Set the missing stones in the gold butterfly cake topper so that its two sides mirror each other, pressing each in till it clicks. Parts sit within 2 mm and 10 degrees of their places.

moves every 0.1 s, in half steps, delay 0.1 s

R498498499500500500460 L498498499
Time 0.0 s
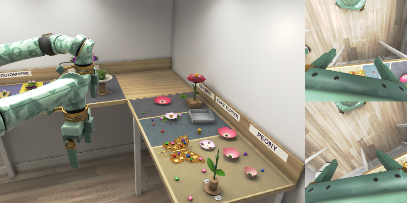C527 R446621398500600499506501600110e402563340 L439608456501600500507500600110e390565508

R493492496500504500460 L503490507
R483480489500510500460 L509474515
R462474474501514498460 L525468535
R438476456501516498500 L544472558
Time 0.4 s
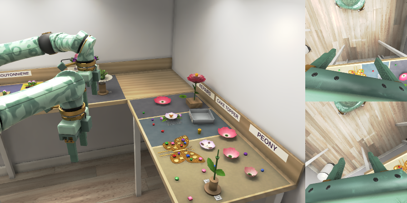C527 R443618396500600500511501599052e401562339 L441604458501600500507500600110e390563509

R423482445502518501500 L548482563
R418490442501520503500 L538492552500500500500
R429496451499518502500 L521498530
R447498464499516502500 L509500512
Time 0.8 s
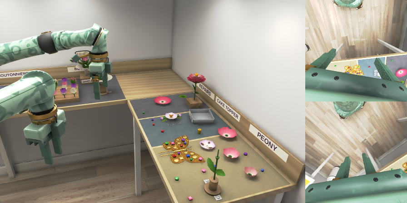C527 R428615385500600500525500597035e395561322 L450601470500600500507501600110e390562508

R469498478499510502500
hold
R498500499
L499498502
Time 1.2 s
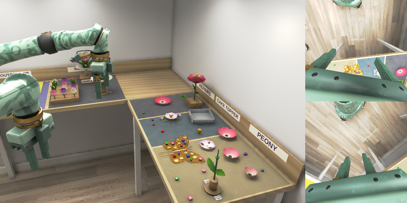C527 R422615381500600500530500595035e392561315 L451602470500600500507500600110e390563508

R497500501500502500500
hold
hold
L498498499
hold
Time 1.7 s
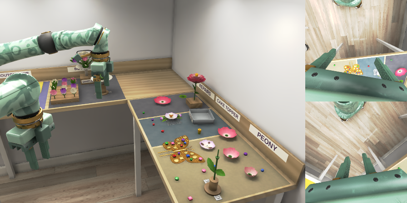C527 R422615381500600500531500595035e392561315 L451601470500600500507500600110e390562508

L498498499
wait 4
B502501501
B503501502
B504501503
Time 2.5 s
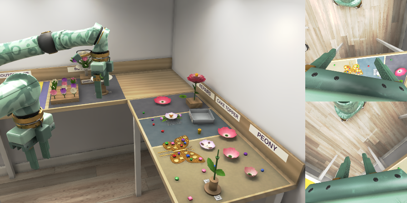C527 R423615381500600500531500595035e392561315 L451601471500600500507500600110e390562508

B505502503
B507502504
B508502505
B509503506
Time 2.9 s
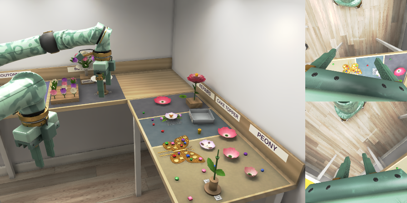C527 R425615384500600500530500595035e395561317 L453601473500600500506500600110e392562510

B510503506
B511504507
B512504507
B512504508
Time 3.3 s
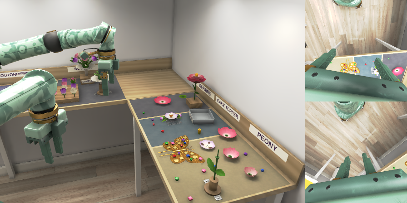C527 R431615388500600500528500596035e401561320 L456601478500600500504500600110e394562513

B514504509
B515505509
B516505510
B516506511
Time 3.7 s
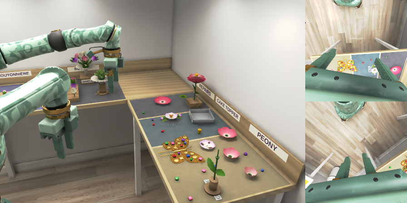C527 R437615393500600500525500597035e410561324 L460601484500600500501500600110e397562517

B518506511
B519506511
B519506512
B520507513
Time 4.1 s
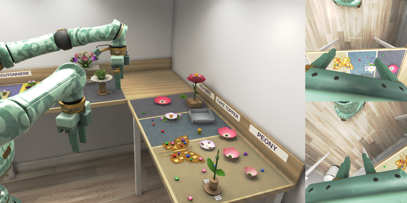C527 R446615400500600500522500598035e420561331 L466601492500600500498500600110e401562523

B521507514
B522507514
B522508514
B523508514
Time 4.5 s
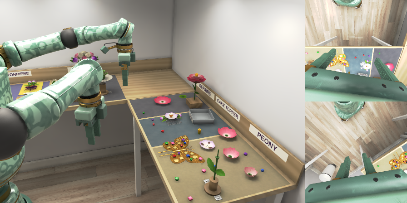C527 R455615409500600500518500598035e432561339 L471601502500600500494500600110e406562530

B524508515
B524508515
B524508515
B525508516
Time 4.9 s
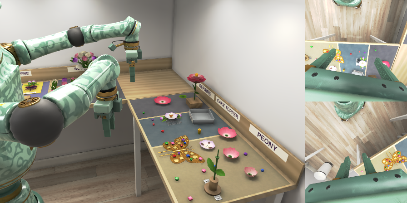C527 R465615420500600500514500599035e445561348 L477601513500600500489500599110e410562538

B526509516
B526509516
B526509517
B526509517
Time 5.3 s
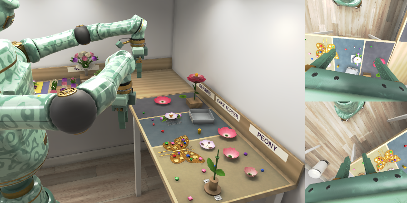C527 R476615432500600500509500600035e459561359 L483601525500600500484500599110e415562547

B526509517
B526509517
B527509517
B527509517
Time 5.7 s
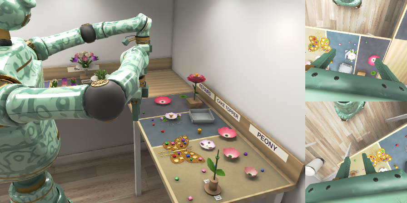C527 R486615445500600500504500600035e473561371 L488601538500600500479500598110e419562557

B527509517
B527509517
B527509517
B527509517
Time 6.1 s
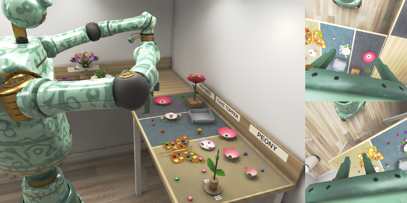C527 R496615458500600500498500600035e487561384 L493601552500600500474500597110e423562567

B527509516
B526509516
B525508516
B525508516
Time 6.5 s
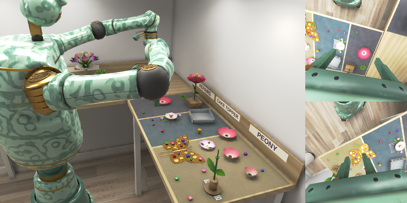C527 R505615472500600500493500600035e499561398 L498601566500600500470500595110e427562577

B526508516
B525509516
B524508516
B524508515
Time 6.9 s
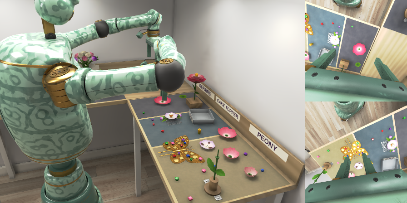C527 R512615486500600500489500599035e511561411 L501601579500600500465500594110e430562586

B523508514
B522508514
B522507514
B521507513
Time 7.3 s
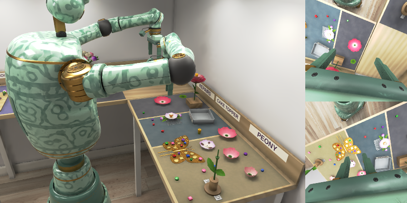C527 R519615498500600500484500599035e520561424 L503601591500600500461500592110e432562595

B520507513
B520506513
B519506512
B518506511
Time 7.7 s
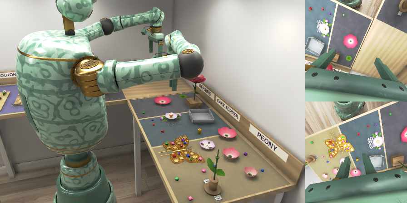C527 R524615510500600500480500598035e529561436 L505601601500600500457500590110e433562603

B517506511
R498498499 B516505510
B515505509
B515505509
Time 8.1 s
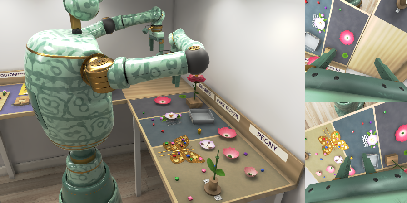C527 R528615519500600500477500597035e535561445 L506601610500600500454500589110e434562610

B514504509
B512504508
B511504507
B510503506
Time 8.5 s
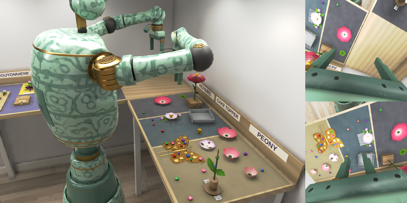C527 R531615527500600500475500597035e540561454 L507601617500600500452500588110e435562615

B509503506
B508503505
B507502504
B505502503
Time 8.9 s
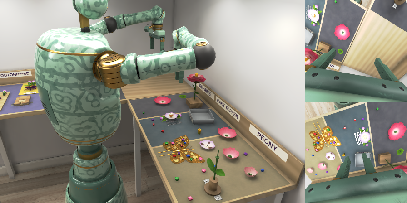C527 R532615531500600500473500596035e543561459 L507601621500600500451500587110e435562619

B504501503
B503501502
B502501501
hold
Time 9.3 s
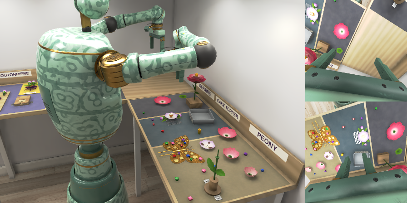C527 R533615534500600500473500596035e545561462 L507601624500600500450500587110e436562621

hold
hold
hold
hold
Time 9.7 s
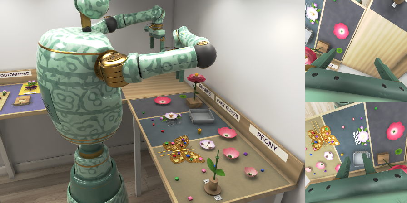C527 R533615534500600500473500596035e545561462 L507601624500600500450500587110e436562621

R482500510500500500494
R461502521
R438510535
R419522546
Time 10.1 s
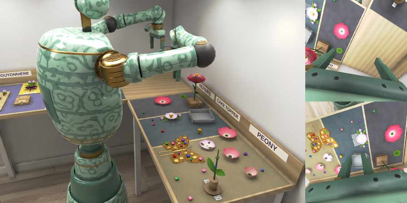C527 R528616537500600500473500596029e545561465 L507601624500600500450500587110e436562621

R406538552500498500500
R405550554
R409566552
R417578547
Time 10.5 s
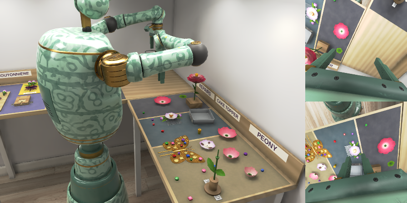C527 R508625548501600499472501596029e542565481 L507601624500600500450500587110e436562621

R425592541e470568566
R437600534502498501500e470572556
R449608529e468576544
R459614524e467578534
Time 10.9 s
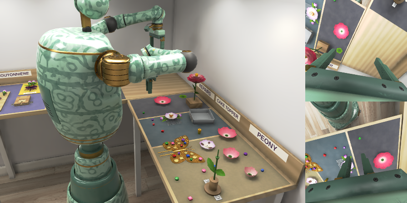C527 R493645557500600500471501596029e535578497 L507601624500600500450500587110e436562621

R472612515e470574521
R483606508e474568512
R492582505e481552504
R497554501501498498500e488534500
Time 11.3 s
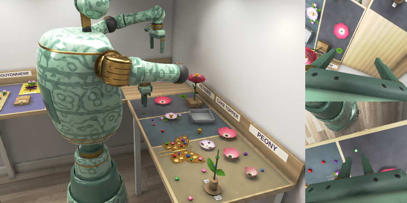C527 R487668560500600500471500596029e529594502 L507601624500600500450500587110e436562621

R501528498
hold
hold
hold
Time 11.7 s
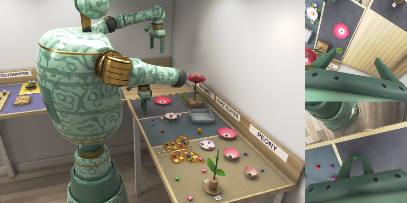C527 R487673560500600500470500595029e527599503 L507601624500600500450500587110e436562621

hold
hold
R503490499500520500500
R511482497500542500500
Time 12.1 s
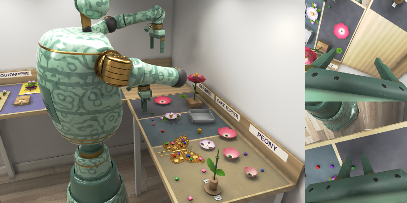C527 R487673560500600500472500596029e527599503 L507601624500600500450500587110e436562621

R526482495500558500500
R542486493500566500500
R547496492500570500500
R546510494500568500500
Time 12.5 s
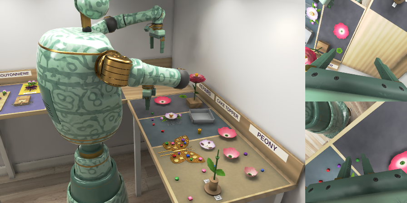C527 R494670559500600500516500599029e530599499 L507601624500600500450500587110e436562621

R534518495500560500500e501530475
R518518497500550500500
R507512497501528498500
hold
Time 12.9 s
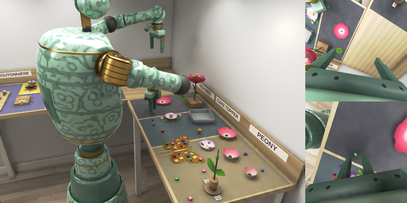C527 R500673559500600500555501584029e530604494 L507601624500600500450500587110e436562621

R498500499500500500500
hold
hold
R497502501
R497508501
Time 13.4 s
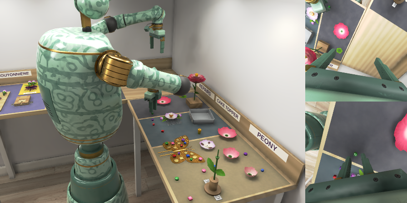C527 R500674559500600500556500583029e530605494 L507601624500600500450500587110e436562621

R497512498
R497510498
R498510499
R498510499
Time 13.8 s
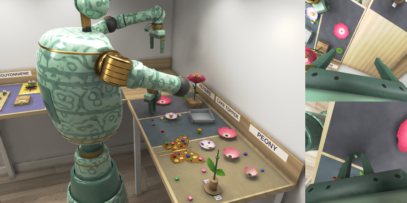C527 R500676559500600500556500583029e529606494 L507601624500600500450500587110e436562621

R498510499
R500510500
R500510500
R498510499
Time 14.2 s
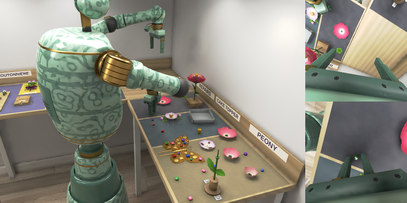C527 R500678559500600500556500583029e529607494 L507601624500600500450500587110e436562621

R498510499
R500500500
hold
hold
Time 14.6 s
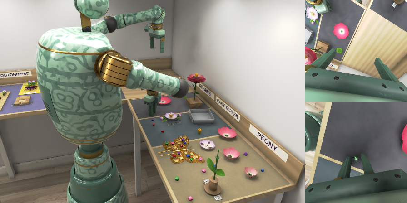C527 R500679559500600500555500583029e529607494 L507601624500600500450500587110e436562621

hold
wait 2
R499496497
R498492496500500500472
hold
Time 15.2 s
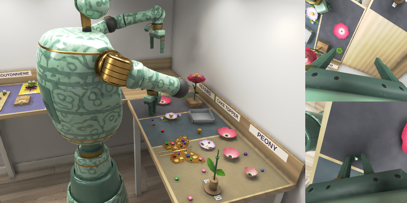C527 R500679558500600500556500583028e529607494 L507601624500600500450500587110e436562621

hold
hold
R500496500
R500484500
R498468496
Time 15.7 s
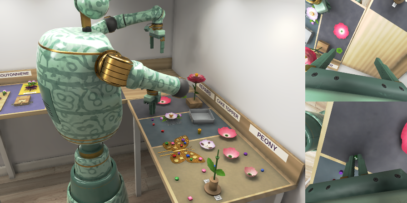C527 R499678558500600500556500583011e529607494 L507601624500600500450500587110e436562621

R487454483500498500500
R480450464500496500500
R499460429500494500500
R527476396500492500500
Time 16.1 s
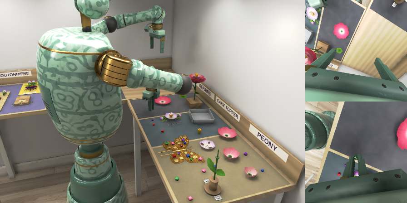C527 R497669555500600500554499584011e532602492 L507601624500600500450500587110e436562621

R553488385499490502500
R568498387497490501500e537482377
R575500391497490501500e525482372
R577500392498488499500
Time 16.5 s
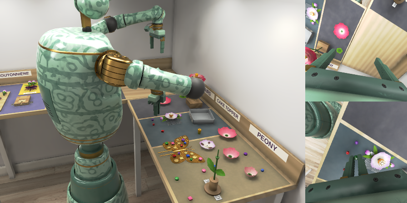C527 R507666532500600501549499587011e542598469 L507601624500600500450500587110e436562621

R575500391498488499500
R572502392500490500500
R563514395499490502500
R552526405498492499500
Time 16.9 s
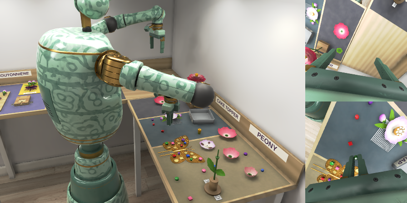C527 R523666509500600501541499591011e543592441 L507601624500600500450500587110e436562621

R531534435498494499500
R515536465498494499500
R504524486
hold
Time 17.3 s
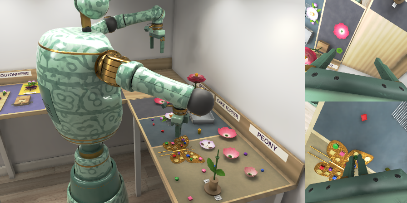C527 R531673494500600500536500593011e539590427 L507601624500600500450500587110e436562621

R500500500500500500500
hold
hold
R499502502
R498504503
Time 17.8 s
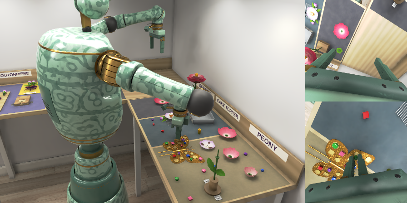C527 R531674494500600500535500594011e539591427 L507601624500600500450500587110e436562621

R498508503
R499512502
R498512499
R498512499
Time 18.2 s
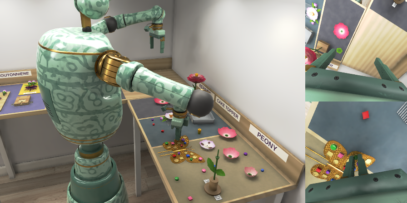C527 R531676495500600500535500594011e539592428 L507601624500600500450500587110e436562621

R500514500
R500516500
R500514500
hold
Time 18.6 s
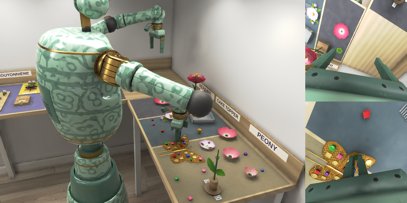C527 R531678495500600500535500594011e539593429 L506601624500600500450500587110e436562621

hold
R500506500
R500500500500500500510
R500498500500500500504
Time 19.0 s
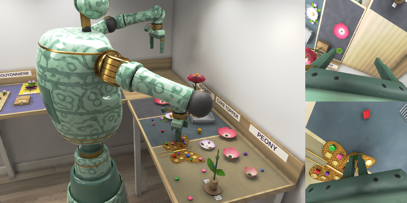C527 R531678495500600500535500594011e539593429 L507601624500600500450500587110e436562621

hold
hold
R498496499
R498484499
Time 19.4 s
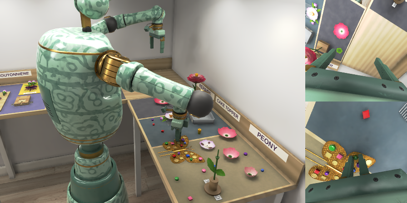C527 R531678495500600500535500594015e539593429 L507601624500600500450500587110e436562621

R497468501500500500514
R489458510
R476454523500498500500
R456462548
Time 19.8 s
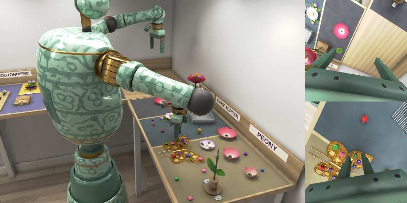C527 R530671496500600500535500594029e539590428 L507601624500600500450500587110e436562621

R438478565500498500500
R434500568500498500500
R441518557500498500500
R461528537
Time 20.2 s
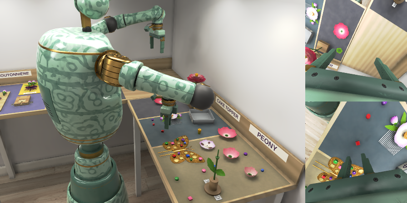C527 R519667507500600500534500594029e543593441 L507601624500600500450500587110e436562621

R478530520502498501500
R493518507
R497506501
hold
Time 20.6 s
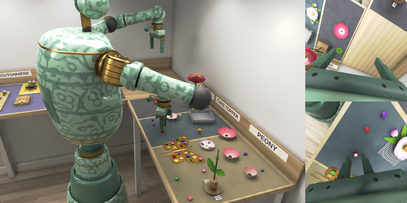C527 R513673513500600500532500595029e542598449 L507601624500600500450500587110e436562621

hold
R500518500500496500500
R499536497500494500500
R498528499
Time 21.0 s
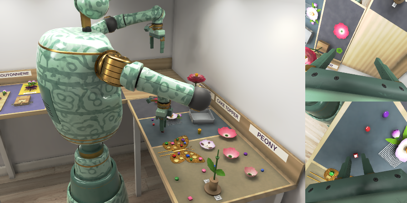C527 R513676513500600500531500595029e542598449 L507601624500600500450500587110e436562621

R498510499500498500471
hold
hold
hold
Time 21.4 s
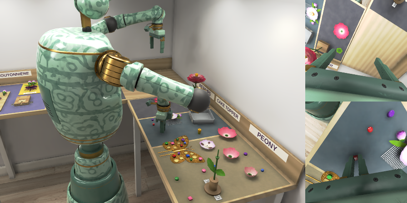C527 R513678513500600500529500596012e542600450 L507601624500600500450500587110e436562621

R500496500
R500484500
R499470497500504500500
R501460487500518500500
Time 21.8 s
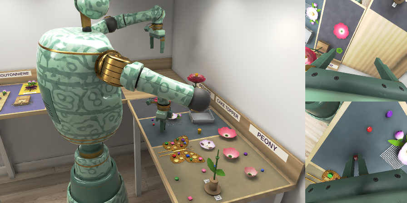C527 R513676513500600500530500595012e542599449 L507601624500600500450500587110e436562621

R505456470500532500500
R510460443500544500500
R513472419500554500500
R517486405498560499500
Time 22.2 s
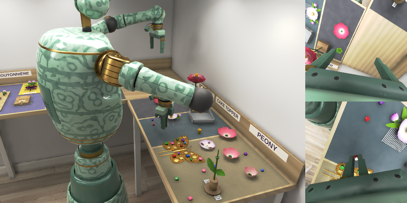C527 R515667504500600501554499584012e542595441 L507601624500600500450500587110e436562621

R519502401497562501500
R516518413500560500500
R511530429500556500500
R507532455500548500500
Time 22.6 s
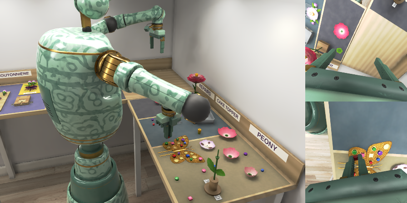C527 R518669484500600501585500552012e534591418 L507601624500600500450500587110e436562621

R505530477498540499500
R501518491498524499500
hold
hold
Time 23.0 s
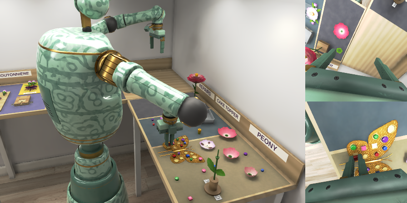C527 R519674480500600500596500530012e531592413 L507601624500600500450500587110e436562621

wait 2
R500508500
R498516499
R498516499
R498512499
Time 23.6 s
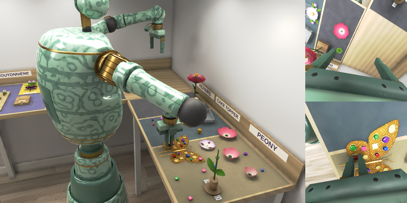C527 R519675480500600500595500530012e531593414 L507601624500600500450500587110e436562621

R498514499
R498516499
R498518499
hold
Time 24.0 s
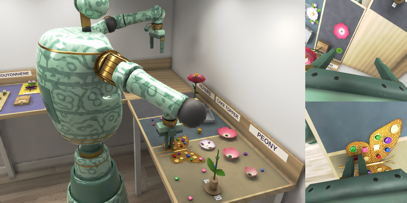C527 R519678480501600500595499530012e531594414 L507601624500600500450500587110e436562621

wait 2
R498508499
R498500499501500503510
R498498499502500501504
R498498499500500500500
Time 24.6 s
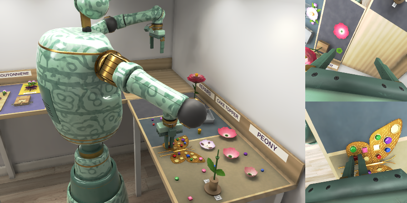C527 R519678480500600500595500530012e531594414 L507601624500600500450500587110e436562621

hold
R499496502
R502484501
R500468504500498500512
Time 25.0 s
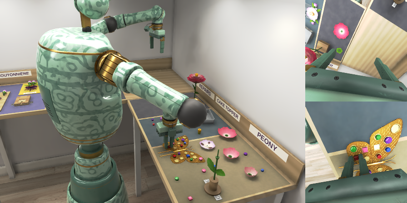C527 R519677480500600500595500530016e531593414 L507601624500600500450500587110e436562621

R491456522500494500500
R482450548500492500500
R469462584500488500500e541518585
R458480613500486500500
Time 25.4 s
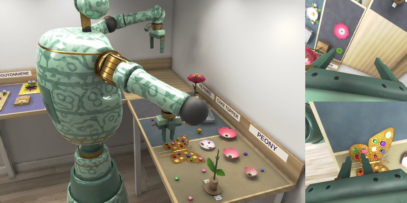C527 R517669485500600500594500533028e533592417 L507601624500600500450500587110e436562621

R454492627500484500500
R454498627500484500500
R455508621500484500500
R458518608502484501500
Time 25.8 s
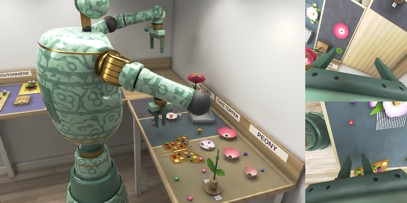C527 R508666511500600500590500544028e541600447 L507601624500600500450500587110e436562621

R470528578502486501500
R482534543502490501500
R493524515503494499500
hold
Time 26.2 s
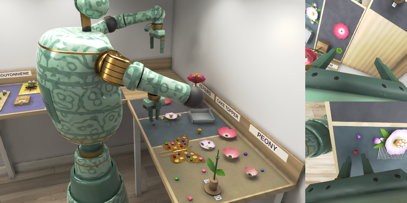C527 R501672528500600499585501552028e539605467 L507601624500600500450500587110e436562621

R500500500
hold
R498502499
R498518499
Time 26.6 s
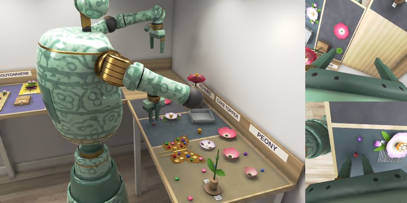C527 R501673529500600500585499553028e539606467 L507601624500600500450500587110e436562621

R498534499
R498526499
R501510498500500500472
hold
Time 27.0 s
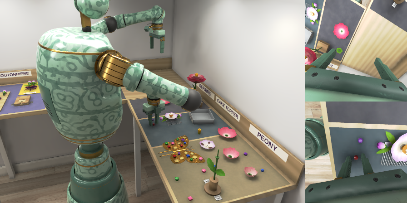C527 R501678529500600500585500553028e538609467 L507601624500600500450500587110e436562621

hold
hold
R498496499
R498484499
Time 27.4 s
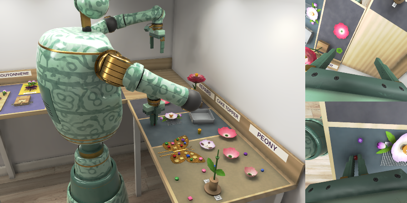C527 R501678528500600500585500553011e538609467 L507601624500600500450500587110e436562621

R501468498
R510456485
R520452468
R536460438
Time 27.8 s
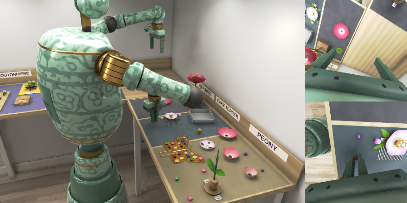C527 R503671526500600501584499553011e539605465 L507601624500600500450500587110e436562621

R552474412
R562488400
R564496396
R564498396
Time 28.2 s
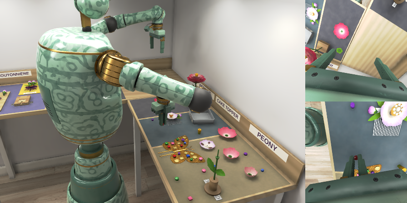C527 R515666508500600501585499553011e542597445 L507601624500600500450500587110e436562621

R563500398
R564500396
R563502398
R559514405
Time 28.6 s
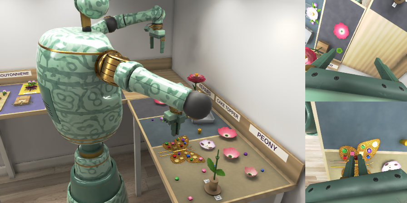C527 R529666486500600501584500554011e535589419 L507601624500600500450500587110e436562621

R548528419
R532534445
R517532473
R506520490
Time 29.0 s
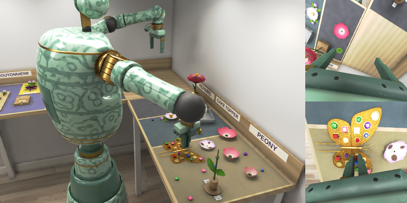C527 R538672471500600500584500553011e527584407 L507601624500600500450500587110e436562621

R501506498
hold
hold
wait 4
R500508500
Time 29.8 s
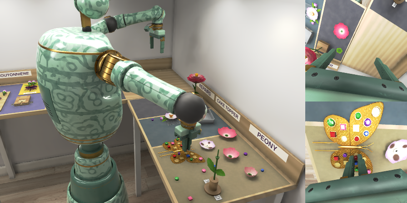C527 R538674470500600500585500553011e527585407 L507601624500600500450500587110e436562621

R501518498
R501518498
R500512500
R498514499
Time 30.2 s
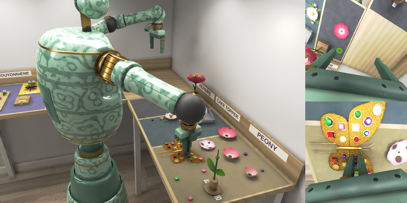C527 R538677470500600500584500553011e528586407 L507601624500600500450500587110e436562621

R498518499
R498518499
hold
hold
R498508499
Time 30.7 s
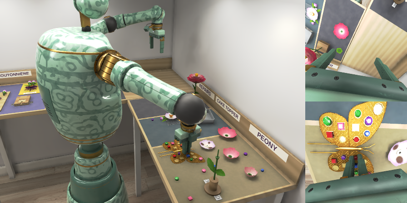C527 R538678470500600500585500553011e528586408 L507601624500600500450500587110e436562621

R498500499500500500510
R498498499500500500504
R498496499
R497482501
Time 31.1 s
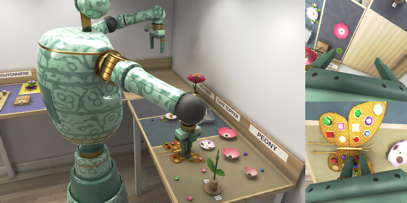C527 R538678470500600500584500554015e528586408 L507601624500600500450500587110e436562621

R498468499500500500517
R494458482
R486454463
R474462432
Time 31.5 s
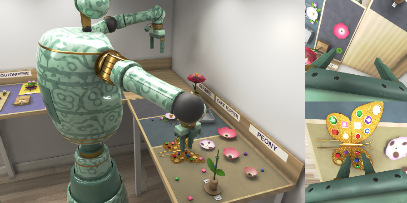C527 R537671468500600500584500553032e526583405 L507601624500600500450500587110e436562621

R465476405
R462488391
R461498389e409446441
R465512398e422458459
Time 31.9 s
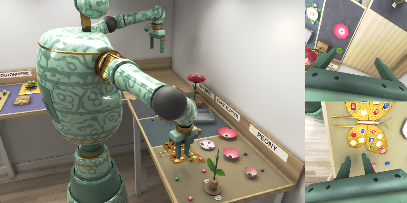C527 R530666447500600500584499554032e511573391 L507601624500600500450500587110e436562621

R467522413e441466473
R477528439
R488530467
R495520485
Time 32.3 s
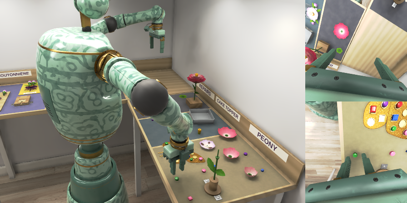C527 R524671431500600501584500553032e498566385 L507601624500600500450500587110e436562621

hold
hold
hold
R502520501
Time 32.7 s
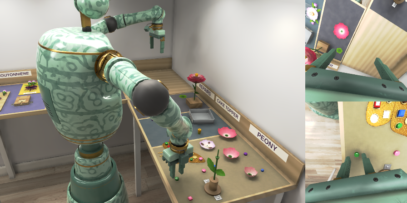C527 R524673430500600500584500554032e499566385 L507601624500600500450500587110e436562621

R503536502
R503528499
hold
R498500499
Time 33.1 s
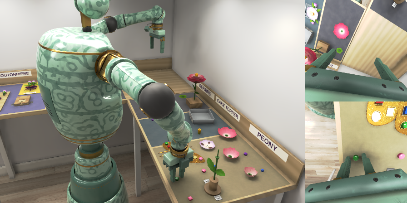C527 R525678430500600500584500554032e502569387 L507601624500600500450500587110e436562621

R497500501500500500468
R500500500
hold
hold
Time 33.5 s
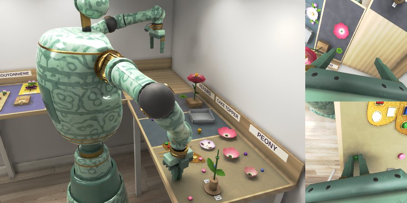C527 R524678430500600500584500554015e503569387 L507601624500600500450500587110e436562621

R500496500
R499484502
R498468503
R499456516
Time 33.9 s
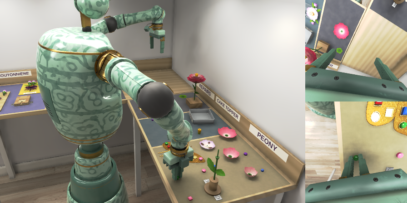C527 R525676430500600500584500554015e502568386 L507601624500600500450500587110e436562621

R502452534
R504462566
R507478591
R508504597500498500500
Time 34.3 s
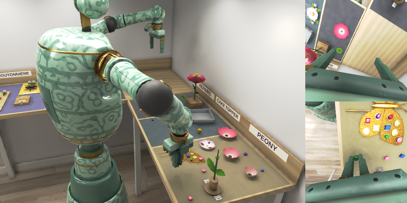C527 R525667441500600500584500553015e502567386 L507601624500600500450500587110e436562621

R505526586
R504534554
R502532527
R499520509
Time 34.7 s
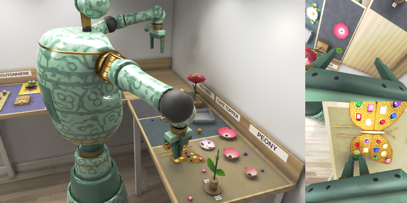C527 R526672456500600500584500554015e516577395 L507601624500600500450500587110e436562621

R499506502
hold
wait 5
R499508497
R499516497
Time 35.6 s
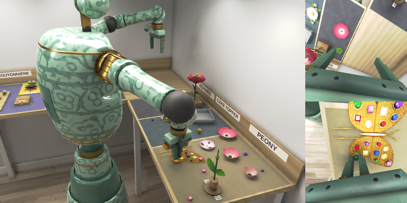C527 R526674457500600500584500554015e518579397 L507601624500600500450500587110e436562621

R500516500500498500500
R500512500
R500514500
R498518499
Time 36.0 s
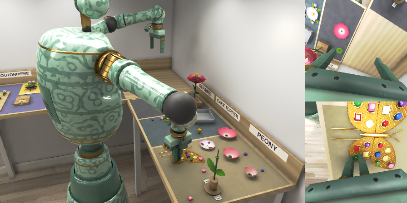C527 R527677457500600500584500555015e519580398 L507601624500600500450500587110e436562621

R498518499
hold
hold
hold
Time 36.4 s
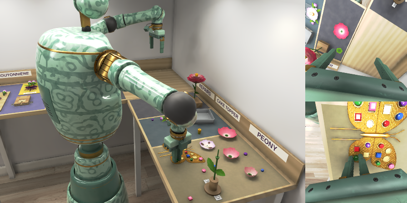C527 R526678457501600500584500555015e519580398 L506601624500600500450500587110e436562621

R500508500
R500500500500500500510
R500498500500500500504
R498496499
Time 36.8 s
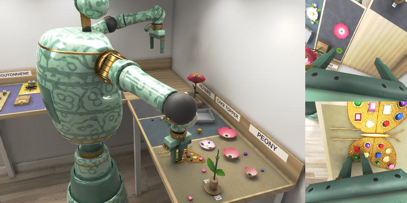C527 R527678457500600500584500555025e519580398 L507601624500600500450500587110e436562621

R498482499
R500468496500502500510
R503456476500504500500
R507450450500508500500
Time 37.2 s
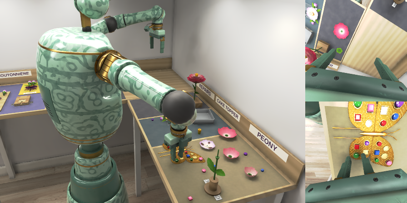C527 R527673456500600500584500554029e518578396 L507601624500600500450500587110e436562621

R511462415500512500500e423452450
R515478385500514500500e409450450
R519492371502516501500e413456462
R520498366500516500500e426462475
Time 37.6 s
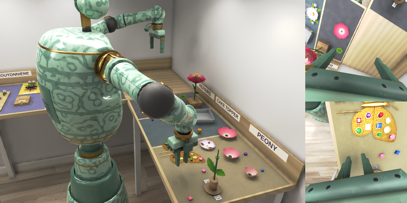C527 R530666436500600500589500546029e502568387 L507601624500600500450500587110e436562621

R520508373498516499500
R517518386498514499500
R512528420500512500500
R506532452500510500500
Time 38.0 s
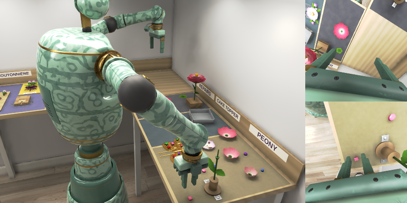C527 R534669410500600500593500536029e490562383 L507601624500600500450500587110e436562621

R503522480498506499500
hold
hold
hold
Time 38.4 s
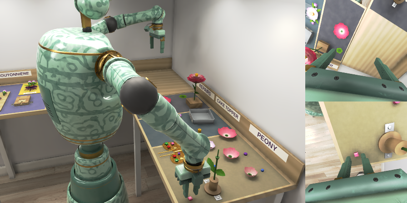C527 R534673406500600500595500533029e491563383 L507601624500600500450500587110e436562621

hold
hold
R500520500500492500500
R503536499500484500500
R503528499
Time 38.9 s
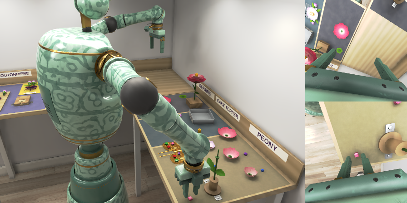C527 R534674406500600500594500535029e493564383 L507601624500600500450500587110e436562621

R500510500500496500471
hold
hold
hold
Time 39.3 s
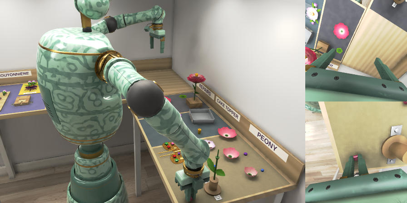C527 R534678406500600500592500540012e495566384 L507601624500600500450500587110e436562621

R500498500
R500484500e489498495
R499468502e476490492
R497456517500502500500
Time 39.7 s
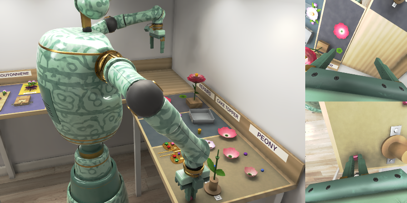C527 R535677406500600500592500540012e494565384 L507601624500600500450500587110e436562621

R496452540
R494460574500504500500
R490474600502504501500
R487488615502504501500e542526512
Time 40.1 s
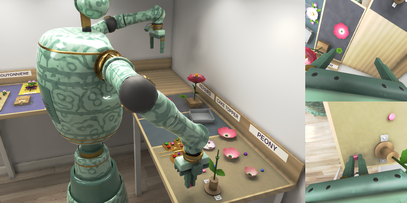C527 R534668415501600500593500538012e492562383 L507601624500600500450500587110e436562621

R487498619500504500500e558542520
R492500620500506500500
R495504617
R501516609502504501500
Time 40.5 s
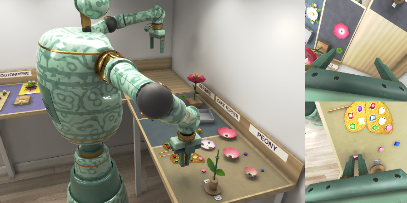C527 R532666440500600499594500535012e504570387 L507601624500600500450500587110e436562621

R506528593502504501500
R506534563500504500500
R503532530501504498500
R501520510
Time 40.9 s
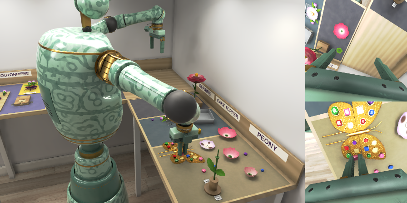C527 R532671460500600499595500532012e520579398 L507601624500600500450500587110e436562621

R499506502
hold
hold
R499508497500498500500
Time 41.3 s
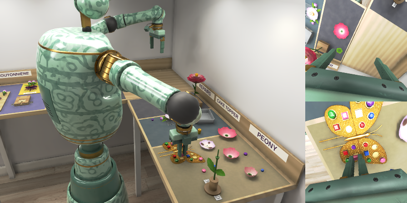C527 R532674461500600500595500531012e521581400 L507601624500600500450500587110e436562621

R500516496
R499516497
R499514497
R498514499
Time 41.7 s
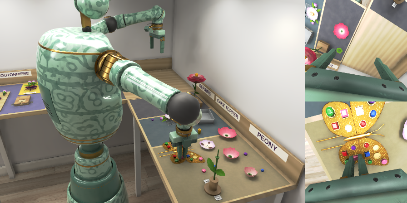C527 R532677461500600500595500531012e522582401 L507601624500600500450500587110e436562621

R500518500
R500518500
hold
hold
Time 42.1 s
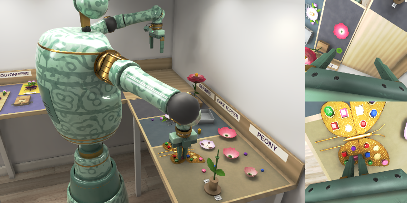C527 R532678461501600500595499531012e522582401 L506601624500600500450500587110e436562621

hold
R499506497
R499500497500500500510
R500498500499500502504
R500498500
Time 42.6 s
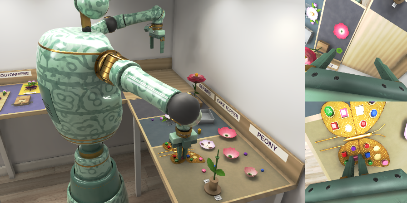C527 R532678461501600500595499531012e522582401 L507601624500600500450500587110e436562621

hold
R498496499
R500484500
R501468498500500500516
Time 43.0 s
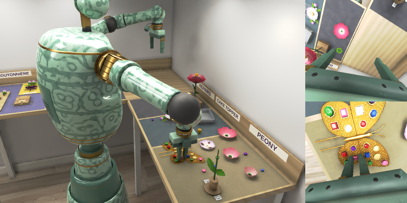C527 R532678461500600500595500531016e522582401 L507601624500600500450500587110e436562621

R511458486492500497500
R528454470484500495500
R553462448479500492500
R572476429475500491500
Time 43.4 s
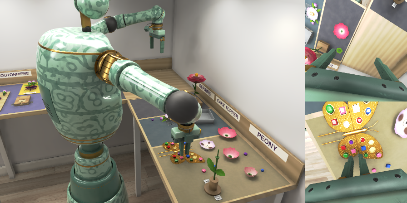C527 R535669457502600494595500532016e520579398 L507601624500600500450500587110e436562621

R574498426472500492500
R568518432470500491500
R547528451475500491500
R527528472479500492500
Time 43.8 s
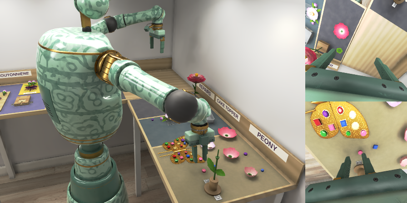C527 R551668443508597475595500531032e520579399 L507601624500600500450500587110e436562621

R509518489
R502506497497498498500
hold
hold
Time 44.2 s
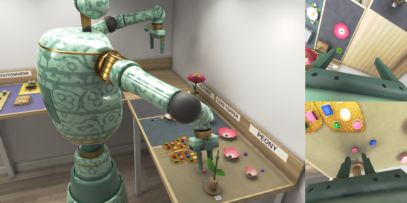C527 R554672439511594467595500532032e523582401 L507601624500600500450500587110e436562621

R498518503
R497536508
R499528506
R499508502500500500468
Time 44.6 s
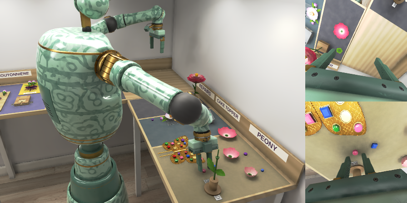C527 R554676440512594466595500532032e524583403 L507601624500600500450500587110e436562621

R498500499
hold
hold
R500498500
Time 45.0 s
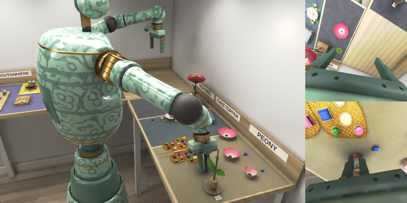C527 R554677440511594466595500532015e525584404 L507601624500600500450500587110e436562621

R498484499
R499470502500498500500
R498460515500484500500
R494454532498470499500
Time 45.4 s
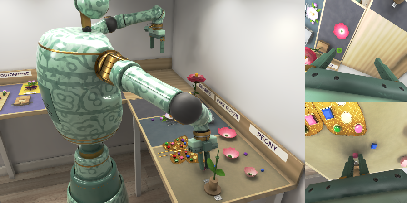C527 R554673440512594467594500534015e524583402 L507601624500600500450500587110e436562621

R488460561498456499500
R482472585500448500500e525506528
R478486599500442500500
R478494607500438500500
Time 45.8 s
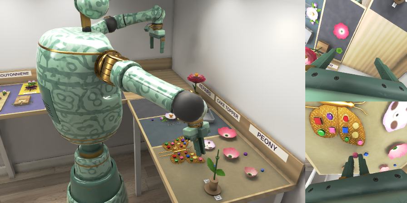C527 R551666455523593473577499564015e526582404 L507601624500600500450500587110e436562621

R476500610499436502500
R476502610500434500500e544510570
R473502611502434501500e544496577
R476504607502436501500e539494581
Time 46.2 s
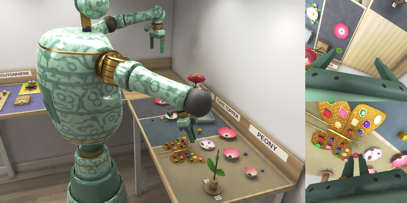C527 R546666479534593486537500593015e535586418 L507601624500600500450500587110e436562621

R477518594502440501500e531498578
R480528577502444501500e523500566
R487530551502454501500e515494544
R493528526500462500500e509490527
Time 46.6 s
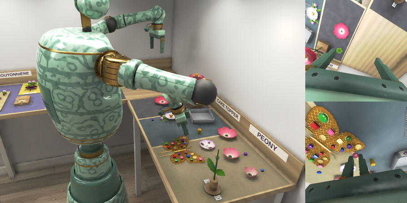C527 R542670498536593502494500600015e542585434 L507601624500600500450500587110e436562621

R496518510500478500500e504494512
hold
hold
hold
R501502498500500500500
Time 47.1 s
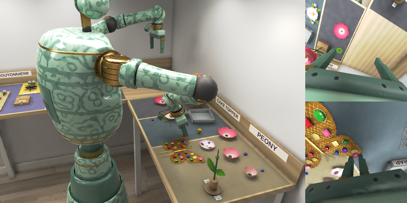C527 R541673500535593507481500598015e543584438 L507601624500600500450500587110e436562621

R502506497
R501510498e502496504
R498512499e503496514
R498512499e504494512
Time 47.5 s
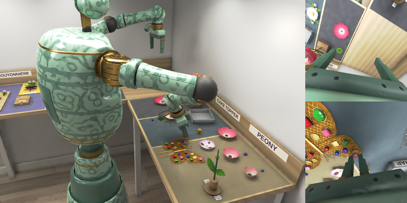C527 R542675500535593507481500598015e544584439 L507601624500600500450500587110e436562621

R500510500e504494512
R500514500e504496517
R500520500e505494522
R500520500
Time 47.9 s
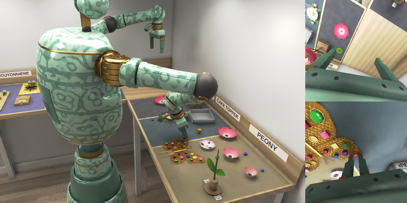C527 R541677500536593507481500598015e544582442 L507601624500600500450500587110e436562621

hold
hold
hold
R500508500
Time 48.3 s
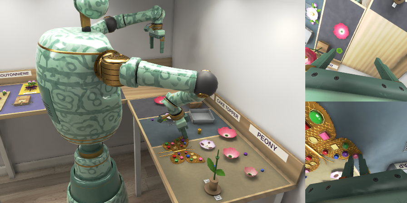C527 R541677500536593507481500598015e545581443 L507601624500600500450500587110e436562621

R500500500501500503510
R500498500502500501504
R500494500
R498482499
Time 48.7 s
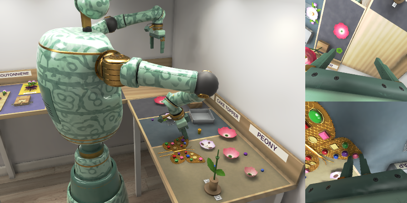C527 R542677500535593507481500598019e545581443 L507601624500600500450500587110e436562621

R496468502499500502509
R486458515499500506500
R469454530498500511500
R445464555497500512500
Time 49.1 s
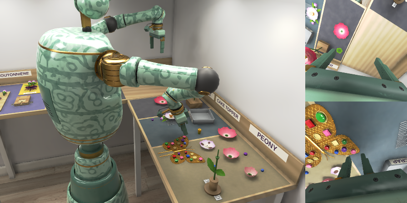C527 R539670502533594507481500598028e545578442 L507601624500600500450500587110e436562621

R425478576498500515500
R416490586496500518500
R413498587495500520500
R412500589497500520500
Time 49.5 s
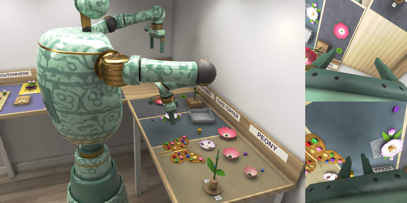C527 R524666518521598504481500598028e546577459 L507601624500600500450500587110e436562621

R413502587497500520500
R419512581497498520500
R428522571498498518500
R452530548499500516500
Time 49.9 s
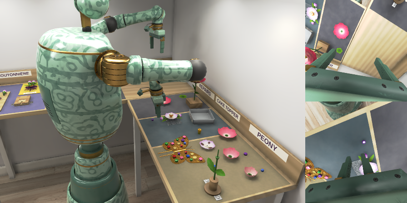C527 R506668536507600501481501598028e542582480 L507601624500600500450500587110e436562621

R472532525500500512500
R490522508500500507500
hold
hold
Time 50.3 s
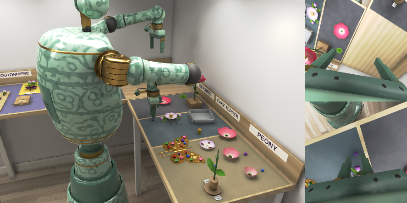C527 R500673541500600500481500598028e539589487 L507601624500600500450500587110e436562621

R500498500
R500502500
R499518497
R498534496
R498526496
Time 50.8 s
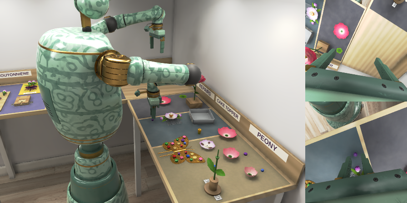C527 R500674541500600500481500598028e539590487 L507601624500600500450500587110e436562621

R497510498500500500472
hold
R500500500
hold
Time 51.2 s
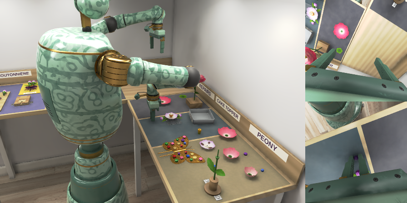C527 R500678541500600500481500598011e538592487 L507601624500600500450500587110e436562621

R501496498
R498484499
R499468497500502500500
R506456483500516500500
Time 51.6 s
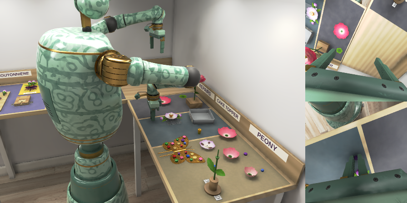C527 R500677541500600500481500598011e538591487 L507601624500600500450500587110e436562621

R515454465500532500500
R527460434500544500500
R538474408500552500500
R545488394500560500500
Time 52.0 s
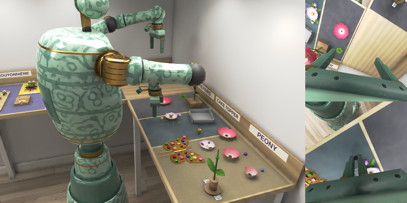C527 R503668533500600500502500600011e543586477 L507601624500600500450500587110e436562621

R546496388499564502500
R546500388497566501500
R546500388498568499500
R545502389498566499500
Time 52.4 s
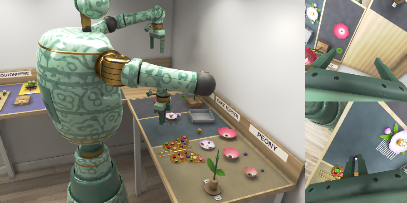C527 R513666510500600501547500588011e545585449 L507601624500600500450500587110e436562621

R544504391500564500500
R541516401500560500500
R535528413498556499500
R524534442498548499500
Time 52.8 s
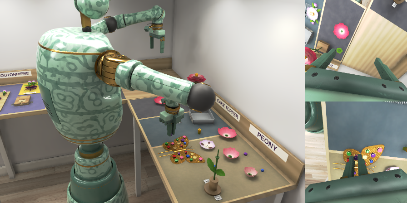C527 R523667487500600501583499556011e537584421 L507601624500600500450500587110e436562621

R514534471498538499500
R504520490500522500500
R501506498
R498500499500500500500
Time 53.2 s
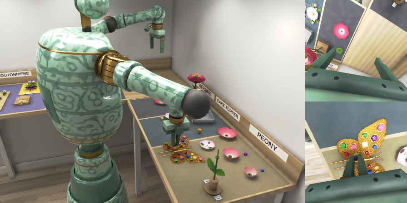C527 R526674479500600500595500531011e533586414 L507601624500600500450500587110e436562621

hold
R500500500
R500508500
R497516501
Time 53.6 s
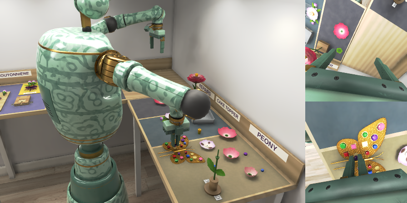C527 R526674479500600500595500531011e533586414 L507601624500600500450500587110e436562621

R497516501
R500512500
R500514500
R498518499
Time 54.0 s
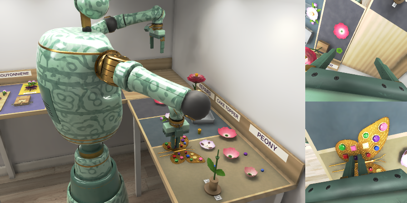C527 R526677479500600500595500531011e533587415 L507601624500600500450500587110e436562621

R498518499
R498518499
hold
hold
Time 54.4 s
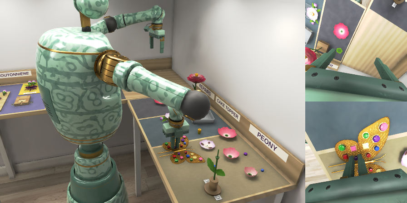C527 R526678479501600500595499531011e533587416 L507601624500600500450500587110e436562621

R498506499
R498500499499500502510
R498498499499500502504
R498494499
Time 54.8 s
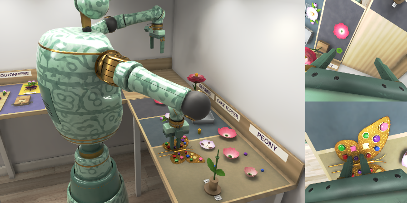C527 R526678479500600500595500531021e533587416 L507601624500600500450500587110e436562621

R500482500
R503468499501502498513
R521456492504514500500
R546450484508528503500
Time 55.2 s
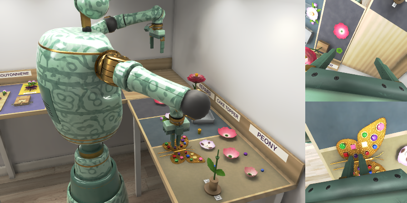C527 R527673479500600500596500529027e533586414 L507601624500600500450500587110e436562621

R581462473509540501500
R610478463511548502500
R624490460513554501500
R629496460514558497500
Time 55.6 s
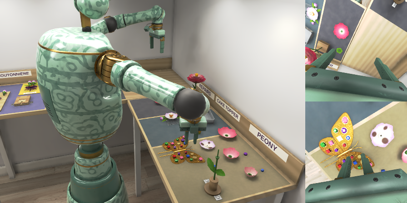C527 R546666472500600508600500498028e527581406 L507601624500600500450500587110e436562621

R631498459513560494500
R630498458513562494500
R631500457514564492500
R630500454512564491500
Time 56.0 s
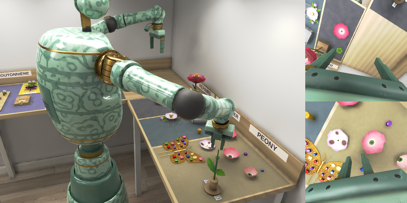C527 R574666464508598516589500454028e526580405 L507601624500600500450500587110e436562621

R630498447511562490500e523502528
R628500443510560487500e525506535
R620506440507556485500
R601518440505550489500
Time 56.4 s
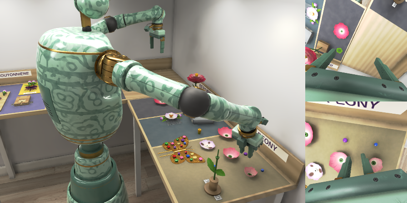C527 R602666452523596518559501419028e531582411 L507601624500600500450500587110e436562621

R572528456504544490500
R540534473502536489500
R516522489500520493500
R504508498
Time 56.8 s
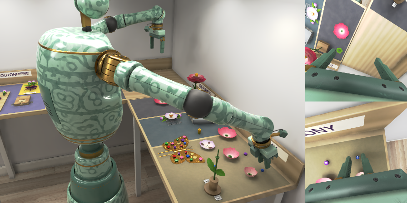C527 R616672444533594512533501406028e535587418 L507601624500600500450500587110e436562621

hold
hold
hold
hold
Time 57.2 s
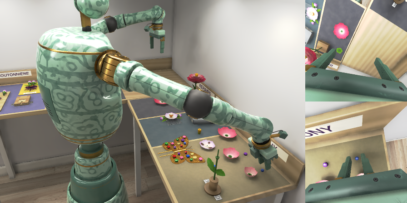C527 R616672444534593511532500405028e535588419 L507601624500600500450500587110e436562621

hold
R499500502500502500500
hold
hold
hold
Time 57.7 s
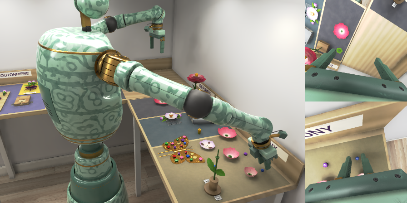C527 R616672444534593511531500405028e535588419 L507601624500600500450500587110e436562621

R500518500
R503534499
R501528498
R501510498500500500472
hold
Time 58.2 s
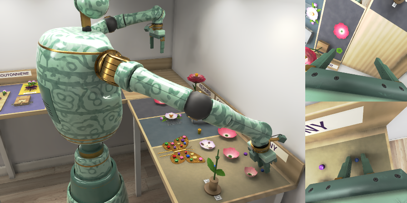C527 R616678444534593511531500405028e536591422 L507601624500600500450500587110e436562621

hold
hold
R498496499
R498484499
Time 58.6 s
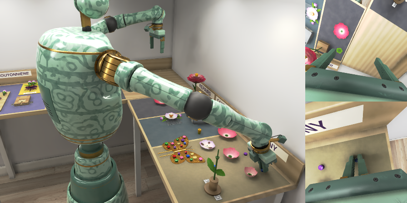C527 R616678444534593511531500405011e536591422 L507601624500600500450500587110e436562621

R496468502
R481456512500494500500
R458450521500490500500
R423460532500488500500
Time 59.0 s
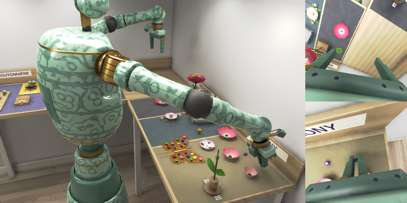C527 R614670445534593512534500406011e535587418 L507601624500600500450500587110e436562621

R394476538502486501500
R375488535502484501500
R371496530501482503500
R368502526501482503500
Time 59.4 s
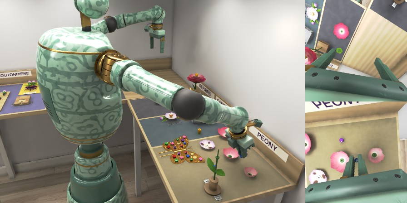C527 R591665452533593515543499410011e525580404 L507601624500600500450500587110e436562621

R370502527501482503500
R370502535501480503500
R373504541499480502500
R389516549500484500500
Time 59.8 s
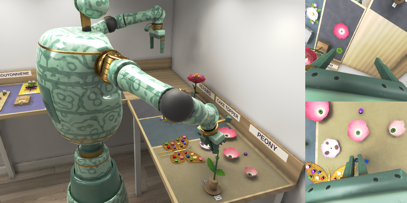C527 R564665459530593520555500417011e516576395 L507601624500600500450500587110e436562621

R407528555502486501500
R438536544501486503500
R466536524499488502500
R486522510
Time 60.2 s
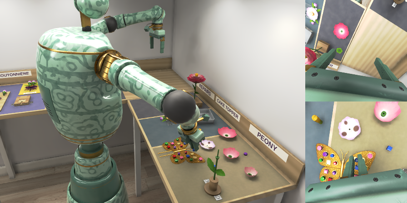C527 R547671469528593523564500423011e518578397 L507601624500600500450500587110e436562621

R494508501
hold
hold
hold
hold
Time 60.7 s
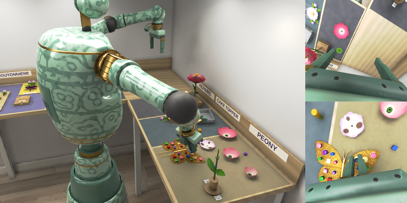C527 R546674469527593523565500424011e520580398 L507601624500600500450500587110e436562621

hold
R503498499
hold
hold
hold
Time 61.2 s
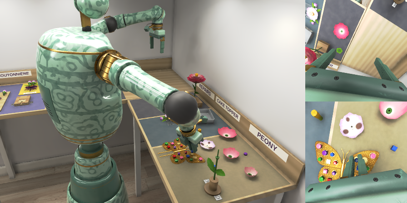C527 R546673469527593523565500424011e520580398 L507601624500600500450500587110e436562621

R497508501
R496518502
R498518503
R499512502
R500514500
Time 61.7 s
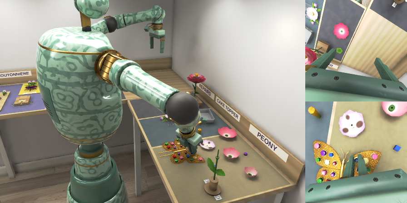C527 R546676470527593523565500424011e521581400 L507601624500600500450500587110e436562621

R498520499
R498520499
hold
hold
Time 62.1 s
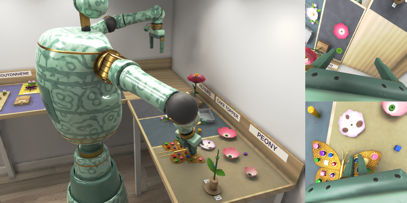C527 R546677470528593523565499424011e521582400 L506601624500600500450500587110e436562621

hold
R500508500
R500500500501500503510
R500498500501500503504
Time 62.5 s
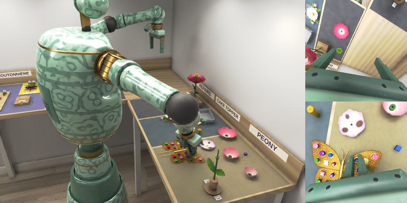C527 R546677470528593523565500424011e521582400 L507601624500600500450500587110e436562621

hold
hold
R498496499
R500484500
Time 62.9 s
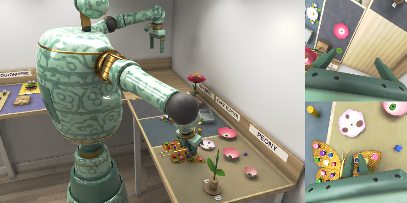C527 R546677470527593524565500424015e521581400 L507601624500600500450500587110e436562621

R502468501500500500517
R508452498497502501500
R524442499497506501500
R557440500498508503500
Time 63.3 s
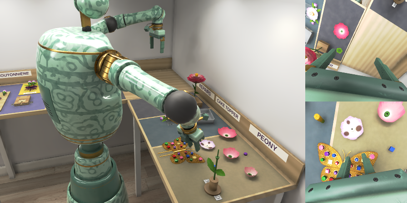C527 R547671470527594523565500424032e519579398 L507601624500600500450500587110e436562621

R585448499497510505500
R606466500497510505500
R615484501497510505500
R618496500496512507500e549508550
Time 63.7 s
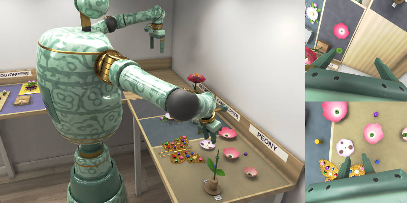C527 R567660470525595518559500419032e521578399 L507601624500600500450500587110e436562621

R619500499494512506500e554508562
R619504499495512504500
R614518498495512504500
R600536499496512502500
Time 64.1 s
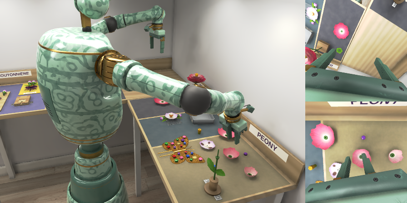C527 R592661470521597514551501414032e532580412 L507601624500600500450500587110e436562621

R579552498496512502500
R547552496496510502500
R521542497497506501500
R507524497497504501500
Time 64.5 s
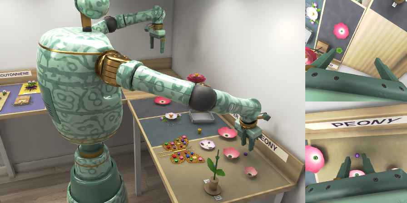C527 R606669470519598510545501411032e540587428 L507601624500600500450500587110e436562621

hold
R498502499
hold
hold
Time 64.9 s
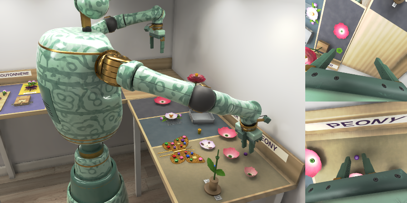C527 R607673470518598509544500410032e540589431 L507601624500600500450500587110e436562621

hold
hold
R497500498
hold
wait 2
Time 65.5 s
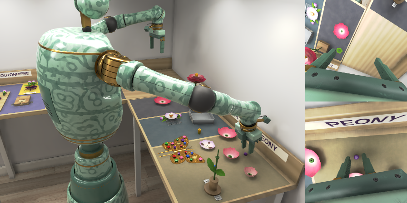C527 R607673469518598509544500410032e540589430 L507601624500600500450500587110e436562621

R500518500
R499534502
R499526502
R500508500501500498468
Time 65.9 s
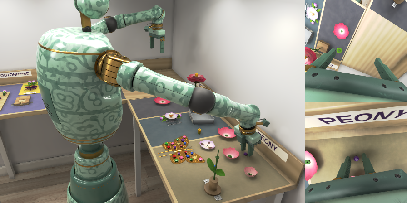C527 R607678470518598509544500410032e540591432 L507601624500600500450500587110e436562621

hold
R498500499
hold
R500498500
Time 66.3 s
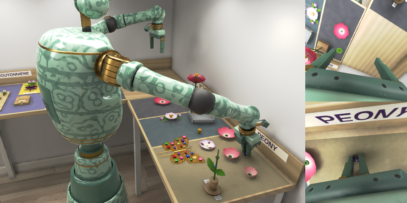C527 R607678470519598509544500410015e540591432 L507601624500600500450500587110e436562621

R500484500
R497468501500498500500
R489450503500486500500
R474440507499474502500
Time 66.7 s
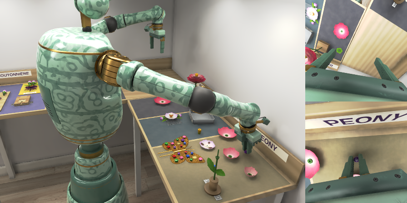C527 R607673470519598510545500411015e540590430 L507601624500600500450500587110e436562621

R445438513499464502500
R414444513500458500500
R394462504500452500500
R383482495501448503500
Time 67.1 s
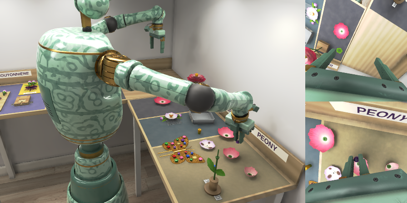C527 R593661472517598514568499427015e536582419 L507601624500600500450500587110e436562621

R377496485501446503500
R380502477501444503500
R380510473501444503500
R385522473499448502500
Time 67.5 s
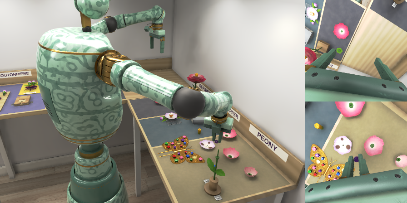C527 R568660468509598519591499460015e525579404 L507601624500600500450500587110e436562621

R401542478499450502500
R422558485499454502500
R453556492500460500500
R476542497500468500500
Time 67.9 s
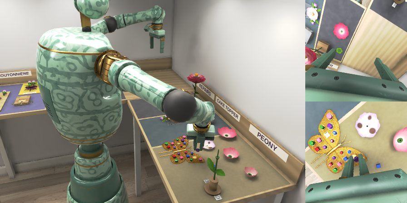C527 R549670464502598520600500494015e519578397 L507601624500600500450500587110e436562621

R491522499500482500500
hold
hold
hold
hold
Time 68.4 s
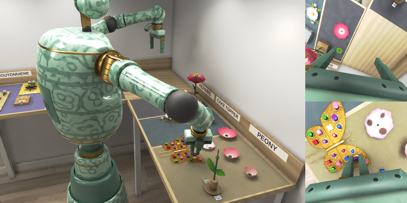C527 R547674464499598521600499506015e520579399 L507601624500600500450500587110e436562621

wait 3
R501510498
R499518497
R498518499
R498514499
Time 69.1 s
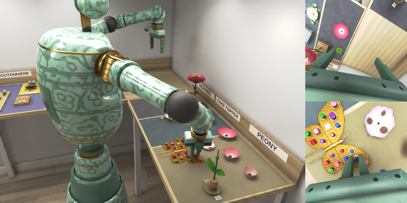C527 R547676464499598521600500505015e521580399 L507601624500600500450500587110e436562621

R500514500
R498522499
hold
hold
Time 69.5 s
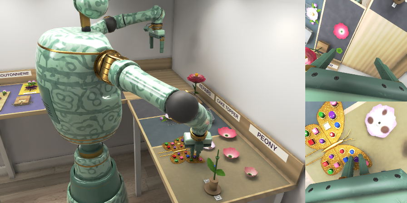C527 R547677464500598521600499505015e521580400 L506601624500600500450500587110e436562621

hold
hold
R500508500
R500500500501500503510
R500498500501500503504
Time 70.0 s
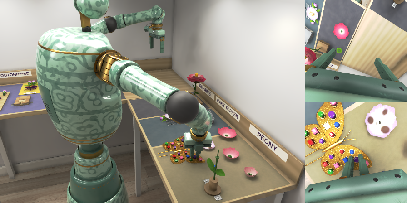C527 R547677464499598521600499505016e521580400 L507601624500600500450500587110e436562621

R498496499500500500500
R498482499
R501468498500500500510
R510458492496506500500
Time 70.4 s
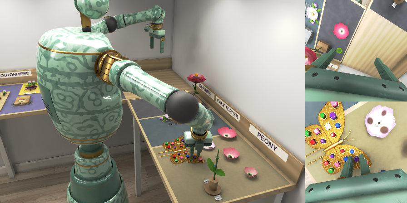C527 R547675464499598521600500505020e521580399 L507601624500600500450500587110e436562621

R522456480490512501500
R545466462486516500500
R566480447486516500500
R568502443485518502500
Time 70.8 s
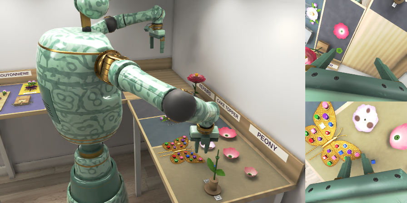C527 R552668459500599515600500498029e519578397 L507601624500600500450500587110e436562621

R558520452483518501500
R539530468484516499500
R519528481488514500500
R505516492493508500500
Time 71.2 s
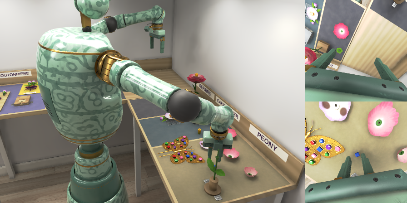C527 R565672449500600502599500484029e522579400 L507601624500600500450500587110e436562621

hold
hold
hold
R500500500
R500504500500498500500
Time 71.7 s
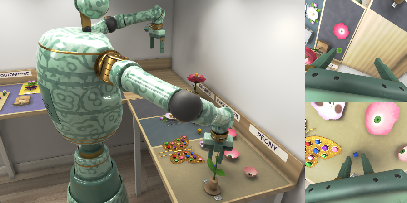C527 R566673448500600500598500482029e523580402 L507601624500600500450500587110e436562621

R498520499500486500500
R497534498500474500500
R498526499500478500500
R500508500500492500471
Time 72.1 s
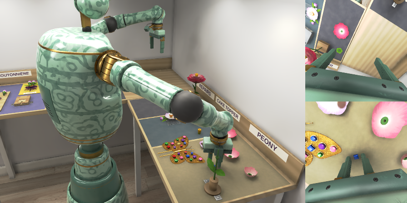C527 R565678448500600500600500494029e524582403 L507601624500600500450500587110e436562621

hold
hold
hold
R500498500
R499484502
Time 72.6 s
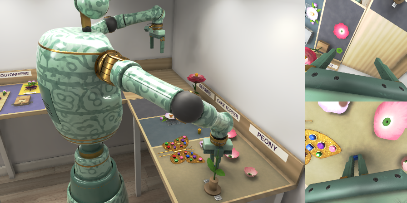C527 R565678448500600500600500495012e525582403 L507601624500600500450500587110e436562621

R496468502
R488456511500494500500
R476454527500490500500
R456462552500486500500
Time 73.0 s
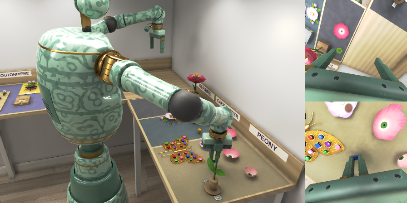C527 R564671450500600500600500498012e523580402 L507601624500600500450500587110e436562621

R437472574500484500500
R428486585499482502500
R427496587499480502500
R424502587502480501500
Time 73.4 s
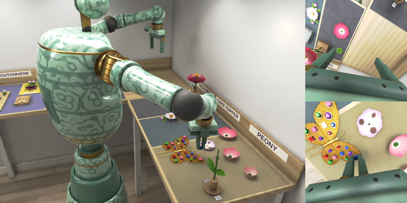C527 R550666466500600499599500510012e525581403 L507601624500600500450500587110e436562621

R424504587502482501500
R431516580500482500500e540524560
R442530567500482500500
R464534543502484501500
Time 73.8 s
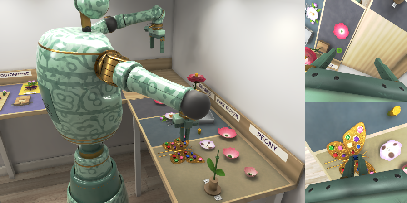C527 R535669483501600500597499524012e533586414 L507601624500600500450500587110e436562621

R480532521502488501500
R491518506
R496506500500498500500
hold
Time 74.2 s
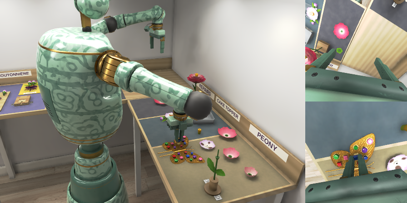C527 R531674488500600500595500531012e536590421 L507601624500600500450500587110e436562621

hold
R503508499
R504516498500502500500
R502516497
R499512497
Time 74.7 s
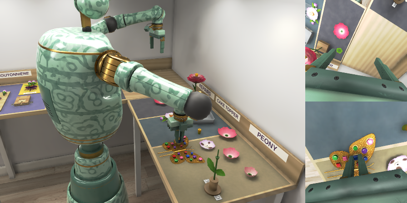C527 R532676488500600500595500531012e536591421 L507601624500600500450500587110e436562621

R498514499
R498520499
R498520499
hold
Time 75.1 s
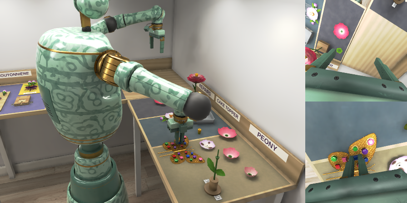C527 R532677488501600500595499530012e536592422 L506601624500600500450500587110e436562621

hold
R498508499
R498500499499500502510
R498498499500500500504
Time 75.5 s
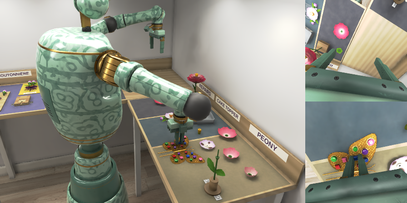C527 R532678488500600500595500531012e536592422 L507601624500600500450500587110e436562621

hold
hold
R500496500
R500482500
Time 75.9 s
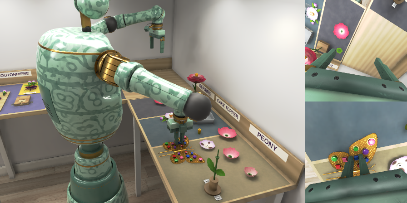C527 R532678487500600500595499531016e536592422 L507601624500600500450500587110e436562621

R500466500500500500524
R498442496
R497420493500500500540
R494400482499500502540
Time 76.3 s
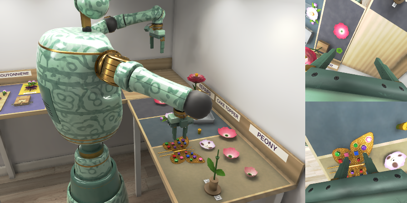C527 R532668487501600500595499531054e535588419 L507601624500600500450500587110e436562621

R492392471499500502540
R491412469500500500530
R491442473
R494470482
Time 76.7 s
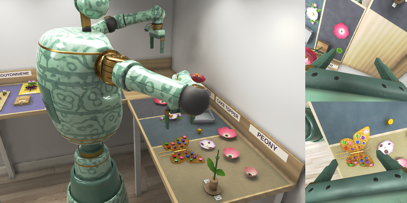C527 R530648481501600501595499531110e531580411 L507601624500600500450500587110e436562621

R497492493499500502500
R500500500
hold
hold
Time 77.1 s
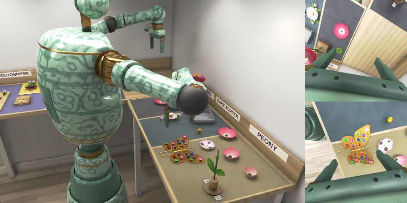C527 R530646480500600500595500531110e529579408 L507601624500600500450500587110e436562621

hold
hold
hold
hold
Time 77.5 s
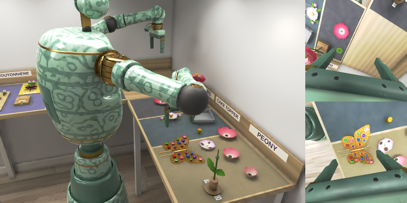C527 R530646480500600500595500531110e529579408 L507601624500600500450500587110e436562621

hold
hold
hold
hold
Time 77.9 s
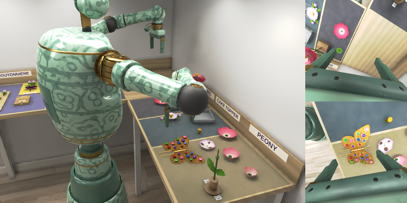C527 R530646480500600500595500531110e529579408 L507601624500600500450500587110e436562621

done
